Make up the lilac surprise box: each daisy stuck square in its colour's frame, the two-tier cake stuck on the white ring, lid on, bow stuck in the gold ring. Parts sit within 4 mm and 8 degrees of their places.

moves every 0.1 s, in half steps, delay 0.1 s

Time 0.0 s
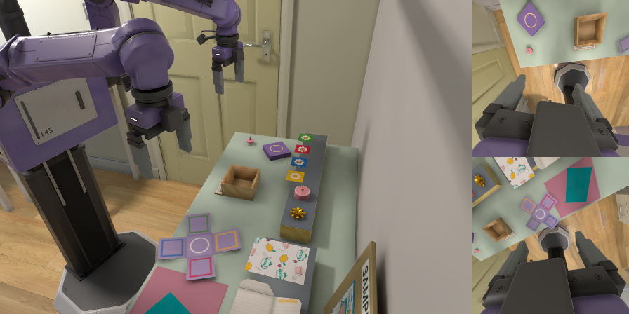C537 R464594374500600500442500419094e383554391 L491605488500600500442500419094e411527483

hold
B504500495
B513500482
B525499464
R504506490 L504502490 B536498447
R504508486 B544497436
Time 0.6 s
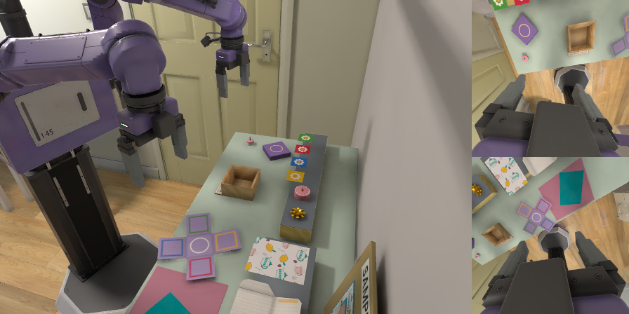C537 R462593364500600499437500423094e383554387 L497605476500600499437500423094e415527477

R500504488 L502502488 B548497431
B548497431
B544497437
B536498448
R498498504 L498498504 B525499465
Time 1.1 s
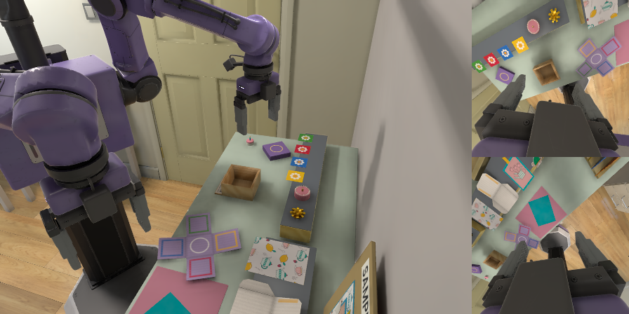C537 R450594322500600500420500440094e379554364 L511605422500600500420500440094e431527444

B513500484
R500496512 L500496512
R502494512
hold
R500500498
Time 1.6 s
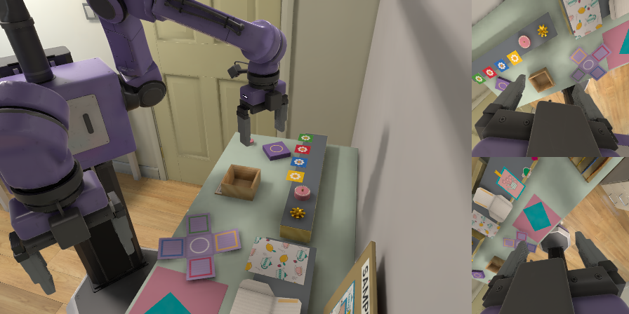C537 R448593316500600500418500443094e377554358 L513605413500600500418500443094e435527435

L500502494
hold
hold
hold
R500496502 L500498502
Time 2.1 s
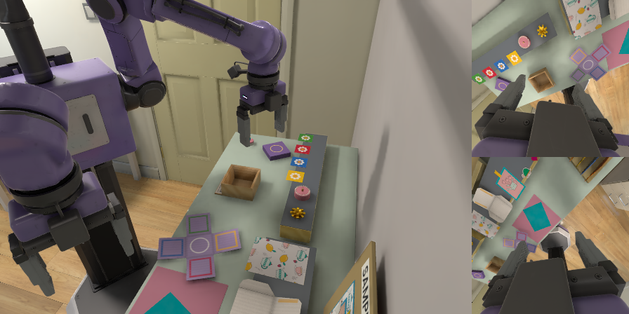C537 R448594315500600500418500443094e377554358 L513605413500600500418500443094e435527435

R500490498e500488500 L500488498e500488500
R500474498e500472500 L500472498e500472500
R500456500e500456500 L500454500e500456500
R498440502e502452500 L498440502e498448502
R498436502e504454500 L498436502e498446504
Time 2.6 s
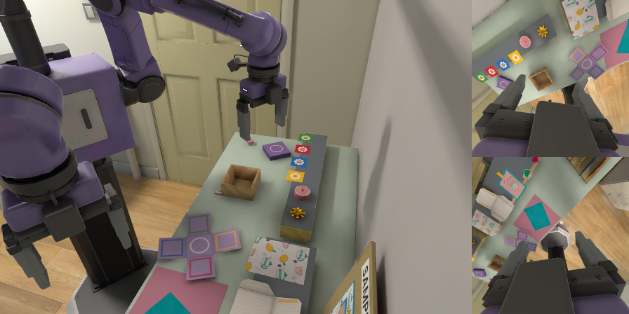C537 R448589315500600500418500443094e377550359 L513600413500600500418500443094e435523435

R500442500e504454500 L500442500e498448502
R500446498e502452500 L500446498e500448502
R500450498e500450500 L500450498e502450500
R500450500e500450500 L500450500e500450500
R500450502e500450500 L500450502e500450500
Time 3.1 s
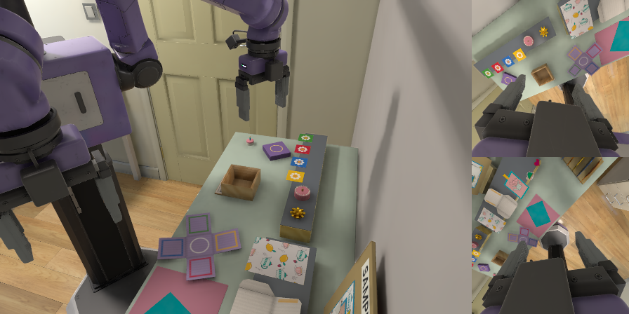C537 R448576315500600500418500443094e378540359 L513587412500600500418500443094e435512436

R500452502e500448500 L500452502e500450498
R500456500e498446500 L500456500e502450498
R500468498e496448500 L500468500e502456496
Re496468500
hold
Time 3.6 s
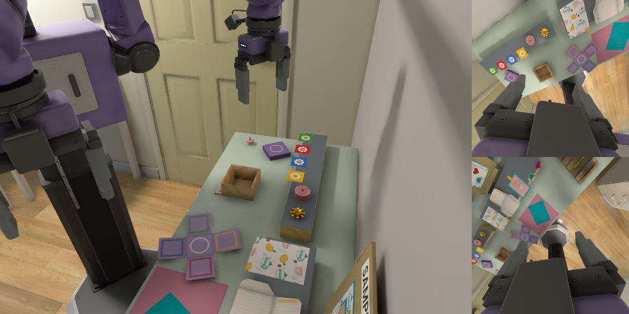C537 R448567315500600500418500443094e378528359 L513577413500600500418500443094e435501435

hold
hold
hold
hold
L504522510502506492460
L510548520502514484460
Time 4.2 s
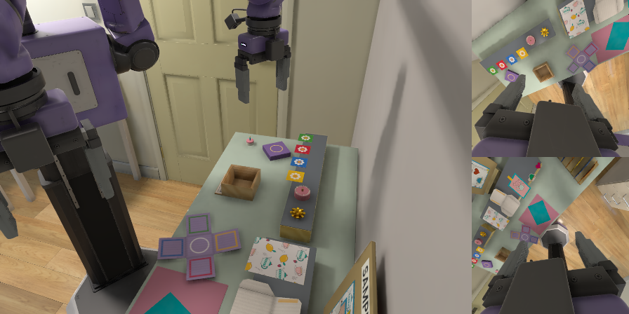C537 R448566315500600500418500443094e378527359 L513577413500600500418500443094e435500435

L516576532504522474460
L520588538506528468482
L523594544506530464500
L523596544506530464500e502508488
L523596544506530464500
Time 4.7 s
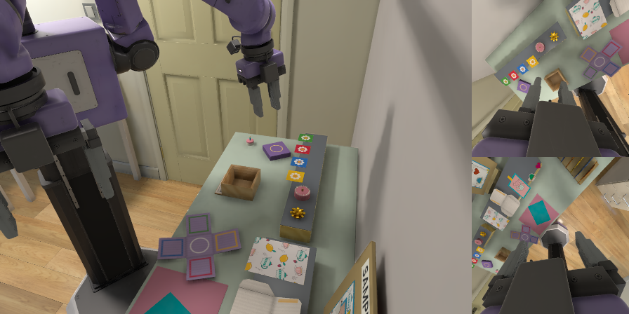C537 R448566315500600500418500443094e378527359 L517595420521598501411519459036e433501432

L523596542506530464500
L523596542506530464500
L523596542506530464500
L523594542508530464500
L523594540508530462500
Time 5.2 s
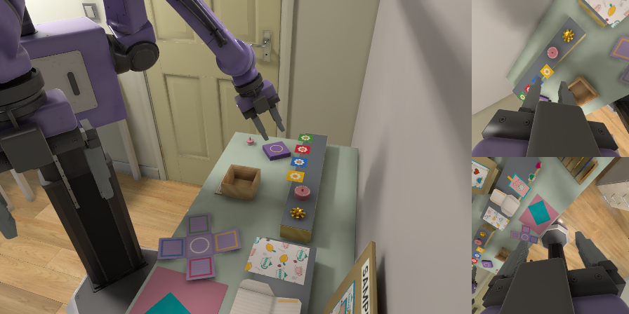C537 R448566315500600500418500443094e378527359 L522614428543590498412542479036e444500436

L522594538506530462500
L520594536504530464500
L518594536504530464500
L516594538504530464500
R498500500 L514594538504530464500e608632477
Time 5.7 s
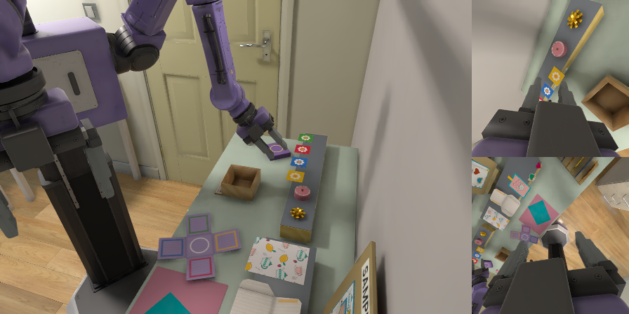C537 R448566315500600500418500443094e378527359 L527635437565576489424565500036e475511447

L516592536504530466500e592642469
L524584528504524470500e572634477
L534574518504518478500e550616485
L542560503502510488500e530582494
L544544493e518552502
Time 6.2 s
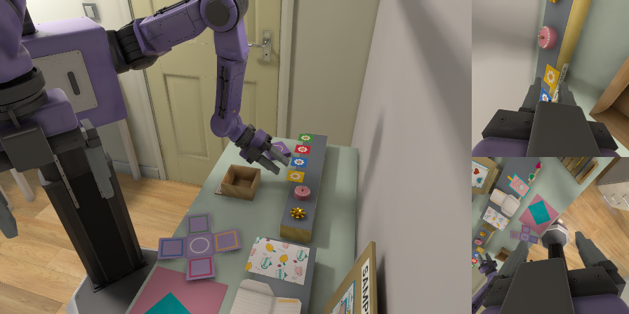C537 R448566315500600500418500443094e377526359 L532654443577559477443581516036e494539442

L530524492
hold
L502502500500500500500
hold
hold
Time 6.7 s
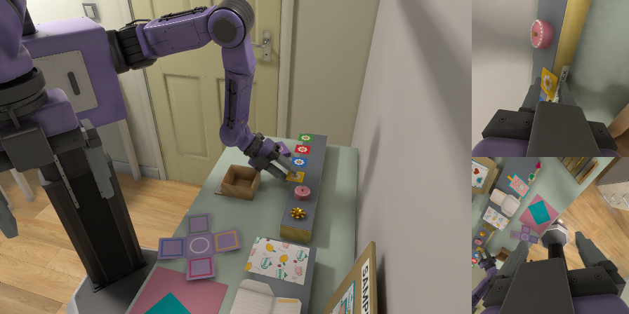C537 R448566315500600500418500443094e377526359 L538660442578558476445582517036e496545442

L502500498
hold
hold
L502498500
L502498500500500500464
hold
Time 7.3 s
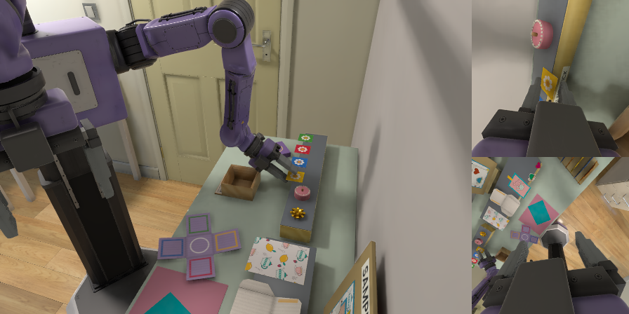C537 R448566315500600500418500443094e377526359 L538660442578557476445582517036e496545442

hold
L500500500
L500498500502500498500
L498496500508500496500
L498492500516500494500
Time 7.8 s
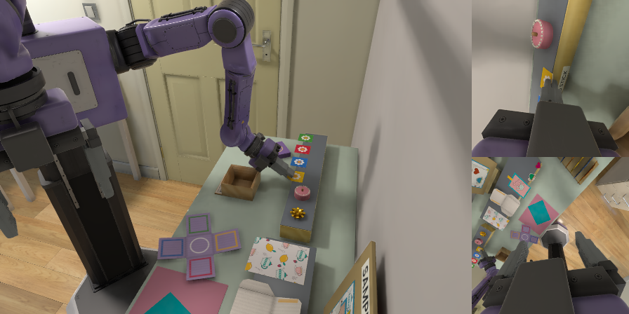C537 R448566315500600500418500443094e377526359 L538660442578558476445582517001e496545442

L498490500522500492500
L494476500520500494500
L486456502508500496500
L470438488498498498500
L440432465490492502500e470434496
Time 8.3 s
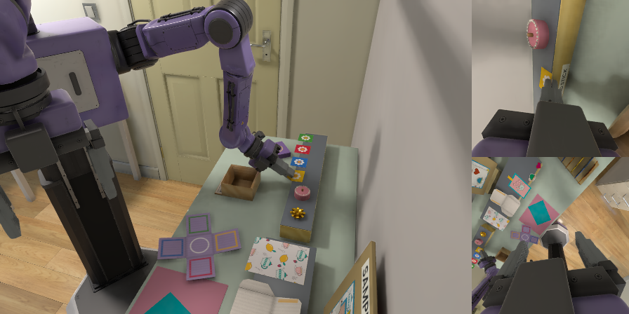C537 R449567315500600500418500443094e377526359 L538657442579558482447581526001e492540437

L425454439490484506500e468444488
L421476417492480508500e466460476
L421494407496478510500e466476464
L419500401496478510500e467484460
L415498401496476510500e469490460
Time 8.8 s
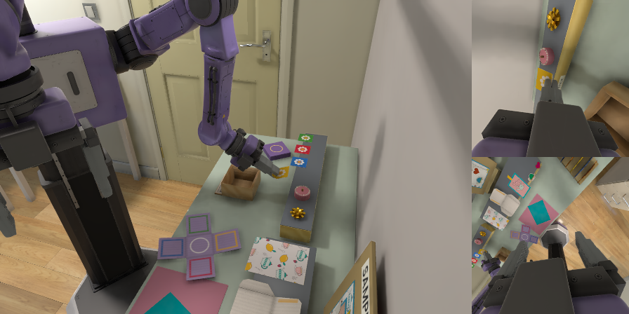C537 R448566315500600500418500443094e377527359 L523649430579560487441580515001e486532434

L413494401496476510500e469494460
L413494403496476510500e472498462
L415496403498476512500e474504464
L417500403498476512500e476512462
L417502403498476512500
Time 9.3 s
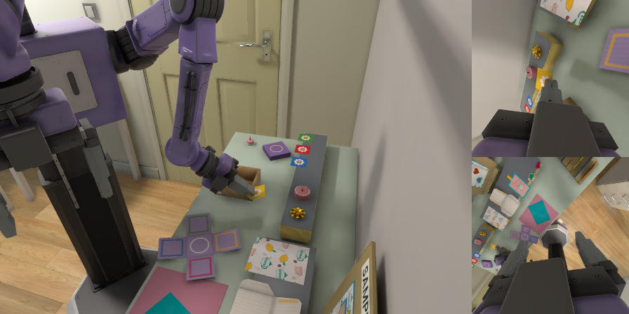C537 R448566315500600500418500443094e377526359 L504648408575566500434575502001e480531425

L423516413496478514500
L435544429496484516500
L455566453496490516500
L480574478498496514500
L494560494
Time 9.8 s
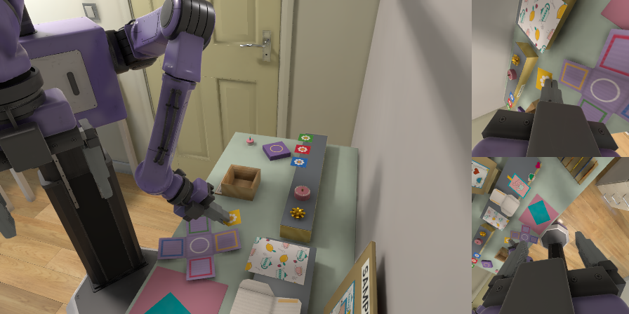C537 R447566315500600500418500443094e377526359 L488654390567574509427568490001e476539416

L500534500
L500512500498502502500
hold
hold
hold
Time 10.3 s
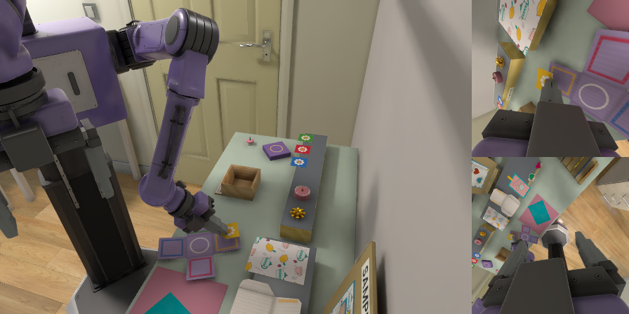C537 R448566315500600500418500443094e377526359 L487662389564576509424565490001e477545415

L496524502498500516500
L490544502494500532500
L490546502493500542500
L492530500493500542500
L496514498495500540500
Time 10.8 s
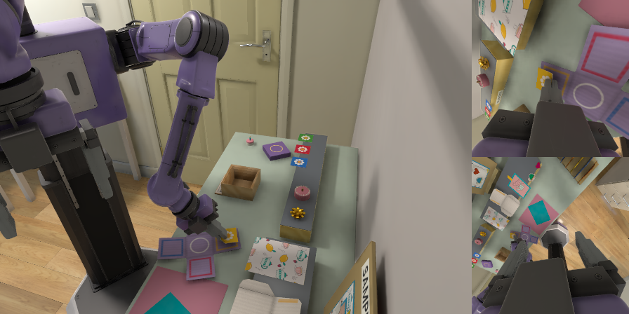C537 R448566315500600500418500443094e377526359 L486667390552585507416553489001e483548419

L496510498495500540500
L498510500495500540500
L500510500495500540500
L500508502494500538500
L500508502494500538500
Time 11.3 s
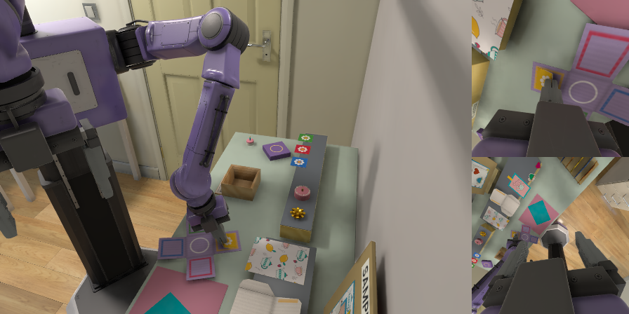C537 R448566315500600500418500443094e377526359 L485670390524597504404524487001e493550433

L500510502494500538500
L500512500494500538500
L502510500494500526500
hold
hold
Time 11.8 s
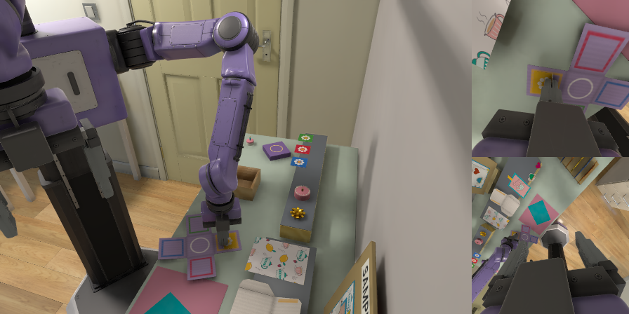C537 R448566315500600500418500443094e377526359 L485672390496600499401495487001e500555446

L500506500
L500506500502500500500
hold
hold
L500506500500500500533
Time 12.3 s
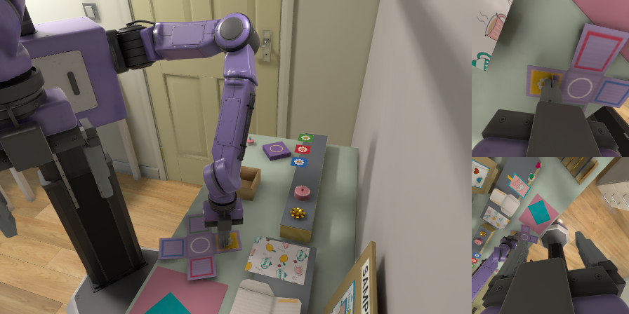C537 R448566315500600500418500443094e377526359 L486672390495600499401495486001e500556446

L500506500500500500537
hold
L500508502
hold
L500504502502500498500
L502484502500502494500
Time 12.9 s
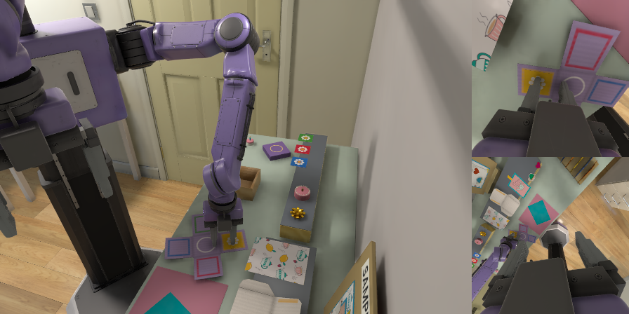C537 R448566315500600500418500443094e377526359 L485672389495600499401495486038e500556446

L504458502500504488500
L506422500498508482500
L508400506500510474500
L520400528498512468500
L537416556500514464500e489428558
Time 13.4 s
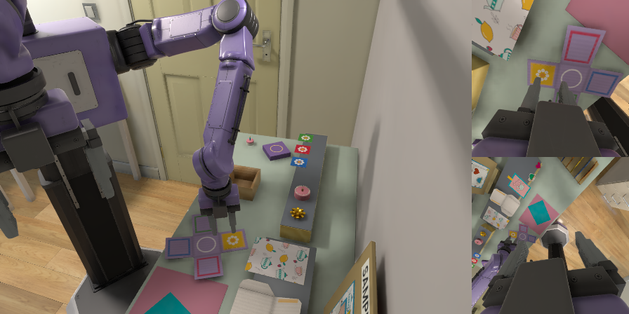C537 R448566315500600500418500443094e377527359 L487657391510599497401509492038e498543450

L555452585500514466500e495448576
L565482605500512466500e499468584
L569502615498512468500e497480582
L570508617498512468500e495486582
L568508617500512470500e491488580
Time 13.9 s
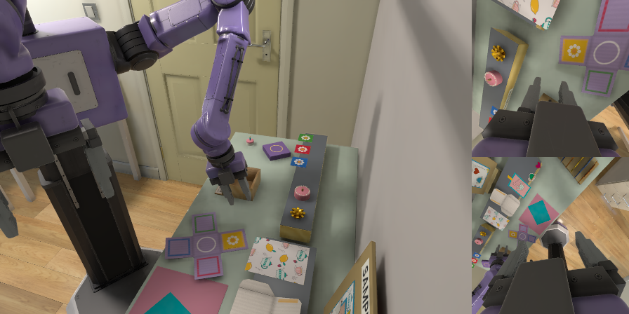C537 R448566315500600500418500443094e377526359 L500651410531595493405531501038e497536464

L568506617500510470500e487486572
L568506617500510470500e483478550
L570506617500510468500
L570506617500512468500e484482530
L570506617500510468500e488486516
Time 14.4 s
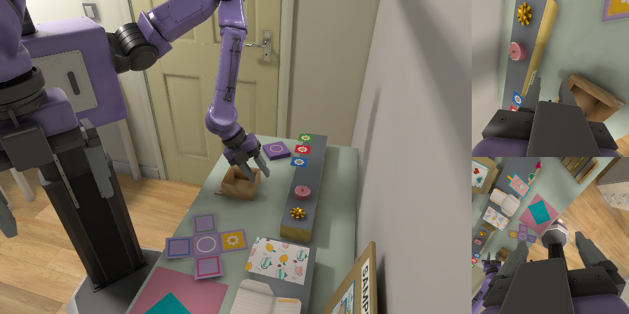C537 R448566315500600500418500443094e377526359 L515652434550586488415551508038e495532479

L568506619498510470500e494488498
L568504619498510470500e500500494
L568504617500512470500e508512496
L565504615500512470500e510526512
L565504615500512470500e510536528
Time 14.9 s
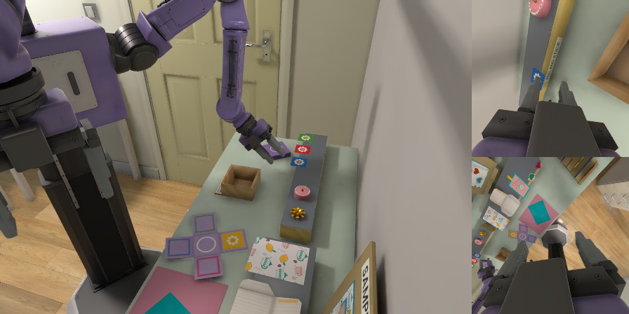C537 R448566315500600500418500443094e377526359 L531654462569570481431571514038e494532481

L563506609498512470500e511544540
L563512587498510476500e509548542
L563520559498508482500
L558528525
L550528503
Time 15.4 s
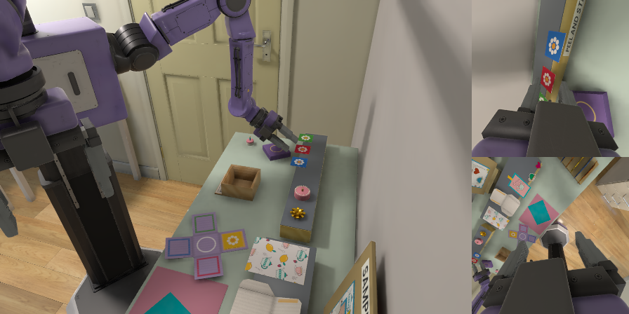C537 R448566315500600500418500443094e377527359 L546657480578558475445582517038e496542490

L532520492
hold
hold
hold
hold
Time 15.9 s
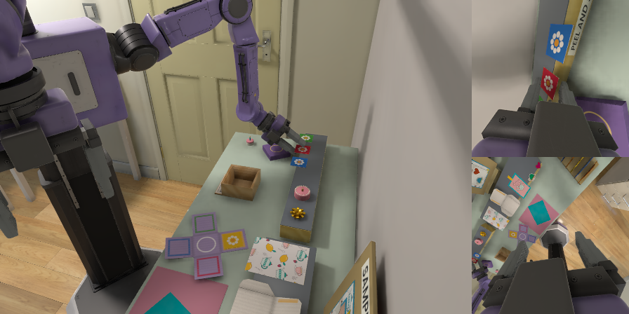C537 R448566315500600500418500443094e377527359 L550660479578558475445582517038e496545491

L500500500500500500462
hold
hold
hold
L502500500502498498500
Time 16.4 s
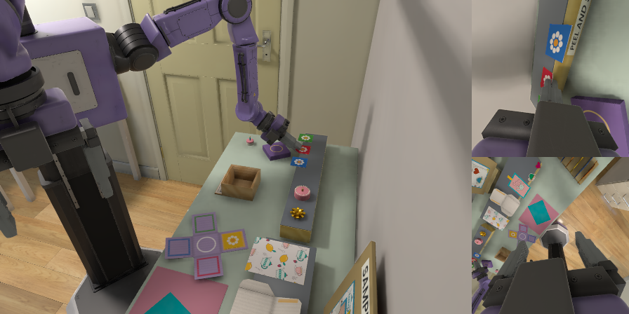C537 R448566315500600500418500443094e377527359 L549660479578558475445582517001e496545491

L502498500506498498500
L500496500512500496500
L500492500520500494500
L498486500524500492500
L492466500514500494500
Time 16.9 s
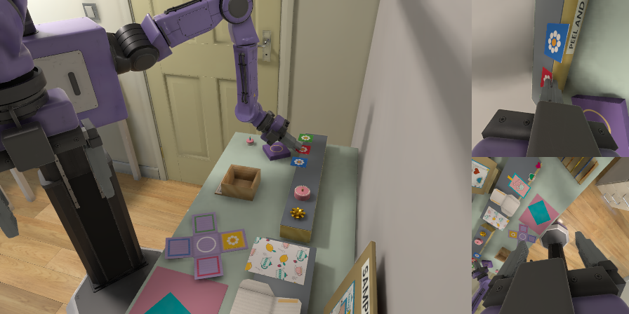C537 R448566315500600500418500443094e377527359 L549660479579558479446581523002e497544490

L482446496502500498500e490452478
L462434472492496500500
L439448445490494506500
L433470415494490508500
L435488399496488510500e496476470
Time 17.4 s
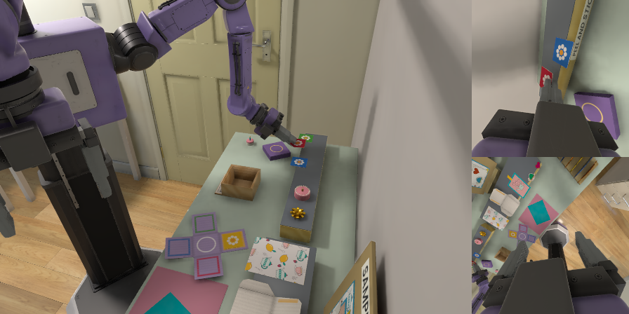C537 R447566315500600500418500443094e377526359 L542650473579559481445581521001e495535484

L433500389498488512500e500490478
L429500389498488512500e504500478
L427498389498488512500e510508474
L427496389500488512500e514516470
L429498389498488512500e516526468
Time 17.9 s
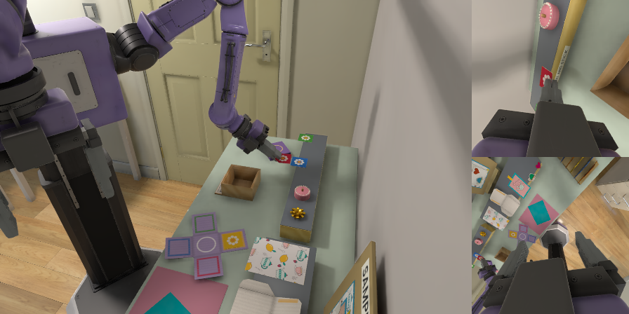C537 R448566315500600500418500443094e377527359 L527649449575565488436576514001e495532478

L431500389498488512500e517532460
L431500389498486512500e519536448
L429496387498488512500e515532432
L429496387498488512500e509528416
L429496387498488510500e503524406
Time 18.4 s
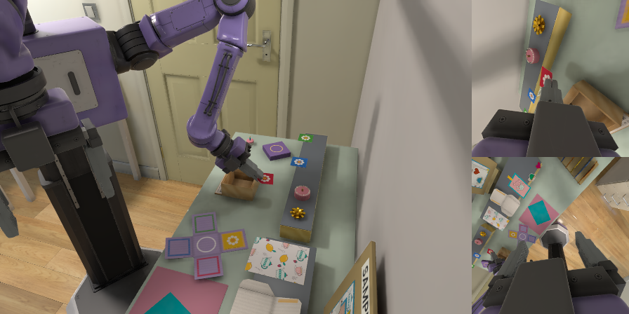C537 R448566315500600500418500443094e377526359 L511649425570572495429570507001e499538468

L429498387498488512500e495524402
L429498387498488512500e489522404
L429498387496488512500e481520404
L429496387496488512500e475522406
L427496387496488512500e469522408
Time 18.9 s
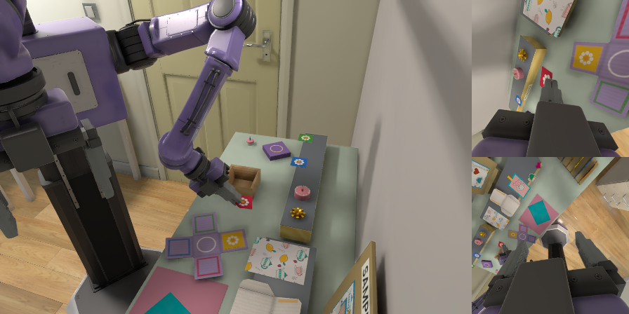C537 R448566315500600500418500443094e377526359 L493648399563578502422563499001e496544442

L427498387498488512500e465528410
L427500387498488512500e461530414
L431506391498488512500
L441528409498490514500
L455554431496492516500
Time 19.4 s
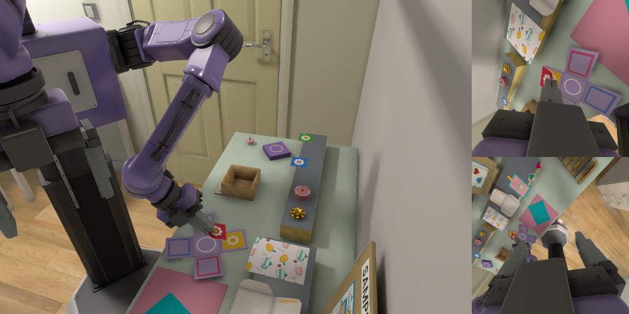C537 R448566315500600500418500443094e377526359 L479649377556582507418557491001e489549426

L475572460496496514500
L492570482496498512500
L500548496
hold
hold
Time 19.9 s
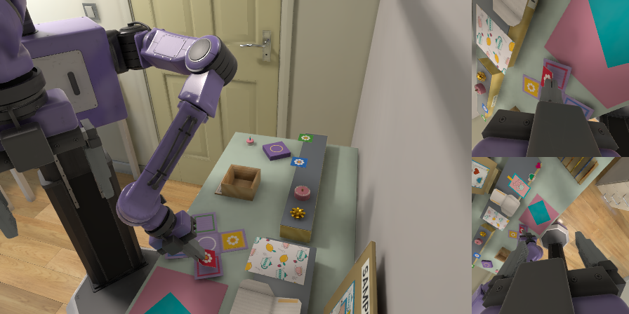C537 R448566315500600500418500443094e377526359 L474661370548587508414549488001e485560419

hold
hold
L502500500
hold
hold
L502500500
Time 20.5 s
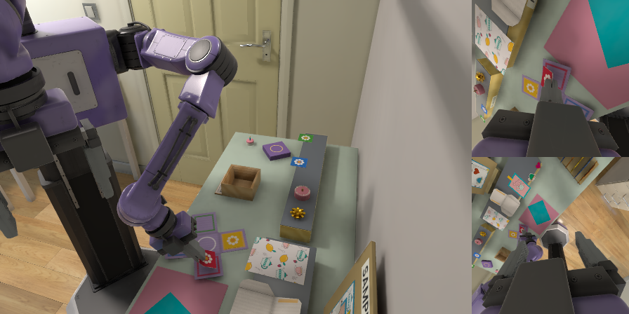C537 R448566315500600500418500443094e377526359 L474661370548587507414549488001e485561419

hold
hold
L510508504496500516500
L518518504494498530500
L518524506494498528500
L510526502496498518500
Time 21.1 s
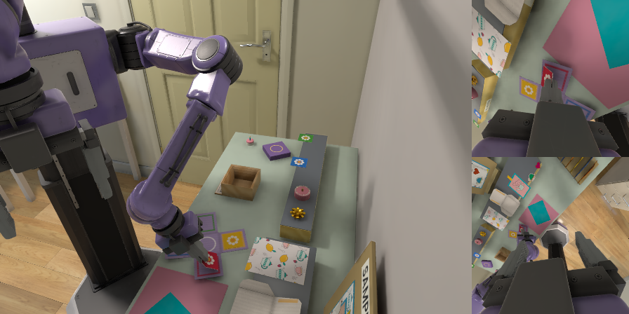C537 R448566315500600500418500443094e377526359 L476663370539592506409539487001e489562423

L496526500498500520500
L488524496496500532500
L488524498495500540500e529538552
L494524500493500544500e529536556
L498526502493500544500e525540556
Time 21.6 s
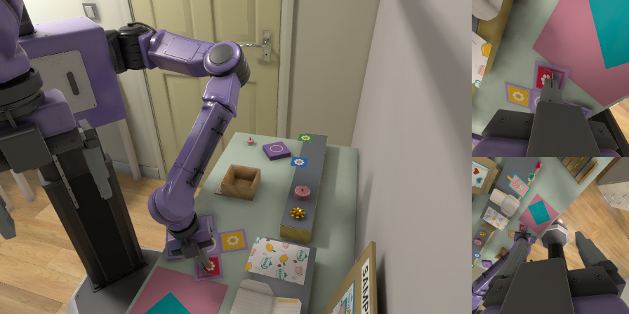C537 R447566315500600500418500443094e377526359 L475669370518598503403519486001e494567431

L502524500491500542500e519534546
L500516500494500530500e512526536
L500512500e504514514
L500512502500500504500
L500510500
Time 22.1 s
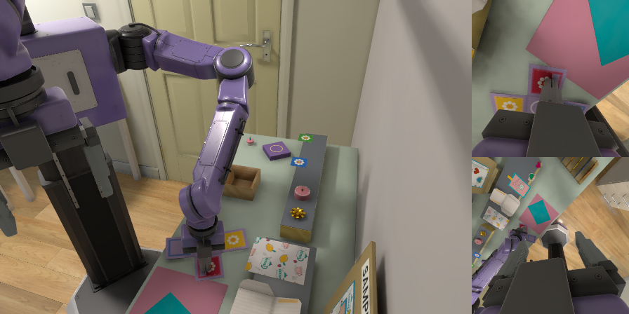C537 R448566316500600500418500443094e377526359 L475671370495600499401495485001e497573440

hold
L498510502500500500533
L494510500
L486510500
L486510500
L486506500502500500500
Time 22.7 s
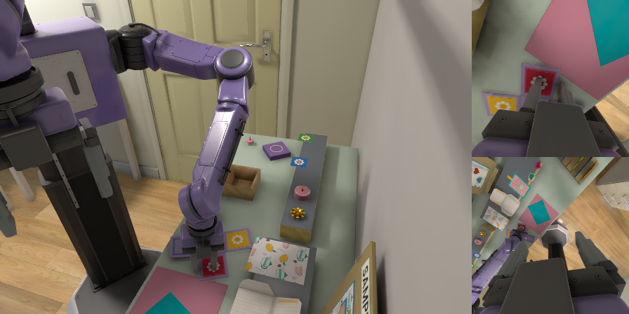C537 R448566315500600500418500443094e377526359 L474672370495600498401495485034e497574440

L492486500502504494500
L496458500502506488500
L502418500500508480500
L508394508500510474500
L522398534498512470500
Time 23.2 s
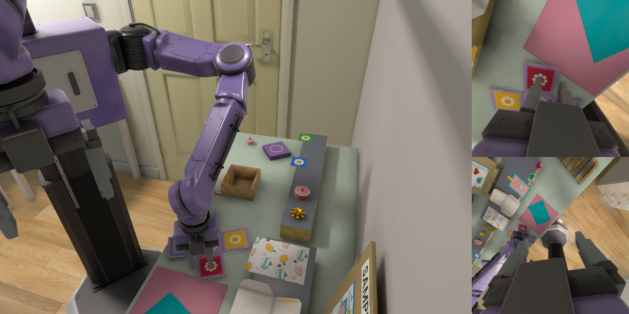C537 R448567315500600500418500443094e377526359 L473666370501600499401501488034e498569439

L541420565498514468500e517436560
L557456595500512472500e523458590
L567482613500510474503e521476604
L572500621500508476500e517488614
L570504623500508476500
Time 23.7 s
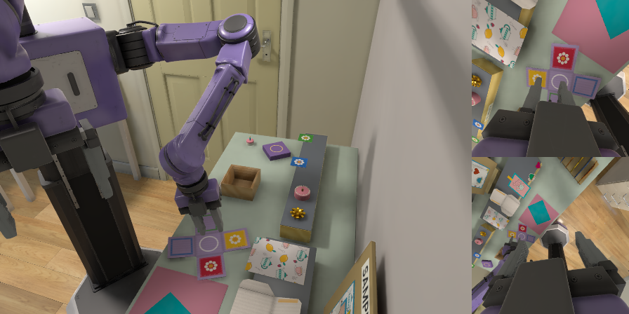C537 R448566315500600500418500443094e377527359 L482650384522597495403522497037e501556453

L568506623500508478500e500488618
L568506621500508478500e492478618
L566506617500508478500e481482610
L561506613500508478500e475484608
L555506605500508480500e469482594
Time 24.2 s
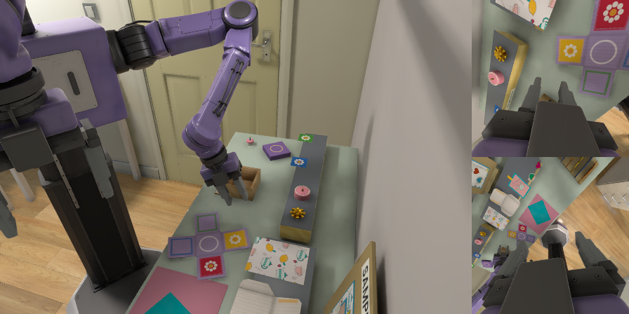C537 R448566315500600500418500443094e377526359 L498651410537592492407538502037e501553479

L553504597500508482500e469454560
L553504595502506482500e472418516
L559502607502506480500e472394482
L564502617502506478500e474398468
L568502623500508478500e476418466
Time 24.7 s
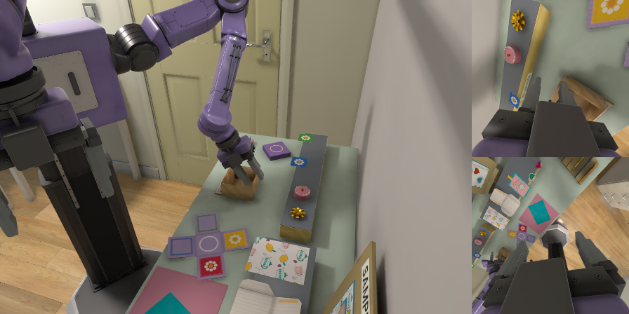C537 R448566315500600500418500443094e377527359 L511653434551585488415552508037e494537490

L568504623500508478500e484446470
L568504623500508478500e492468474
L568504623500508478500e500488476
L568502621500508478500e508502476
L566502619498508478500e514516480
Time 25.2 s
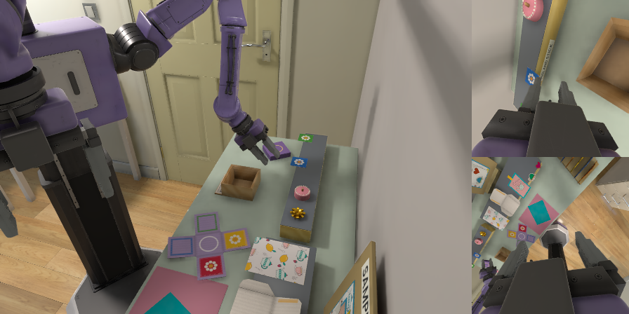C537 R448566315500600500418500443094e377526359 L527654461564575484425565513037e492529484

L566502617498510478500
L566504619498510478500
L566504619498510478500
L563504615500508478500
L563512591500506482500
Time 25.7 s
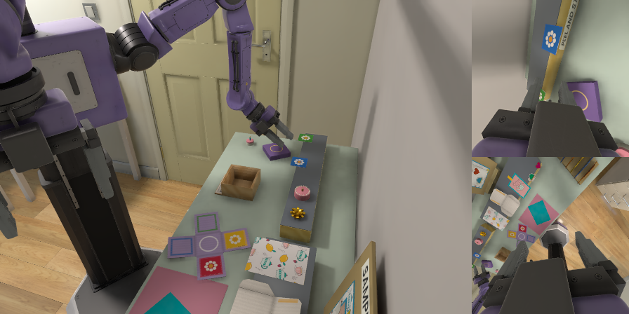C537 R448566315500600500418500443094e377526359 L540654485573565478437576516037e494535486

L563520561500504486500
L558528527500502492500
L550528503
L532520494
hold
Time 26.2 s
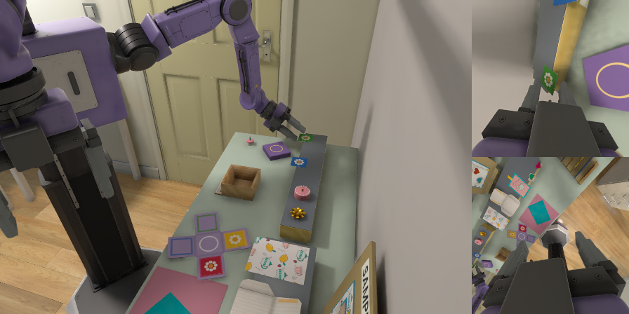C537 R448566315500600500418500443094e377526359 L554659497578558475445582518037e496546494

hold
hold
hold
hold
L498500500
hold
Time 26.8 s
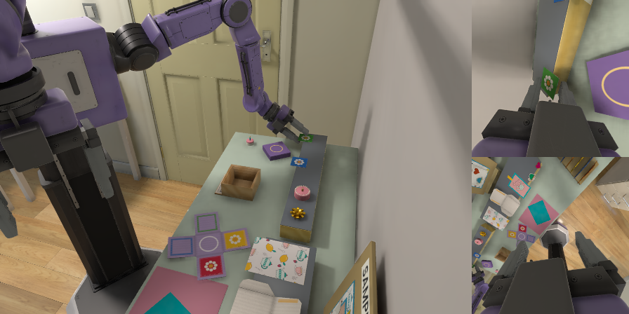C537 R448566315500600500418500443094e377526359 L556660497578558475445582517037e496547494

hold
hold
L498500498500500500463
Le496500508
hold
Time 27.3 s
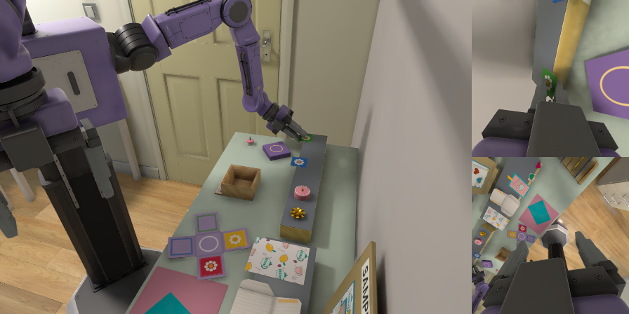C537 R448566315500600500418500443094e377526359 L555659497578558476445582517000e496547494

hold
L504502498
L504500498506502498500
L502498498512502496500
L502494498520500494500
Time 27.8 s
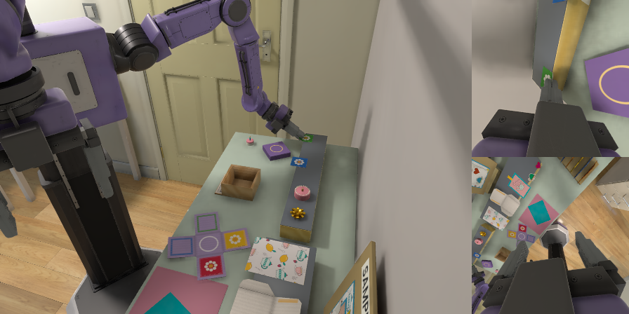C537 R448566315500600500418500443094e378527359 L555659497578558476445582519001e495547495

L500486498522500494500
L494466498514500496500
L480444492502500498500
L452442471492496504500e495440452
L431454443490492508500e495442440
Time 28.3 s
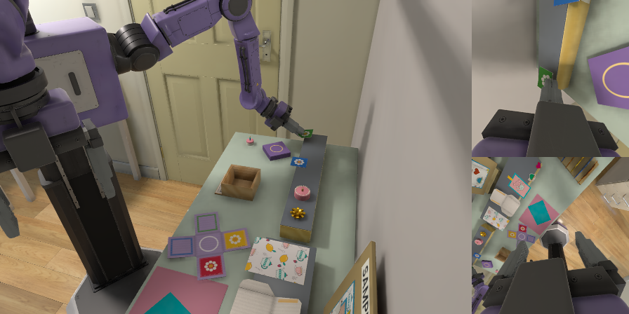C537 R448566315500600500418500443094e377527359 L553654496579558481447581525001e496542491

L419476417492488512500e495450438
L415490401496486512500e491458450
L413498395498486512500e491468460
L411498395498486512500e492474466
L413498395498486514500e496480466
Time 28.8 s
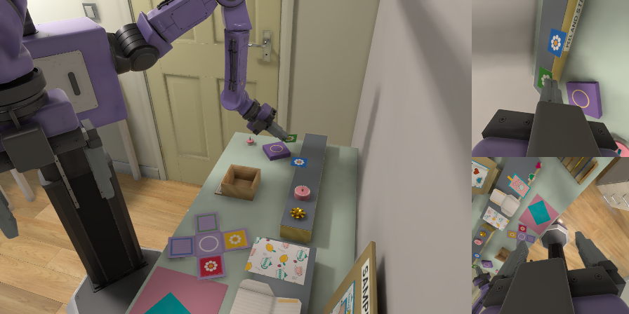C537 R448566315500600500418500443094e377527359 L533649475576564487438577516001e494530478

L419498391498484514500e498486468
L436500383498484514500e500492468
L450500375498484514500e502500466
L456498373498486514500e503506460
L448498375498488512500e509512454
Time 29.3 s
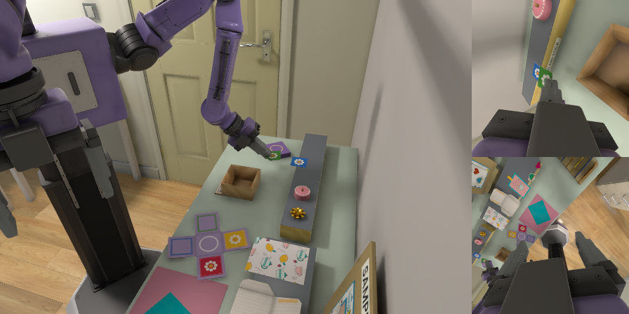C537 R448566315500600500418500443094e377527359 L520649452571571495430571508001e493528472

L434498381498488512500e511520448
L421498389498488510500e511526440
L407498399498488512500e507526430
L397498409498488512500e501526422
L387498421498486512500e497526418
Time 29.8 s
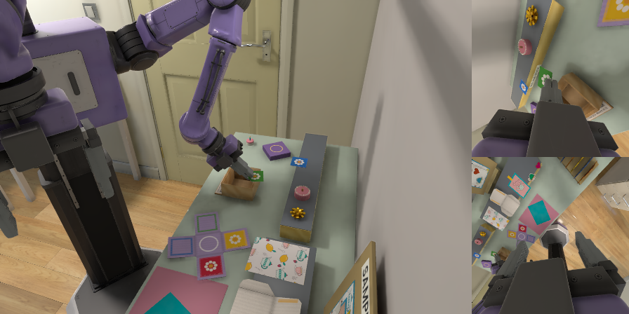C537 R448566315500600500418500443094e377526359 L503648428564576501424564500001e495532459

L381498428498486512500e491530414
L381498430496484512500e487532416
L389506427496486514500e485536418
L409530431496488516500e489550428
L435556441496490518500
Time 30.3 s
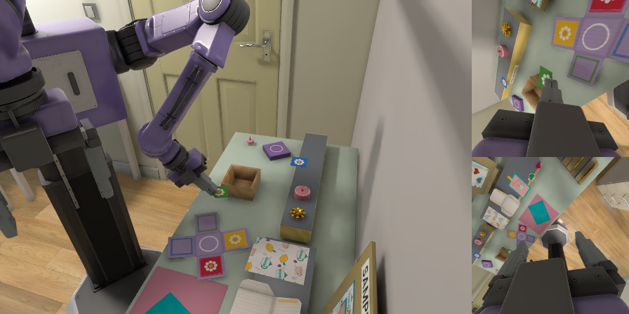C537 R448566315500600500418500443094e377526359 L476649411556583507418556490001e492541437

L466574462496494516500
L486572482498498514500
L498550496498500508500
L502522500
L502504500
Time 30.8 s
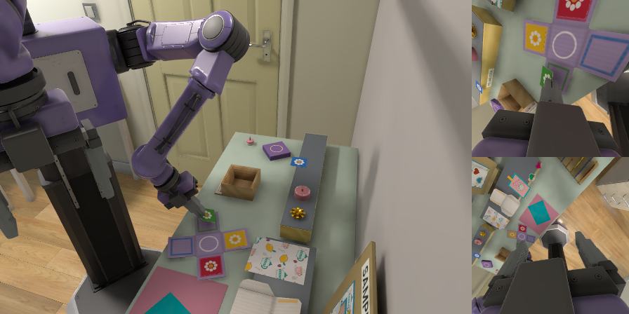C537 R448566315500600500418500443094e377526359 L471662406548587508414549488001e492551431

hold
hold
hold
hold
hold
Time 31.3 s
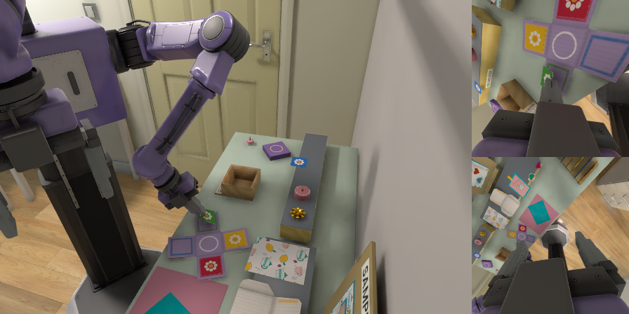C537 R448566315500600500418500443094e377526359 L471662406548587507413549487001e493551431

L502500500
hold
hold
hold
L504508504496500516500
L510516506494500528500
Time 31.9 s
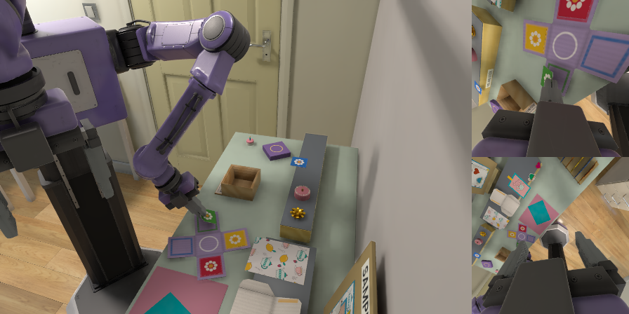C537 R448566315500600500418500443094e377526359 L472662406546588507413547487001e493551433

L510524508494500528500
L506526504496500518500
L496526502498500520500
L490524498496500530500
L488524498495500540500e525526576
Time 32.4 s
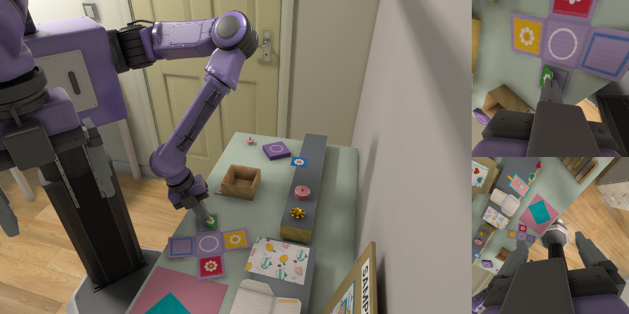C537 R448566315500600500418500443094e377526359 L472667407528596505405528486001e499554445

L492524500493500544500e523528584
L498524500493500546500e519528582
L500524500493500542500
L500516498494500530500
hold
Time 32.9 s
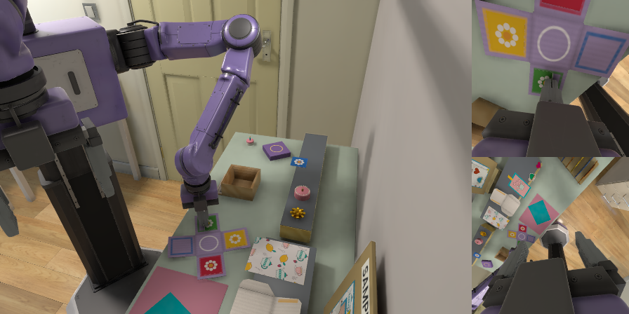C537 R448566316500600500418500443094e377526359 L471671406499600500401499486001e503559458

hold
hold
hold
L494510500500500500533
L488510500
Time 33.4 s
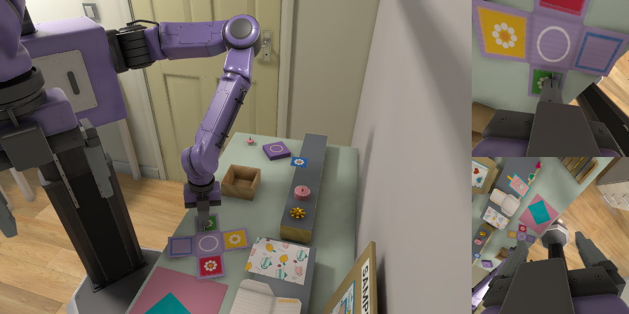C537 R448566315500600500418500443094e377526359 L471672406495600499401494486002e503560461

L484510500
L488504500502500498500
L492484500502502494500
L498456500500506488500
L506418500498510480500
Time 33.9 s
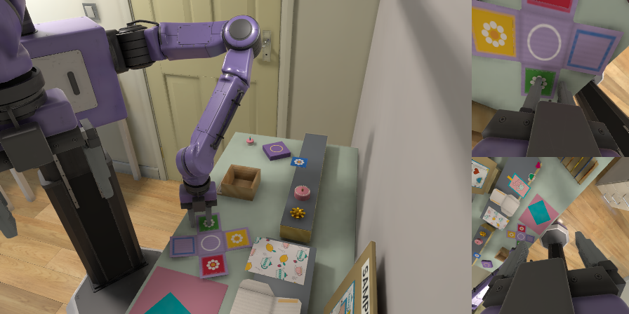C537 R448567315500600500418500443094e377526359 L469671406497600499401497486034e503560459

L512396506498510474500
L532400524498512466500e491438546
L557422543498514462500e489450564
L587456563499516458500e491470584
L607486575499516460503e487472580
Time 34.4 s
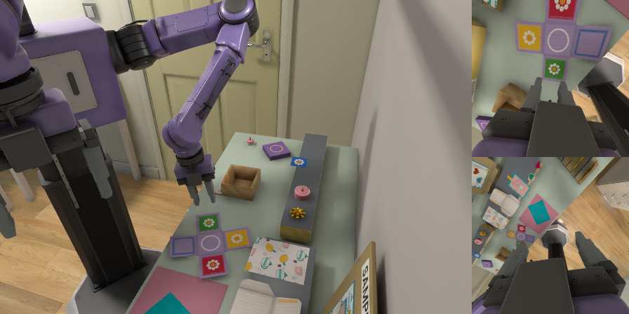C537 R448566315500600500418500443094e377527359 L478651412522598495402521497034e501547472

L615504581499516460500e481458556
L617508583497514460500e476436530
L613506589497514460500e474438520
L607504595499514460500e476446512
L601506603499514460500e482460508
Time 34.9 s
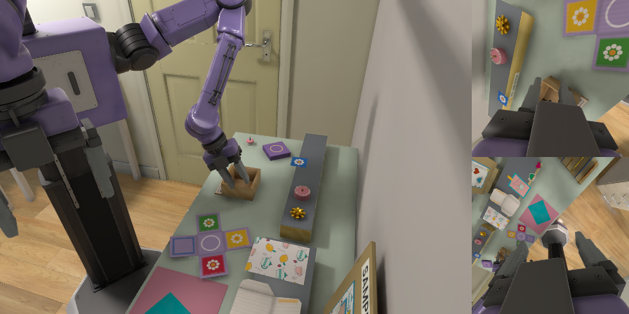C537 R448566315500600500418500443094e377526359 L500652428545589489411546505037e497539480

L597506609499514460500e486476510
L597506607497516460500
L597504603497516460500e500506506
L601504599497516460500e506518506
L601504591498514462500e510530512
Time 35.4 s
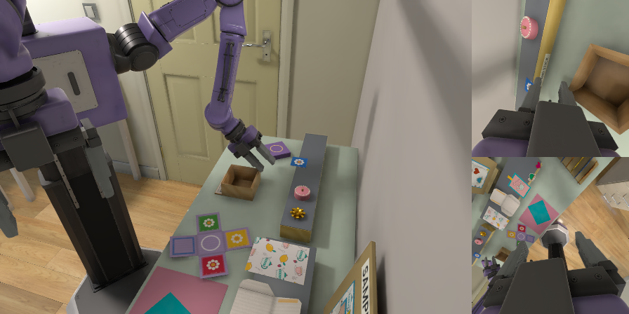C537 R448566315500600500418500443094e377526359 L524654452569570480432572514037e495535483

L595512571500512468500e510542524
L585520549500508476500e510548528
L570528521500504486500
L556530503
L534520494
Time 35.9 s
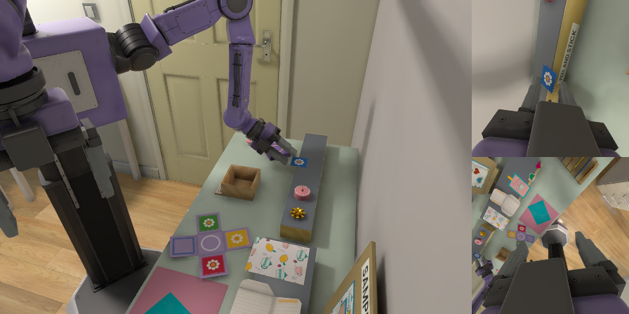C537 R448566315500600500418500443094e377526359 L542659461578557475445582517037e497544488

hold
hold
L498500500
hold
L500500500500500500463
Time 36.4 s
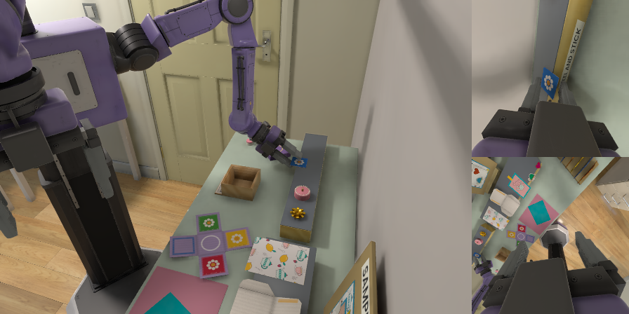C537 R448566315500600500418500443094e377526359 L544660461578557475445582517037e497546489

hold
hold
hold
hold
L500496500506500498500
L498494500512500496500
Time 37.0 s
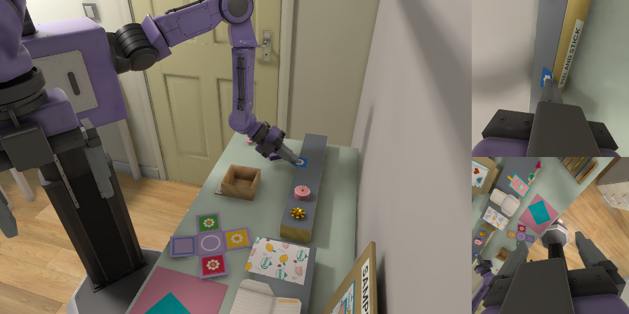C537 R448566315500600500418500443094e377526359 L544660461578558475445582517001e497546489

L498490500520500492500
L498484500522500492500
L490464500514500494500e496470480
L478444496502500498500
L450432477492496500500
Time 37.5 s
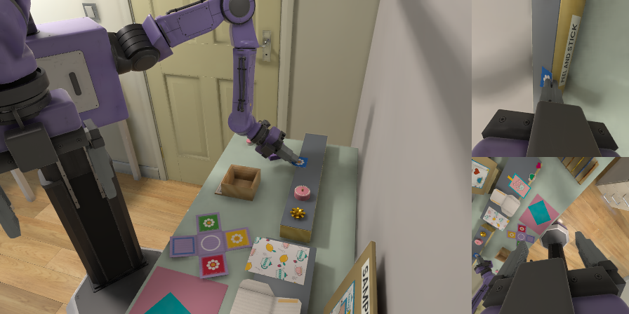C537 R449567315500600500418500443094e377527359 L544659461579559482446580526001e498544486

L425450453490492506500e488452478
L413474429492488510500e496476482
L409490413496486514500e504500486
L407498407498484514500e512520486
L405498403498484514500e518536486
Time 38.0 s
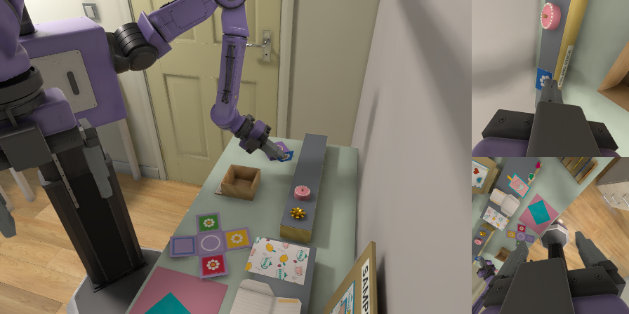C537 R448566315500600500418500443094e377526359 L529649450577561484441579519001e496535481

L405498401498484514500e522548474
L409496399498484514500e521538434
L409498401498484514500e519530406
L403498403498486514500e513526390
L395500409498486514500e505528388
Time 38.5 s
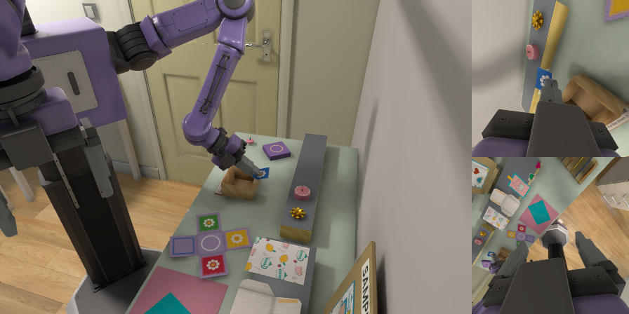C537 R448566315500600500418500443094e377527359 L508648429572569493432572510001e500543471

L391498413496486514500e495526386
L391498413496484514500e489528390
L395498411496484514500
L399498407498484516500
L401498403498484516500
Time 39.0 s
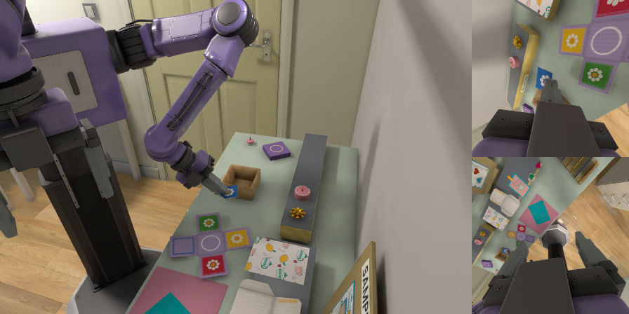C537 R448566315500600500418500443094e377526359 L485648410565576501424565501001e498549446

L399500403496484516500e463532408
L401506405496484514500e461538414
L415528419496486516500e465552430
Re500502498 L435554437496490516500e471562448
L462572462496494516500e488566474
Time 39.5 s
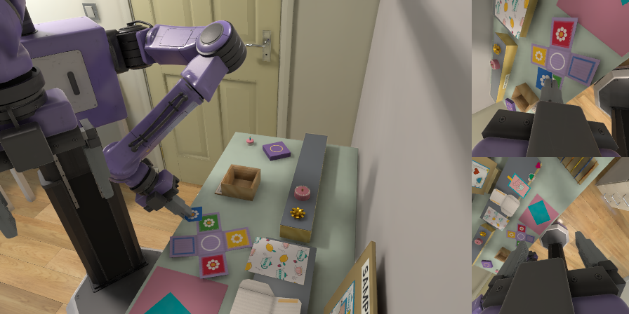C537 R448566315500600500418500443094e377526359 L461650389554584508417555490001e489559424

L484574480496498512500
L498550492496500508500
L502526498
hold
hold
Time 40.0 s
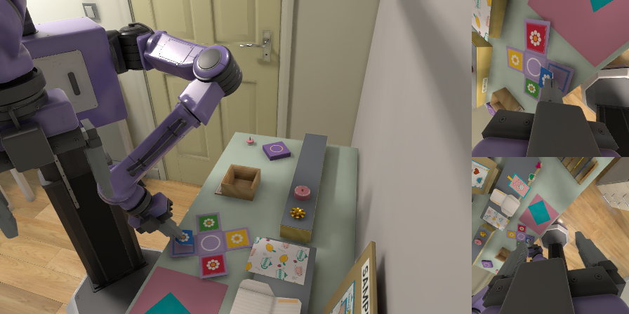C537 R448566315500600500418500443094e377526358 L458662386548587508414549488001e488567423

hold
L502512500496500516500
L502526504494498528500
L502532504494498528500
L500530504496498518500
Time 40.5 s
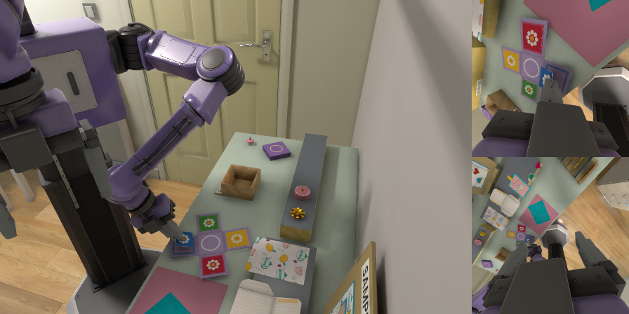C537 R448566315500600500418500443094e377526358 L458663386541591506410542487001e491568427

L498526500496500520500
L492522498494500530500
L494520498493500540500
L496518500493500544500
L500520502493500546500
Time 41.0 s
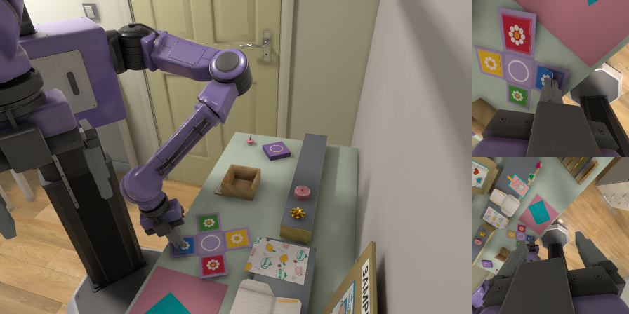C537 R448566315500600500418500443094e377526358 L457669386522598503404522485001e496573437

L502518500493500542500
L502514500494500530500
hold
hold
hold
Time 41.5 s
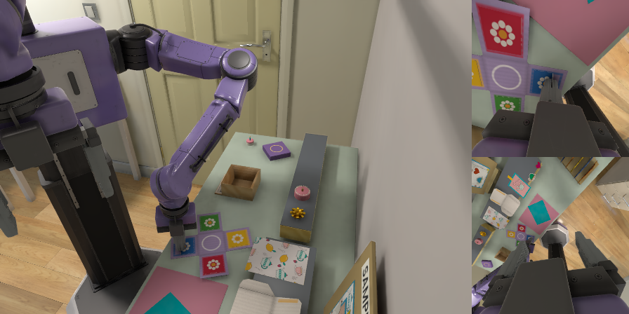C537 R448566315500600500418500443094e377526358 L457672386495600499401495485001e500577449

L492508500500500500533e498510498
L486508498e496512494
L484508498
L488506500
L492486500502494500500
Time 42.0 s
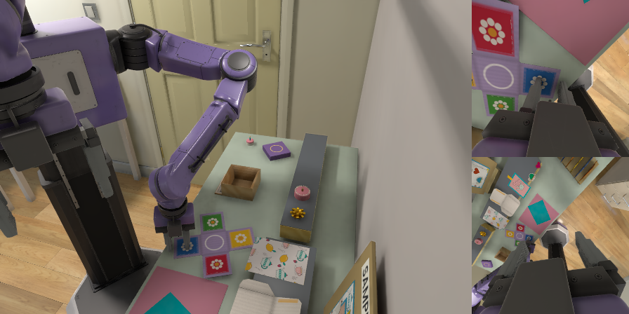C537 R448566315500600500418500443094e377526358 L456672386495600498401495484034e500578449

L494460502502486500500
L498424500500476500500
L504400502500470498500
L522396510502464498500e515458544
L546410519502460498500
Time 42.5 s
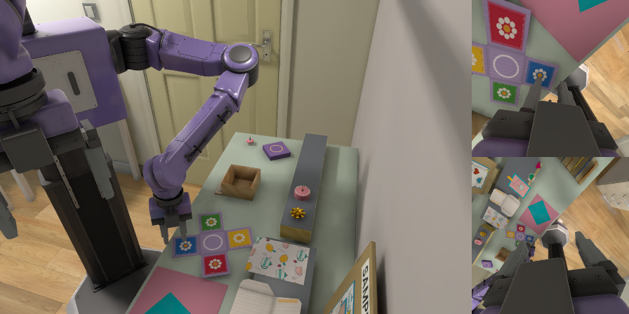C537 R448566315500600500418500443094e377526358 L455662386495600498404495473034e501573451

L580442531502460498500
L605470541502462498494
L619492548502464500500
L623500548502464500500
L623502548502464498500
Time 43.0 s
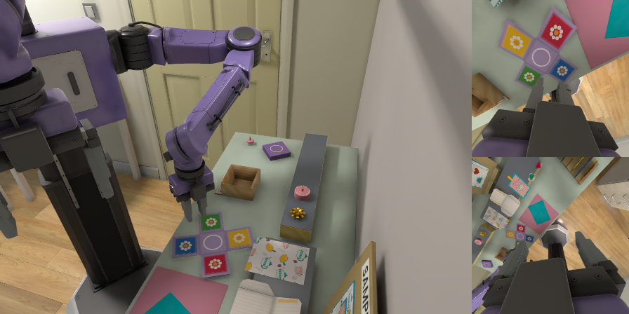C537 R448566315500600500418500443094e377526358 L475649394497600498417496444028e503567472

L621502548502466498500
L621500548502466498500
L621500548502466498500
L623502548502464498500
L623502550502464498500
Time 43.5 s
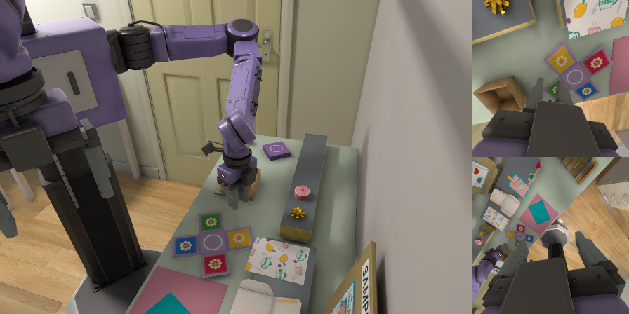C537 R448566315500600500418500443094e377526358 L499649403498600498433497426028e502566483

L623502548502466498500
L621500548502466498500e492504518
L621500548502466498500e496508510
L617500549502466498500
L603500541502470496500
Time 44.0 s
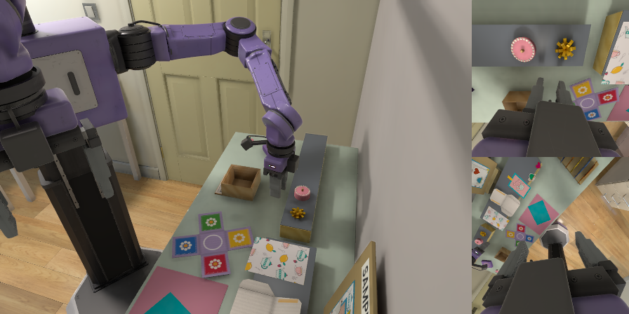C537 R448566315500600500418500443094e377526358 L526650414499600499455499411028e500567489

L580500531502478496500
L548500517500486498500
hold
hold
hold
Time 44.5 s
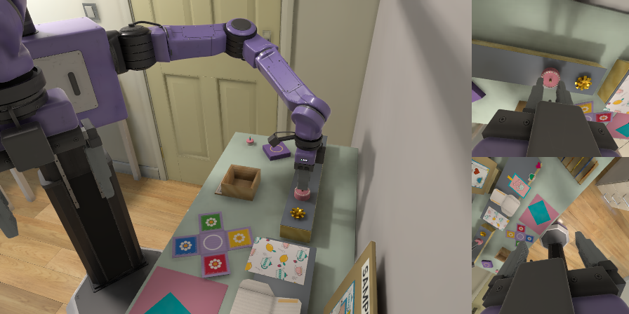C537 R448566315500600500418500443094e377527358 L542650420500600500470500405028e500567488

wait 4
L498498500
hold
hold
hold
L498512498502500500492
L498522498
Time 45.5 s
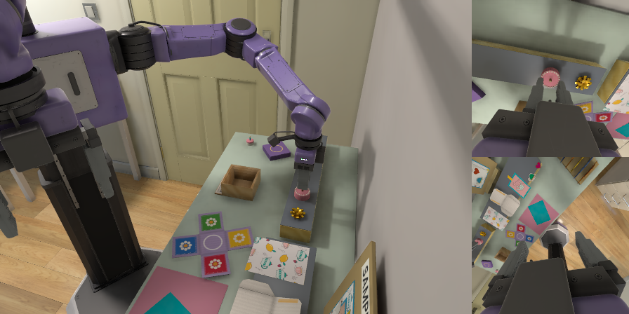C537 R448566315500600500418500443094e377527358 L542650420500600500470500405028e500567488

L498530500
L498530500
L498522500
hold
hold
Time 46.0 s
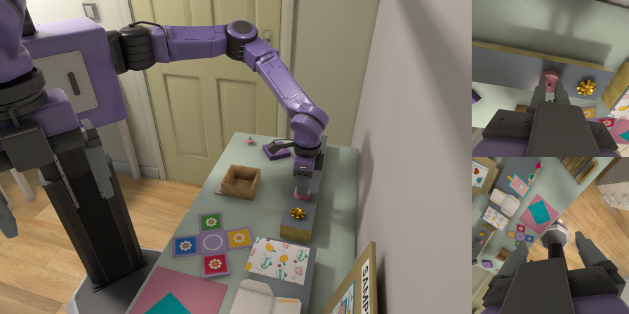C537 R448566315500600500418500443094e377527358 L541655419500600501470501405020e501568486

hold
L500498500500500500480
hold
hold
L500500500
L498488498
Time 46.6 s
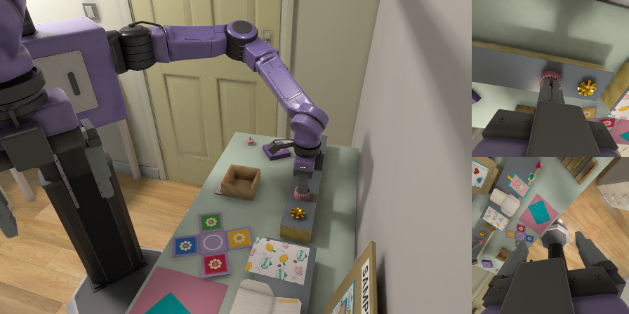C537 R448566315500600500418500443094e377527358 L542655420500600501470501405005e501568486

L496468498
L478458488500496500500
L444464475500490500500
L413478459500482500500
L393492449500478500500
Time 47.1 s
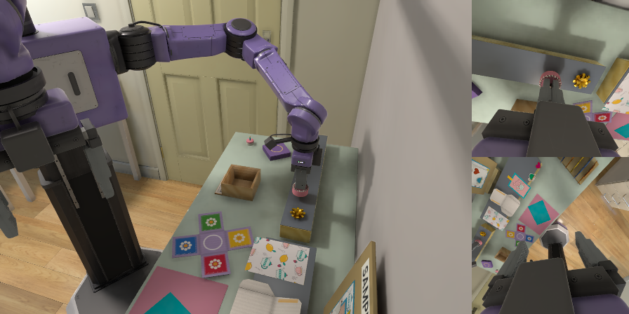C537 R448566315500600500418500443094e377527358 L538650418500600500472500404005e500567487

L387498445500476500500
L385502445500476500500
L385502445500476500500
L385502445498476502500e508506462
L385502445498478502500e507512458
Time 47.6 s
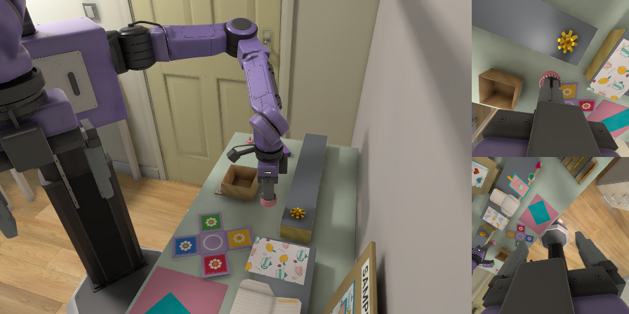C537 R448566315500600500418500443094e377527358 L514649407501600501489501401005e501566485

L387502445498478502500
L387504445500476500500
L387506445500474500500
L395520449500478500500
L415542459498484502500
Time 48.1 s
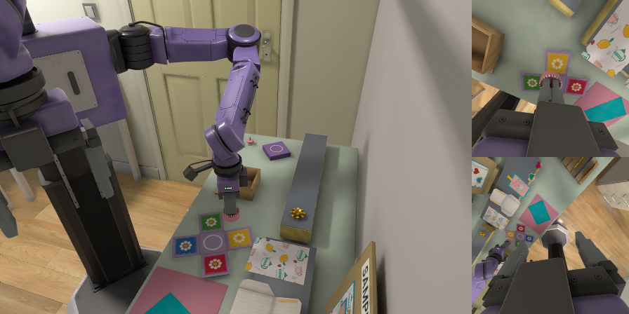C537 R448566315500600500418500443094e377526358 L489650395501600501507501400005e503568473

L444560473498490502500
L472566488
L492552496500498500500
L500530502
L500510500
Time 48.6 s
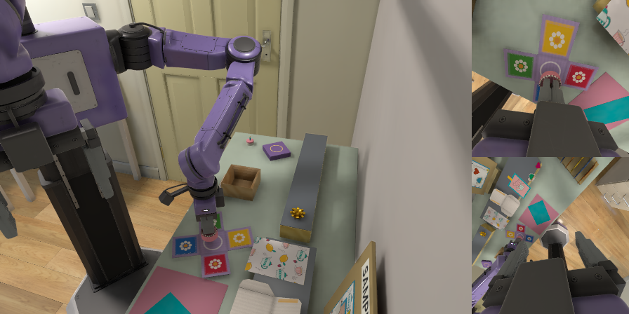C537 R448566315500600500418500443094e377526358 L477661389500600501515501401005e503573462

hold
hold
hold
L506512502
L510524504498502500500
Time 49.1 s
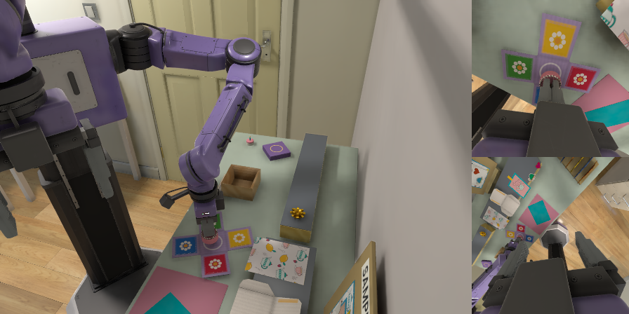C537 R448566315500600500418500443094e377526358 L477662389500600500515500401005e503574461

L508530504
L504524502
L500518500500500500500
L500514500
hold
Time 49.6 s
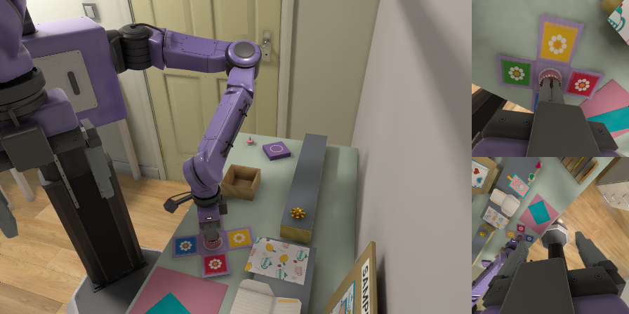C537 R448566315500600500418500443094e377526358 L478668390500600500515500401005e502576461

L500502500
L500486500e500502506
L500464500
L502438500
L500420502
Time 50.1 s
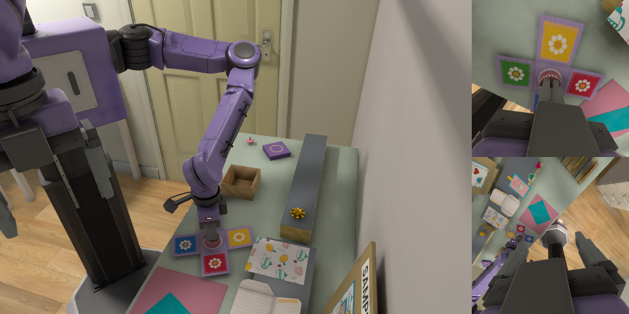C537 R448567315500600500418500443094e377526358 L478666389500600500515500401005e502576462

L502416512500502500500
L506422524500506500500
L519448552502512500500
L529476578502518500500
L535496600502524500500
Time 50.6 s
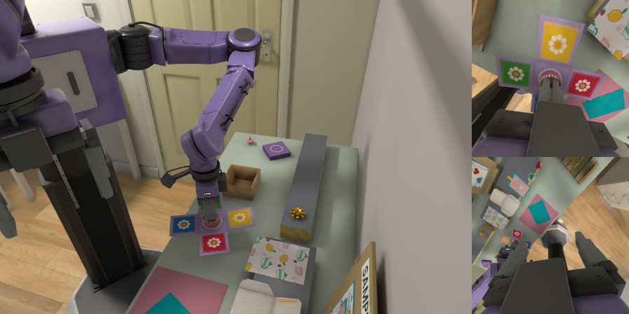C537 R448566315500600500418500443094e377526358 L479649393500600499511499401005e503568470

L537504606500526500500
L537506606500526500500
L537506606502524500500
L537506604502524500500
L537506606502524500500
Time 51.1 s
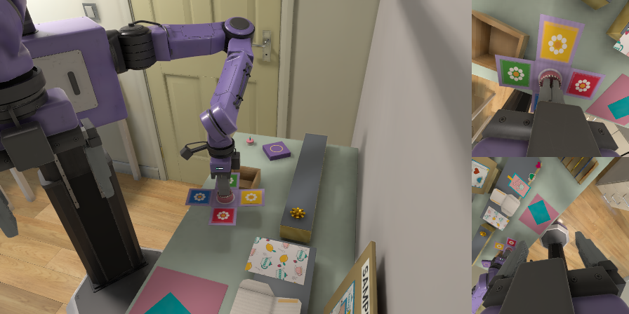C537 R448566315500600500418500443094e377526358 L488649415500600499493499400005e498567495

L537506606502524500500
L535506604502524500500
L533504594502522500500e439492575
L527504576500518500500
L517502548500512498500
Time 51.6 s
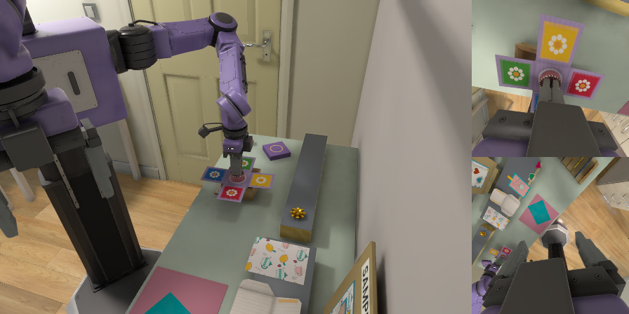C537 R448566315500600500418500443094e377526358 L496650438500600500475500403005e484568516

hold
hold
L500500500
hold
L500502500
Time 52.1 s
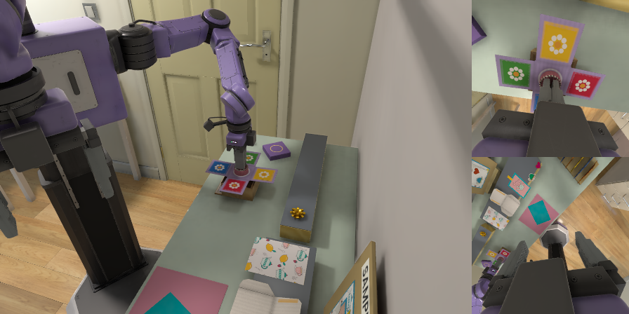C537 R448566315500600500418500443094e377526358 L498651444500600500470500405005e480567521

L500516500
L498532500500500502500
L498544500
L500546500
L500546500
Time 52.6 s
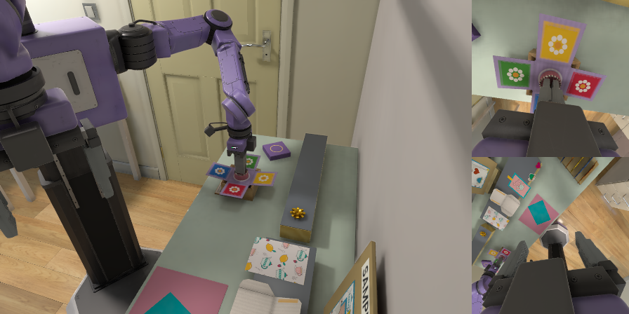C537 R448566315500600500418500443094e377526358 L498656444500600500470500405005e481567519

L500546500
L500544500
L502540500
L502528500
hold
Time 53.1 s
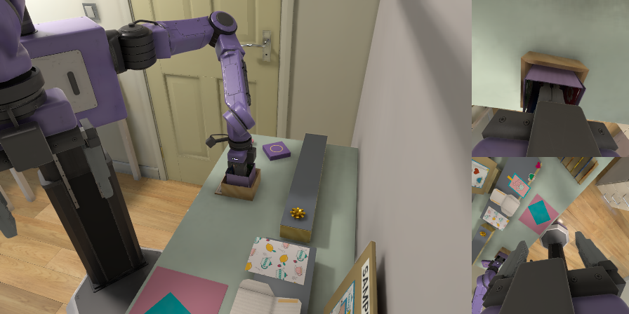C537 R448566315500600500418500443094e377526358 L498666444499600500470500405005e485568515

hold
hold
hold
L502502500500500498511
hold
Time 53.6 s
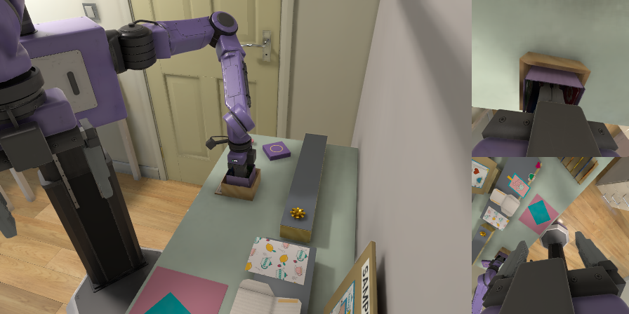C537 R448566315500600500418500443094e377526358 L498667444500600500470500405016e486568515

hold
hold
L500496500
L500478500
L500454500
L500422502
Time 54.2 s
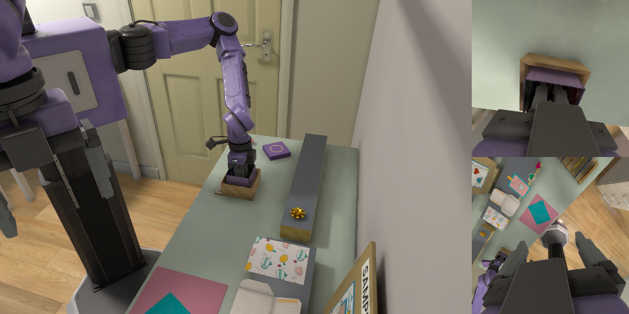C537 R448566315500600500418500443094e377526358 L498666444500600500470500405016e485568515

L500406512
L505418544502492502500
L509444580502484502500
L513474610502478502500
L516492624500476500530
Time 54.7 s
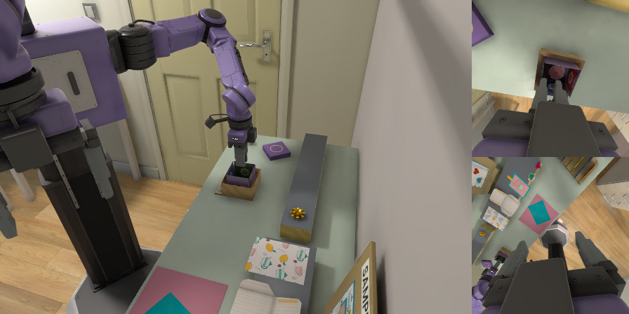C537 R448566315500600500418500443094e377526358 L499650450500600500473500404016e474566525

L516500630500476500500
L516500630500474500500
L516500628502474500500e412476529
L516502628502474500500e432454517
L518504628502476500500e452436507
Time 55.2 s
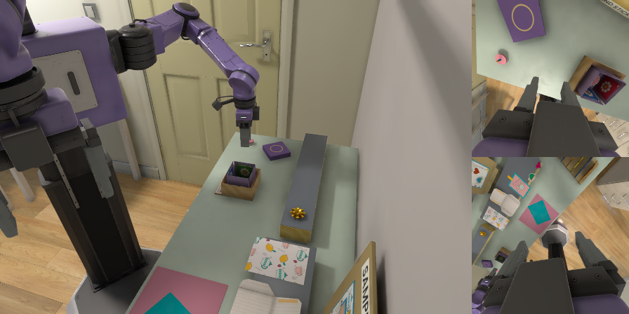C537 R448566315500600500418500443094e377526358 L503649478500600499492499400046e452563537

L518504626500476500500e468428498
L516514618500478500500e486432492
L513528604500480500500e506442488
L509544570502486500500e522472490
L506552534e530502494
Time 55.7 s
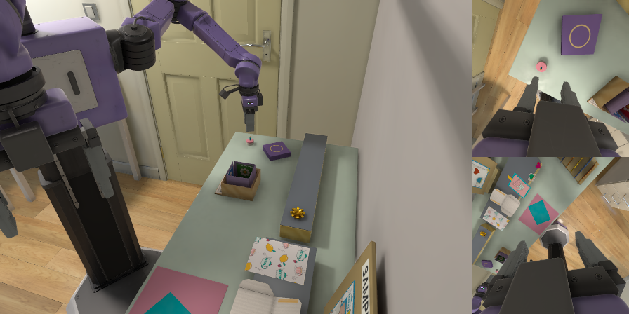C537 R448566315500600500418500443094e377526358 L507651504499600499510499400046e445549537

L502540508
hold
hold
hold
hold
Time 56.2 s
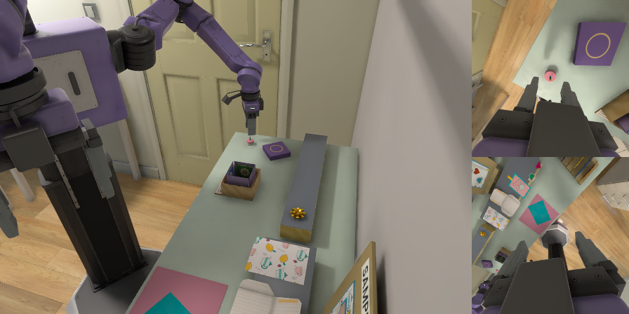C537 R448566315500600500418500443094e377526358 L507658509499600500513500401046e449549536

L500500500
L500510500
L500524500
L498542498
L496556498500500498500
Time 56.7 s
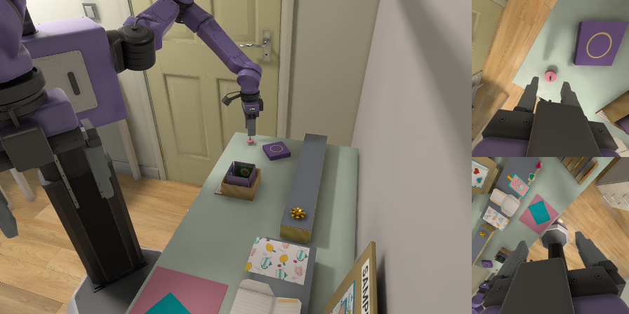C537 R448566315500600500418500443094e377526358 L507660509499600500513500401046e450550536

L496560498
L498552498
L500536498
L500518500
hold
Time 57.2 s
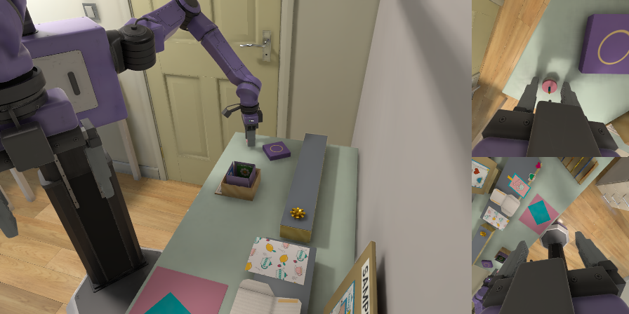C537 R448566315500600500418500443094e377526358 L507671508500600500513500401046e455556535

hold
L498500500
L498500500500500500497
hold
L500500500500500500497
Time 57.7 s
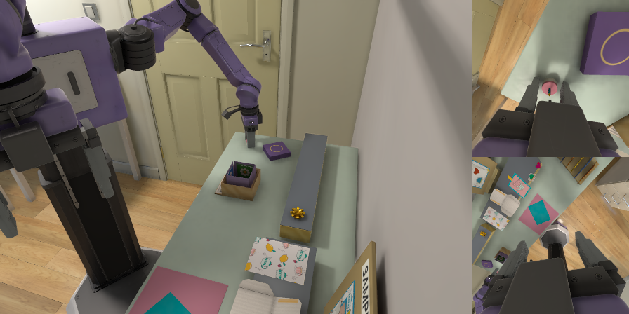C537 R448566315500600500418500443094e377526358 L507672508500600500513500401043e455556535

hold
L500500500500500500497
hold
L500498500500500500497
hold
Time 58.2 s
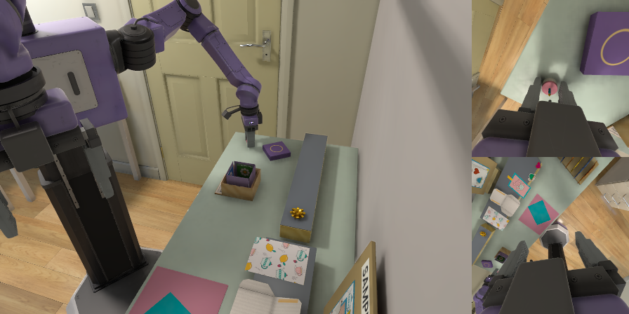C537 R448566315500600500418500443094e377526358 L507672508500600500513500401034e455556535

L500498500500500500497
hold
L500500500500500500497
hold
L500500500500500500497
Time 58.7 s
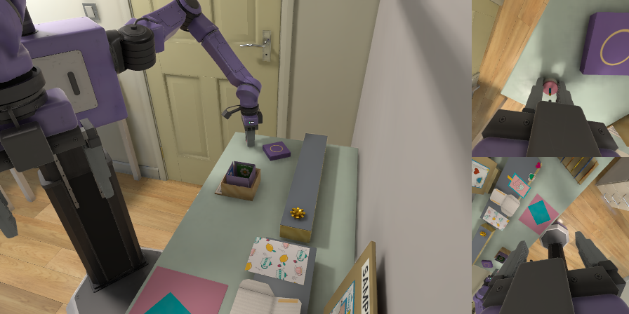C537 R448566315500600500418500443094e377526358 L507672508500600500513500401028e455556535

hold
L500488500500500500497
L500464500
L498430500500500500497
L498396500
L496386484500504500500
L493392456500508500500
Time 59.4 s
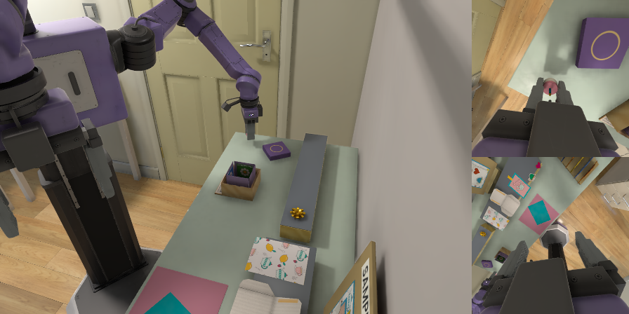C537 R448566315500600500418500443094e377526358 L507659508500600500513500401028e448549536

L489422420500516500500
L487456390500520502500
L484484370500526502500
L484498362500526502500
L482500362498526500500
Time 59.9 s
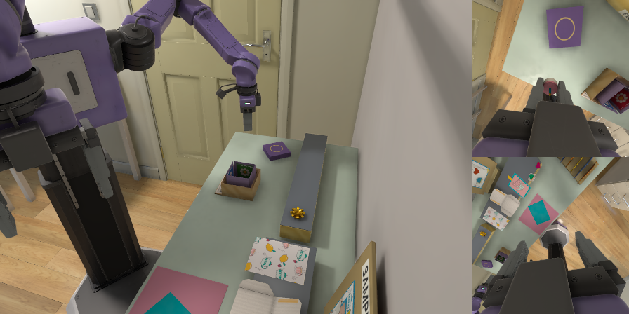C537 R448566315500600500418500443094e377526358 L504646491500600500501500400028e450545535

L482498362498526500500
L482498364498526500500
L482498364500528500500
L482506370500526500500
L484516382500524500500
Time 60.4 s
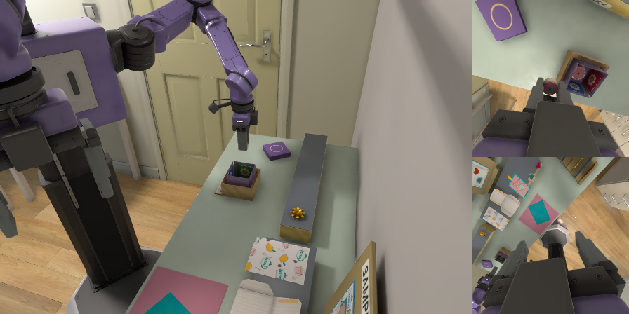C537 R448566315500600500418500443094e377526358 L500646461500600500481500402028e468552528

L489538412498516500500
L493560448498510500500
L496574480
L498576498
L498558502
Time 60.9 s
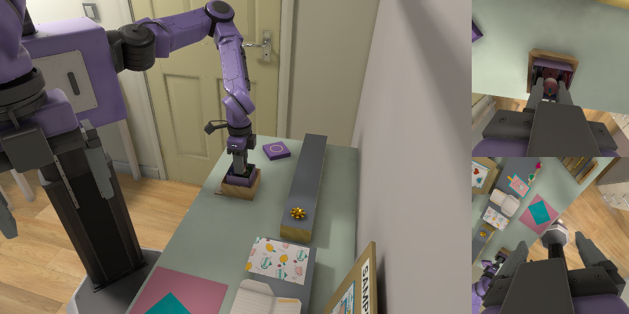C537 R448566315500600500418500443094e377526358 L498657444500600500470500405028e485561515

L500534502
hold
hold
hold
hold
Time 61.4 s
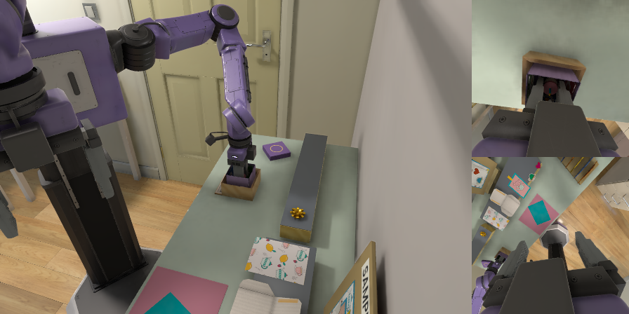C537 R448566315500600500418500443094e377526358 L498663444500600500470500405028e487563514

L500504500
L500510500
L500516500
L500516500
L500514500
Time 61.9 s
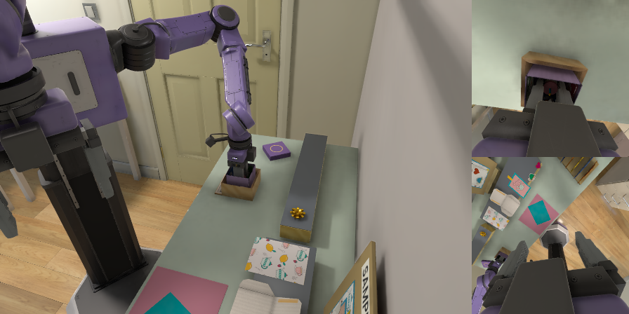C537 R448566315500600500418500443094e377526358 L498665444500600500470500405028e487563513

L500512500
L500510500
hold
hold
L500504500500500500507
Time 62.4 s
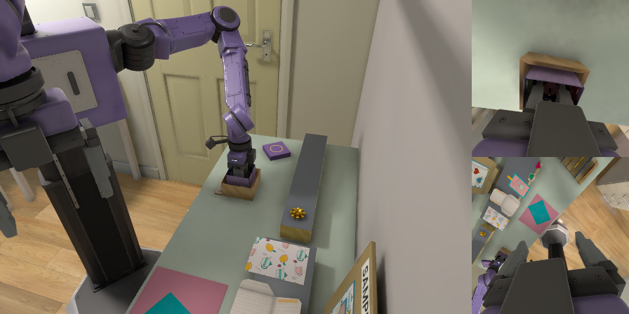C537 R448566315500600500418500443094e377526358 L498666444500600500470500405028e488564512

hold
L502498500
L500478500
L500454500
L498424500e476470524
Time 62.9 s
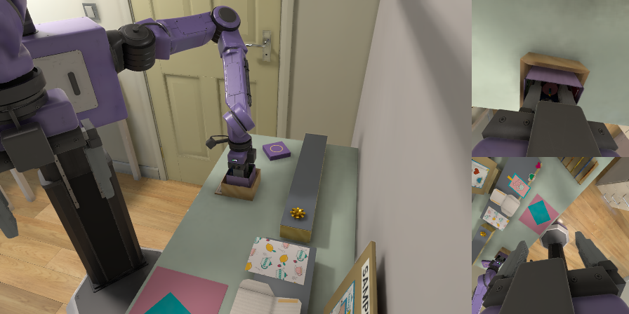C537 R448566315500600500418500443094e377526358 L498664444500600500470500405035e487563514

L500408502500498500500
L506414514502492500500
L516432526502484500500
L531462546500474500500
L541486559500464500540
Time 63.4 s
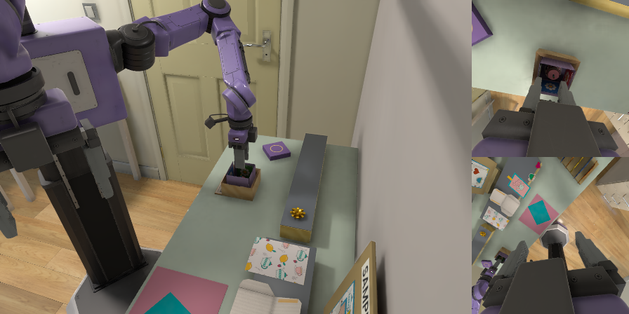C537 R448566315500600500418500443094e377526358 L500648446500600500475500403035e481557519

L547502571500458500540
L549506573500458500540
L549506573500458500520
L549506573500458500500
L549508573500456500500
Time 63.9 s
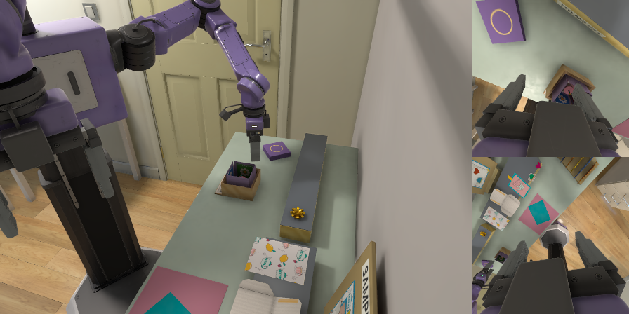C537 R448566315500600500418500443094e377526358 L510648462500600500506500400094e473554525

L549510573500458500500
L551518577500470500500e488494506
L555526581
L555534585502494500500
L555538583
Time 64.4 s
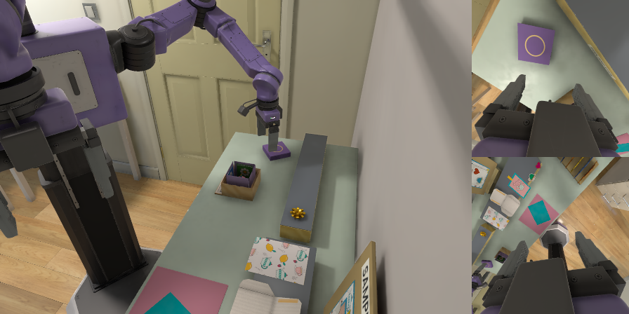C537 R448566315500600500418500443094e377527358 L523653480500600500529500404094e469554528

L549534571
L539528558
L522516536
hold
hold
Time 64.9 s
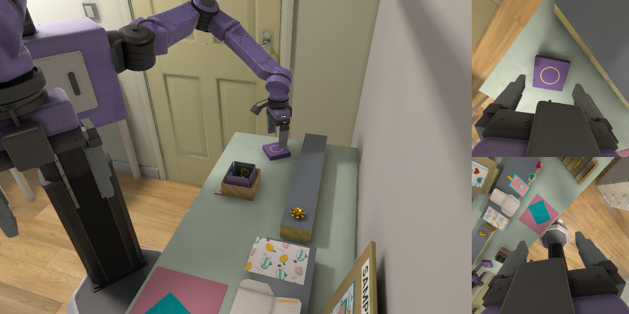C537 R448566315500600500418500443094e377527358 L531658492500600500529500404094e471556527

hold
hold
L500516500
L500532498
L498548498
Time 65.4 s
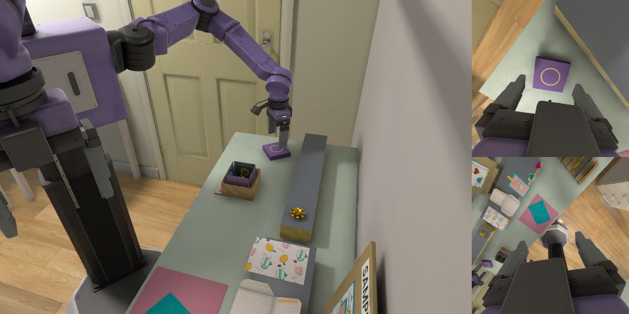C537 R448566315500600500418500443094e377527358 L531660492500600500530500404094e472557527

L498554498
L498552500
L500544500
L500528500
hold
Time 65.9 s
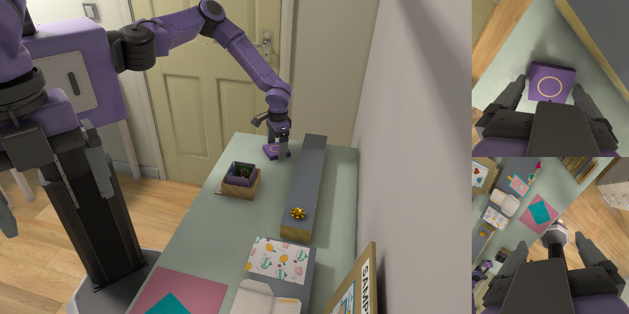C537 R448566315500600500418500443094e377527358 L531670492500600500529500404094e476560524

hold
L498500500500500498497
hold
L500500500500500500497
hold
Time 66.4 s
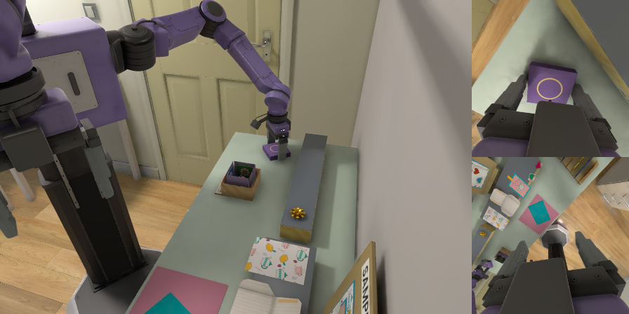C537 R448566315500600500418500443094e377527358 L530671492501600500529500404088e476561524

L500498500500500500497
hold
L498498500500500500497
hold
L500500500500500500497
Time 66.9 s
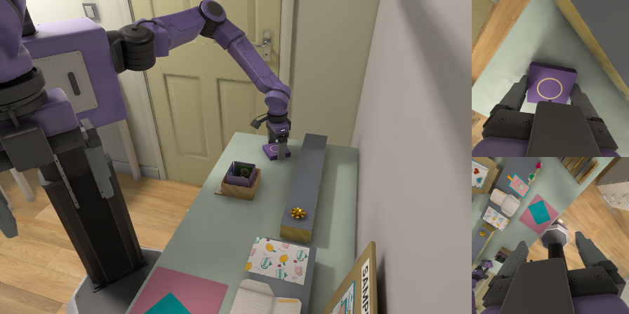C537 R448566315500600500418500443094e377527358 L530671492500600500530500404082e476561524

hold
L500500500500500500497
hold
L500496500500500500497
L500476500
L498450496
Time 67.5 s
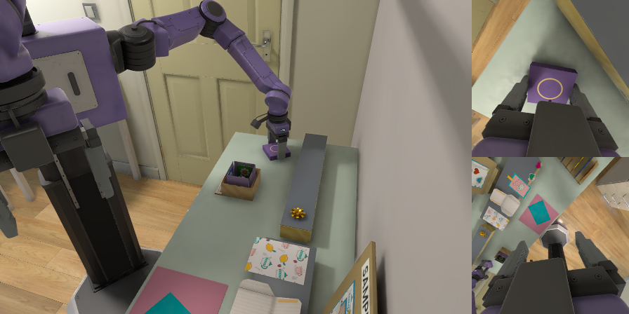C537 R448566315500600500418500443094e377527358 L531671492500600500530500404078e476561524

L484422478500500500497e470468518
L467408454
L451410429
L443422413500502500500
L439440407500508500500
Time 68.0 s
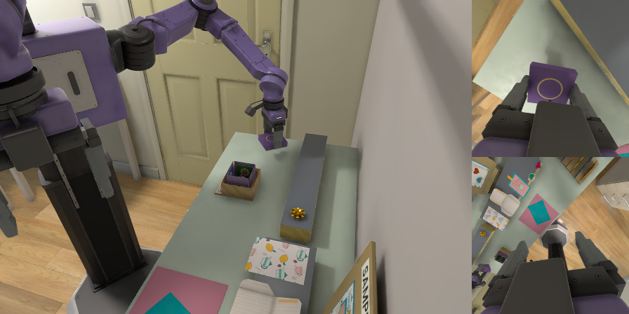C537 R448566315500600500418500443094e377526358 L525654483501600500529500404078e470555528

L441458409500516502500
L443478415498528502500
L447492419498538502500
L447500421500544500500
L447502421500548500500
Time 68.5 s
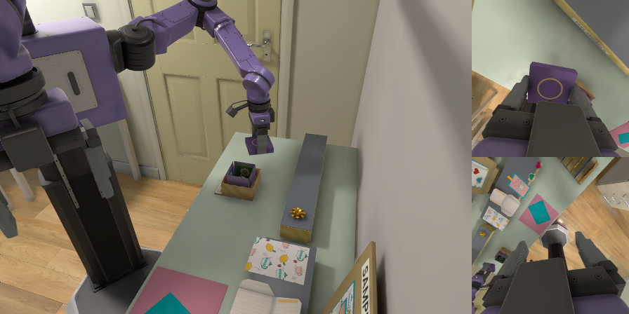C537 R448566315500600500418500443094e377526358 L512647464500600500512500401078e470554527

L447504421500548500500
L447504421498546502500e542512469
L451504427498542500500e542514465
L457502439500536500500e538514468
L473500460500524500500
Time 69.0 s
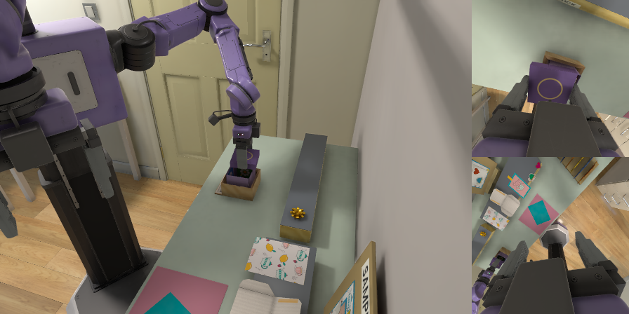C537 R448566315500600500418500443094e377526358 L500648446501600500475500403078e480557520

hold
hold
L500500500
hold
L500502500500500498500
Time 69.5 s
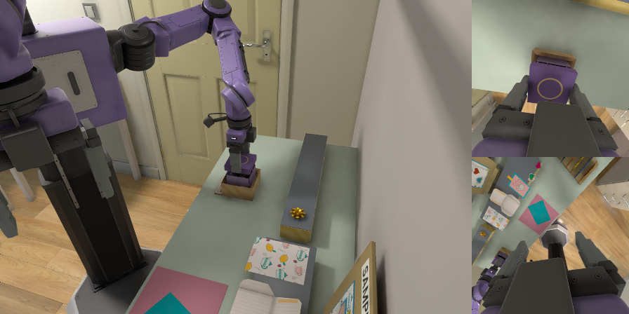C537 R448566315500600500418500443094e377526358 L498648444500600500470500405078e482558519

L498510498508500486500
L494516496514500474500
L494518496512500476500
L496514496506500486500
L500510500
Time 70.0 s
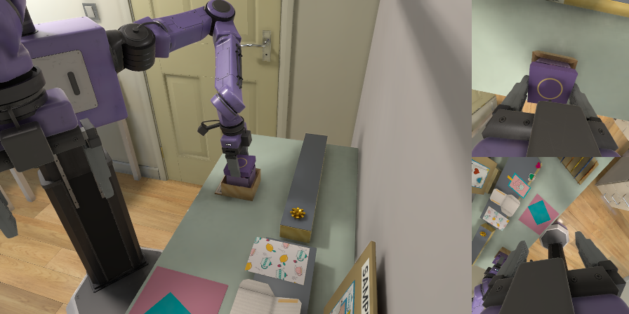C537 R448566315500600500418500443094e377526358 L498651444512599506470509405078e484559516

L502504502
L506502504
L510500506
L508502504
L506504504
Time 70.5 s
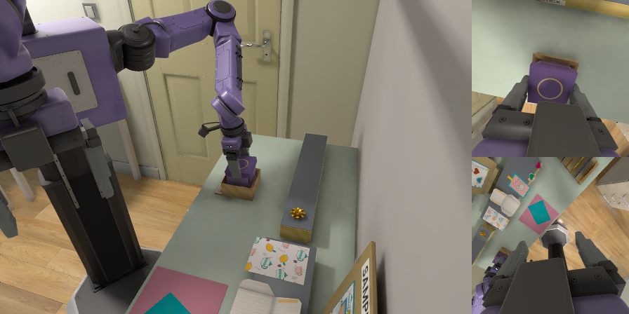C537 R448566315500600500418500443094e377526358 L499652444513599506470510405078e485559516

L502506502496500506500
L502508502492500512500
L500508500490500518500
L498508498490500518500
L496510498
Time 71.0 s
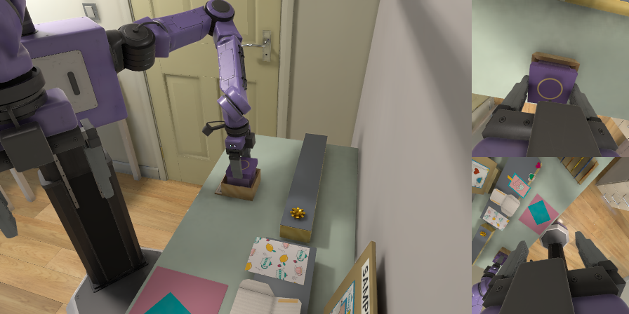C537 R448566315500600500418500443094e377526358 L499653444504600501470502405078e484559517

L494516498496500506500
L496520498
L498520500
L500514500
hold
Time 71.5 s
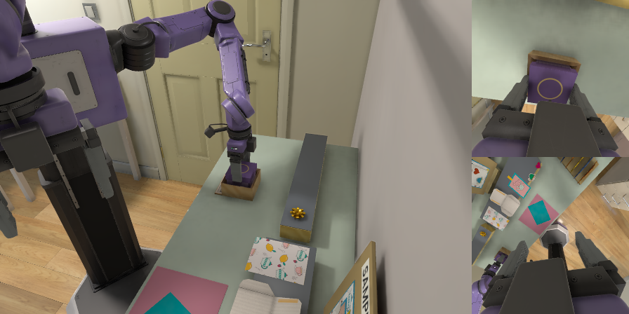C537 R448566315500600500418500443094e377526358 L499657444501600499470500405078e484560516

hold
hold
hold
L500504500500500500514
hold
hold
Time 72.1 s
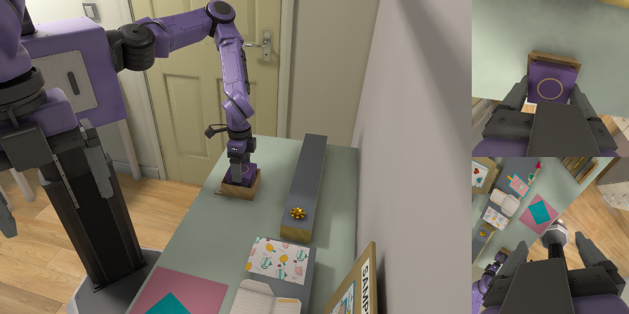C537 R448566315500600500418500443094e377526358 L499657444501600499470500405092e485560516

hold
L498488500
L498468500
L510454486
L532454464
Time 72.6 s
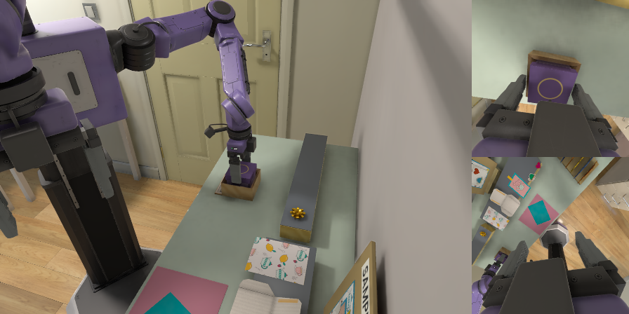C537 R448566315500600500418500443094e377526358 L498655444501600499470500405092e484560517

L553468437
L569488419
L577502409500500502460
L581508407500500500460
L581508407500500500460
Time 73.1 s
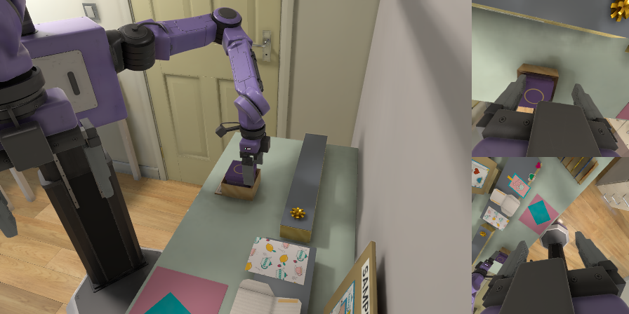C537 R448566315500600500418500443094e377526358 L509650431501600500470500405088e491565508

L581508407500500500489
L579506407e535540406
L579508407
L571508417
L561508431
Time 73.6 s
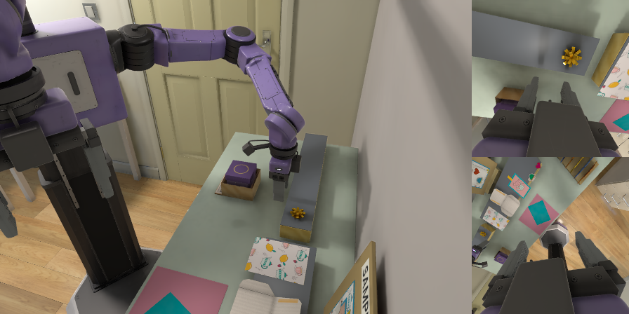C537 R448566315500600500418500443094e377526358 L527651411499600500470500405046e500573487

L541504453
L522502476
hold
hold
hold
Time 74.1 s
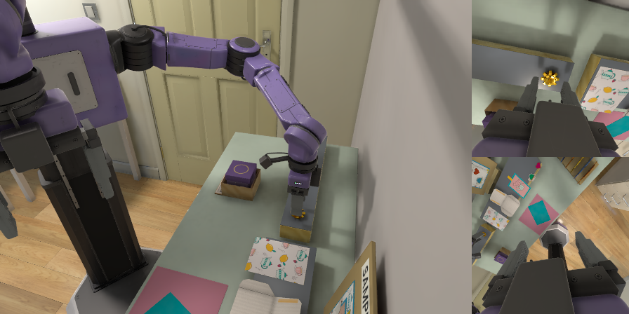C537 R448566315500600500418500443094e377527358 L535652400500600500470500405046e502576475

hold
hold
L500516500
L500530500
L500542500
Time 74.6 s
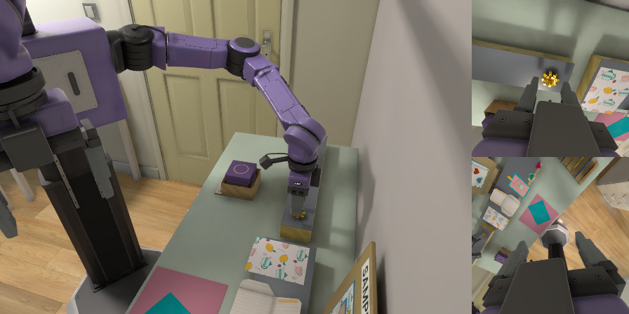C537 R448566315500600500418500443094e377527358 L535654401500600500470500405046e502577475

L500540500
L500528500
L500512500
hold
L500498502502500500497
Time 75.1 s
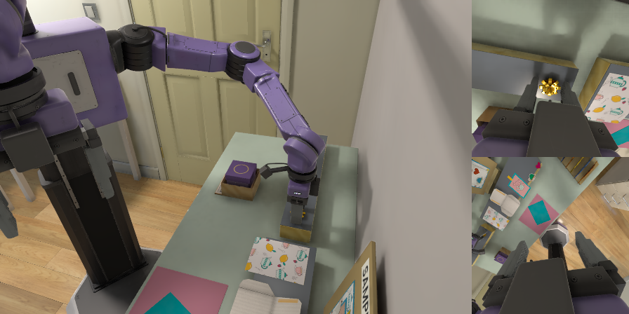C537 R448566315500600500418500443094e377527358 L535660400500600500470500405046e502579473

L500498500502500500496
hold
L500500500500500500497
hold
L498500500500500500497
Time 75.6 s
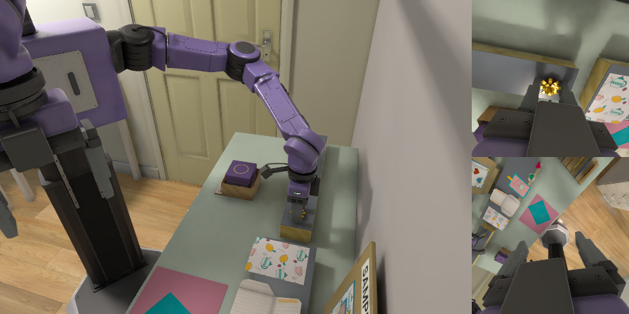C537 R448566315500600500418500443094e377527358 L536660401500600500470500405039e502579473

hold
hold
hold
L500500500498500500497
L500500500498500500496
L500500502500500500509
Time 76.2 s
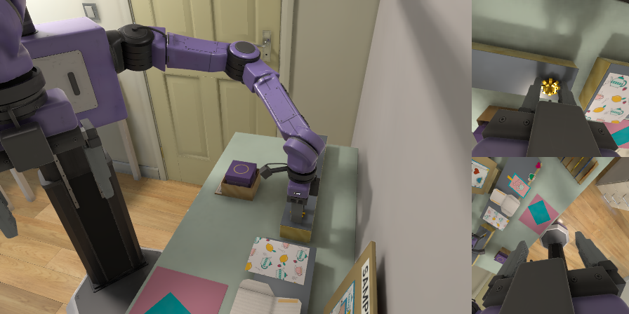C537 R448566315500600500418500443094e377527358 L535660401500600500470500405035e502579473

hold
hold
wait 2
L500476500
L498452502
L486430514
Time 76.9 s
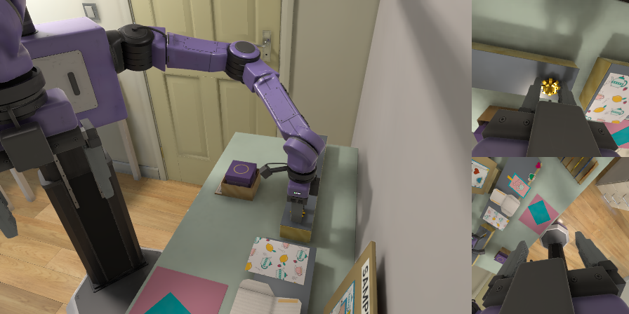C537 R448566315500600500418500443094e377527358 L535658401500600500470500405036e502578474

L468428532
L449448559
L431474581
L417498597500500500500
L413506601
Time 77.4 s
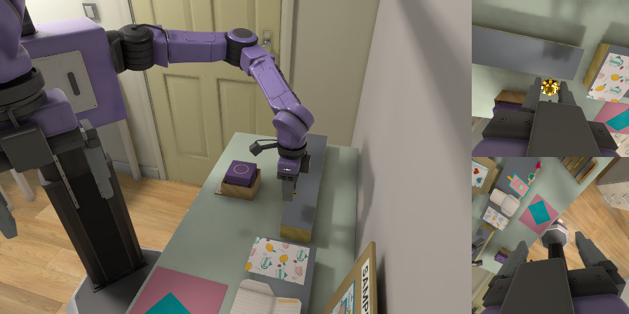C537 R448566315500600500418500443094e377527358 L528647409501600500470500405036e501572486

L411506599
L411506599
Re500498500 L411506599e445458587
L415506597e441452579
L427504583
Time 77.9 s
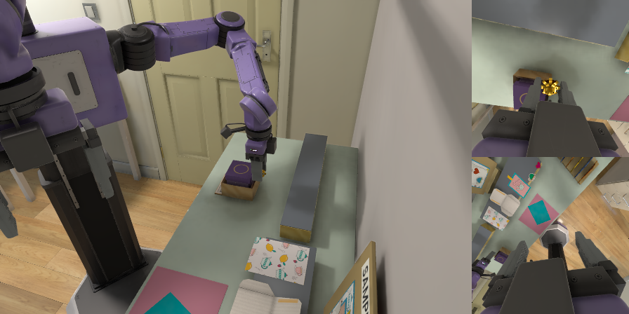C537 R448566315500600500418500443094e377527358 L508648433501600500470500405036e488562512

L443502565
L464502538
hold
hold
hold
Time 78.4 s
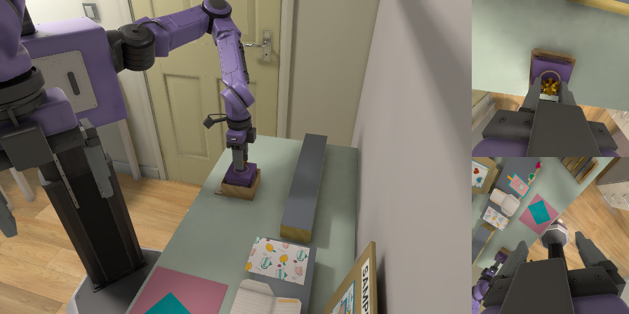C537 R448566315500600500418500443094e377527358 L498648444501600500470500405036e482558518

hold
hold
hold
L500512500
L500522500
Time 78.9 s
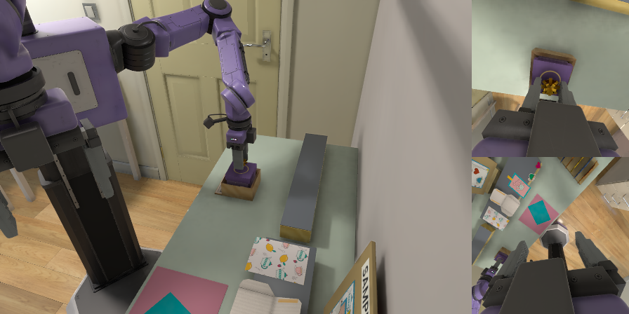C537 R448566315500600500418500443094e377527358 L498648444500600500470500405036e482558518

L500528502
L500522502
L498514500
hold
hold
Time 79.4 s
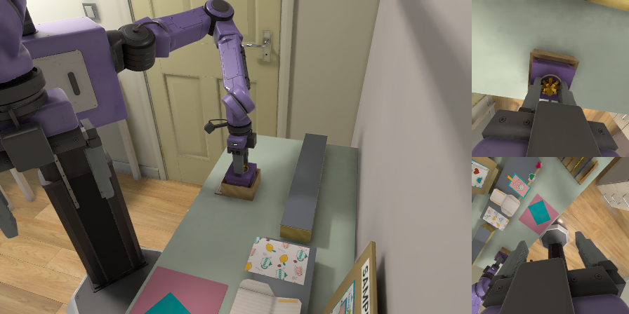C537 R448566315500600500418500443094e377526358 L498653444500600500470500405036e483559517

hold
hold
L500502500500500500524
hold
hold
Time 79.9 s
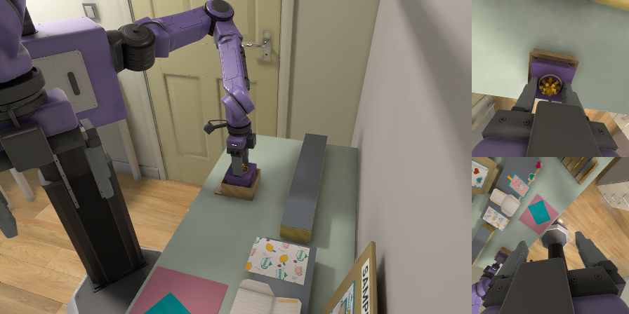C537 R448566315500600500418500443094e377527358 L498653444500600500470500405060e483559517

hold
L500488500
L500468500
L500440500
L500416500
L500408502
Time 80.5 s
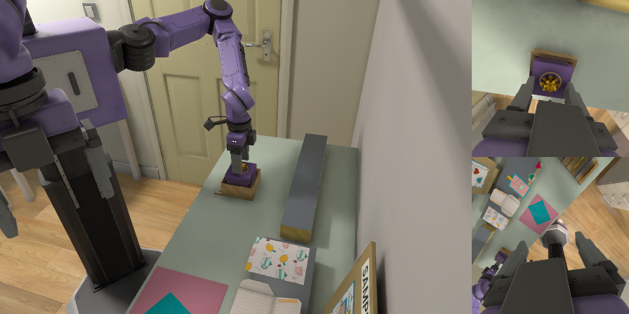C537 R448566315500600500418500443094e377527358 L498649444501600500470500405060e482558518

L498416500
L498442500
L500470500
L500490500
hold
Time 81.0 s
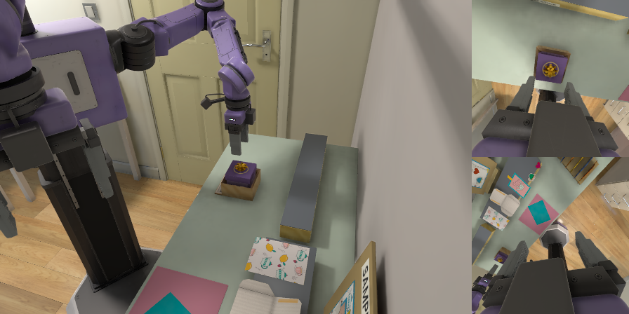C537 R448566315500600500418500443094e377527358 L498633444501600500470500405060e477556522

hold
hold
hold
hold
hold
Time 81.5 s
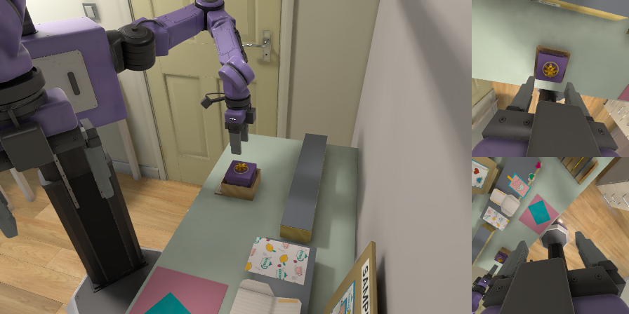C537 R448566315500600500418500443094e377527358 L498633444501600500470500405060e477556522

hold
hold
hold
hold
hold
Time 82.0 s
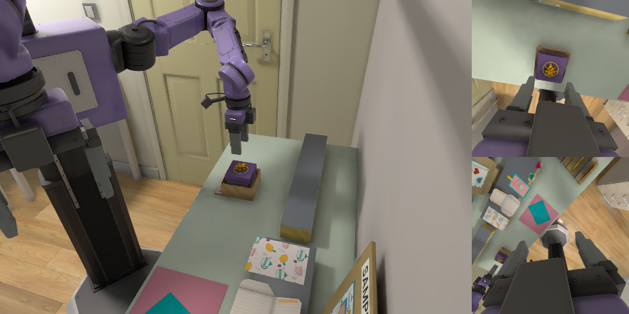C537 R448566315500600500418500443094e377527358 L498633444500600500470500405060e477556522

done
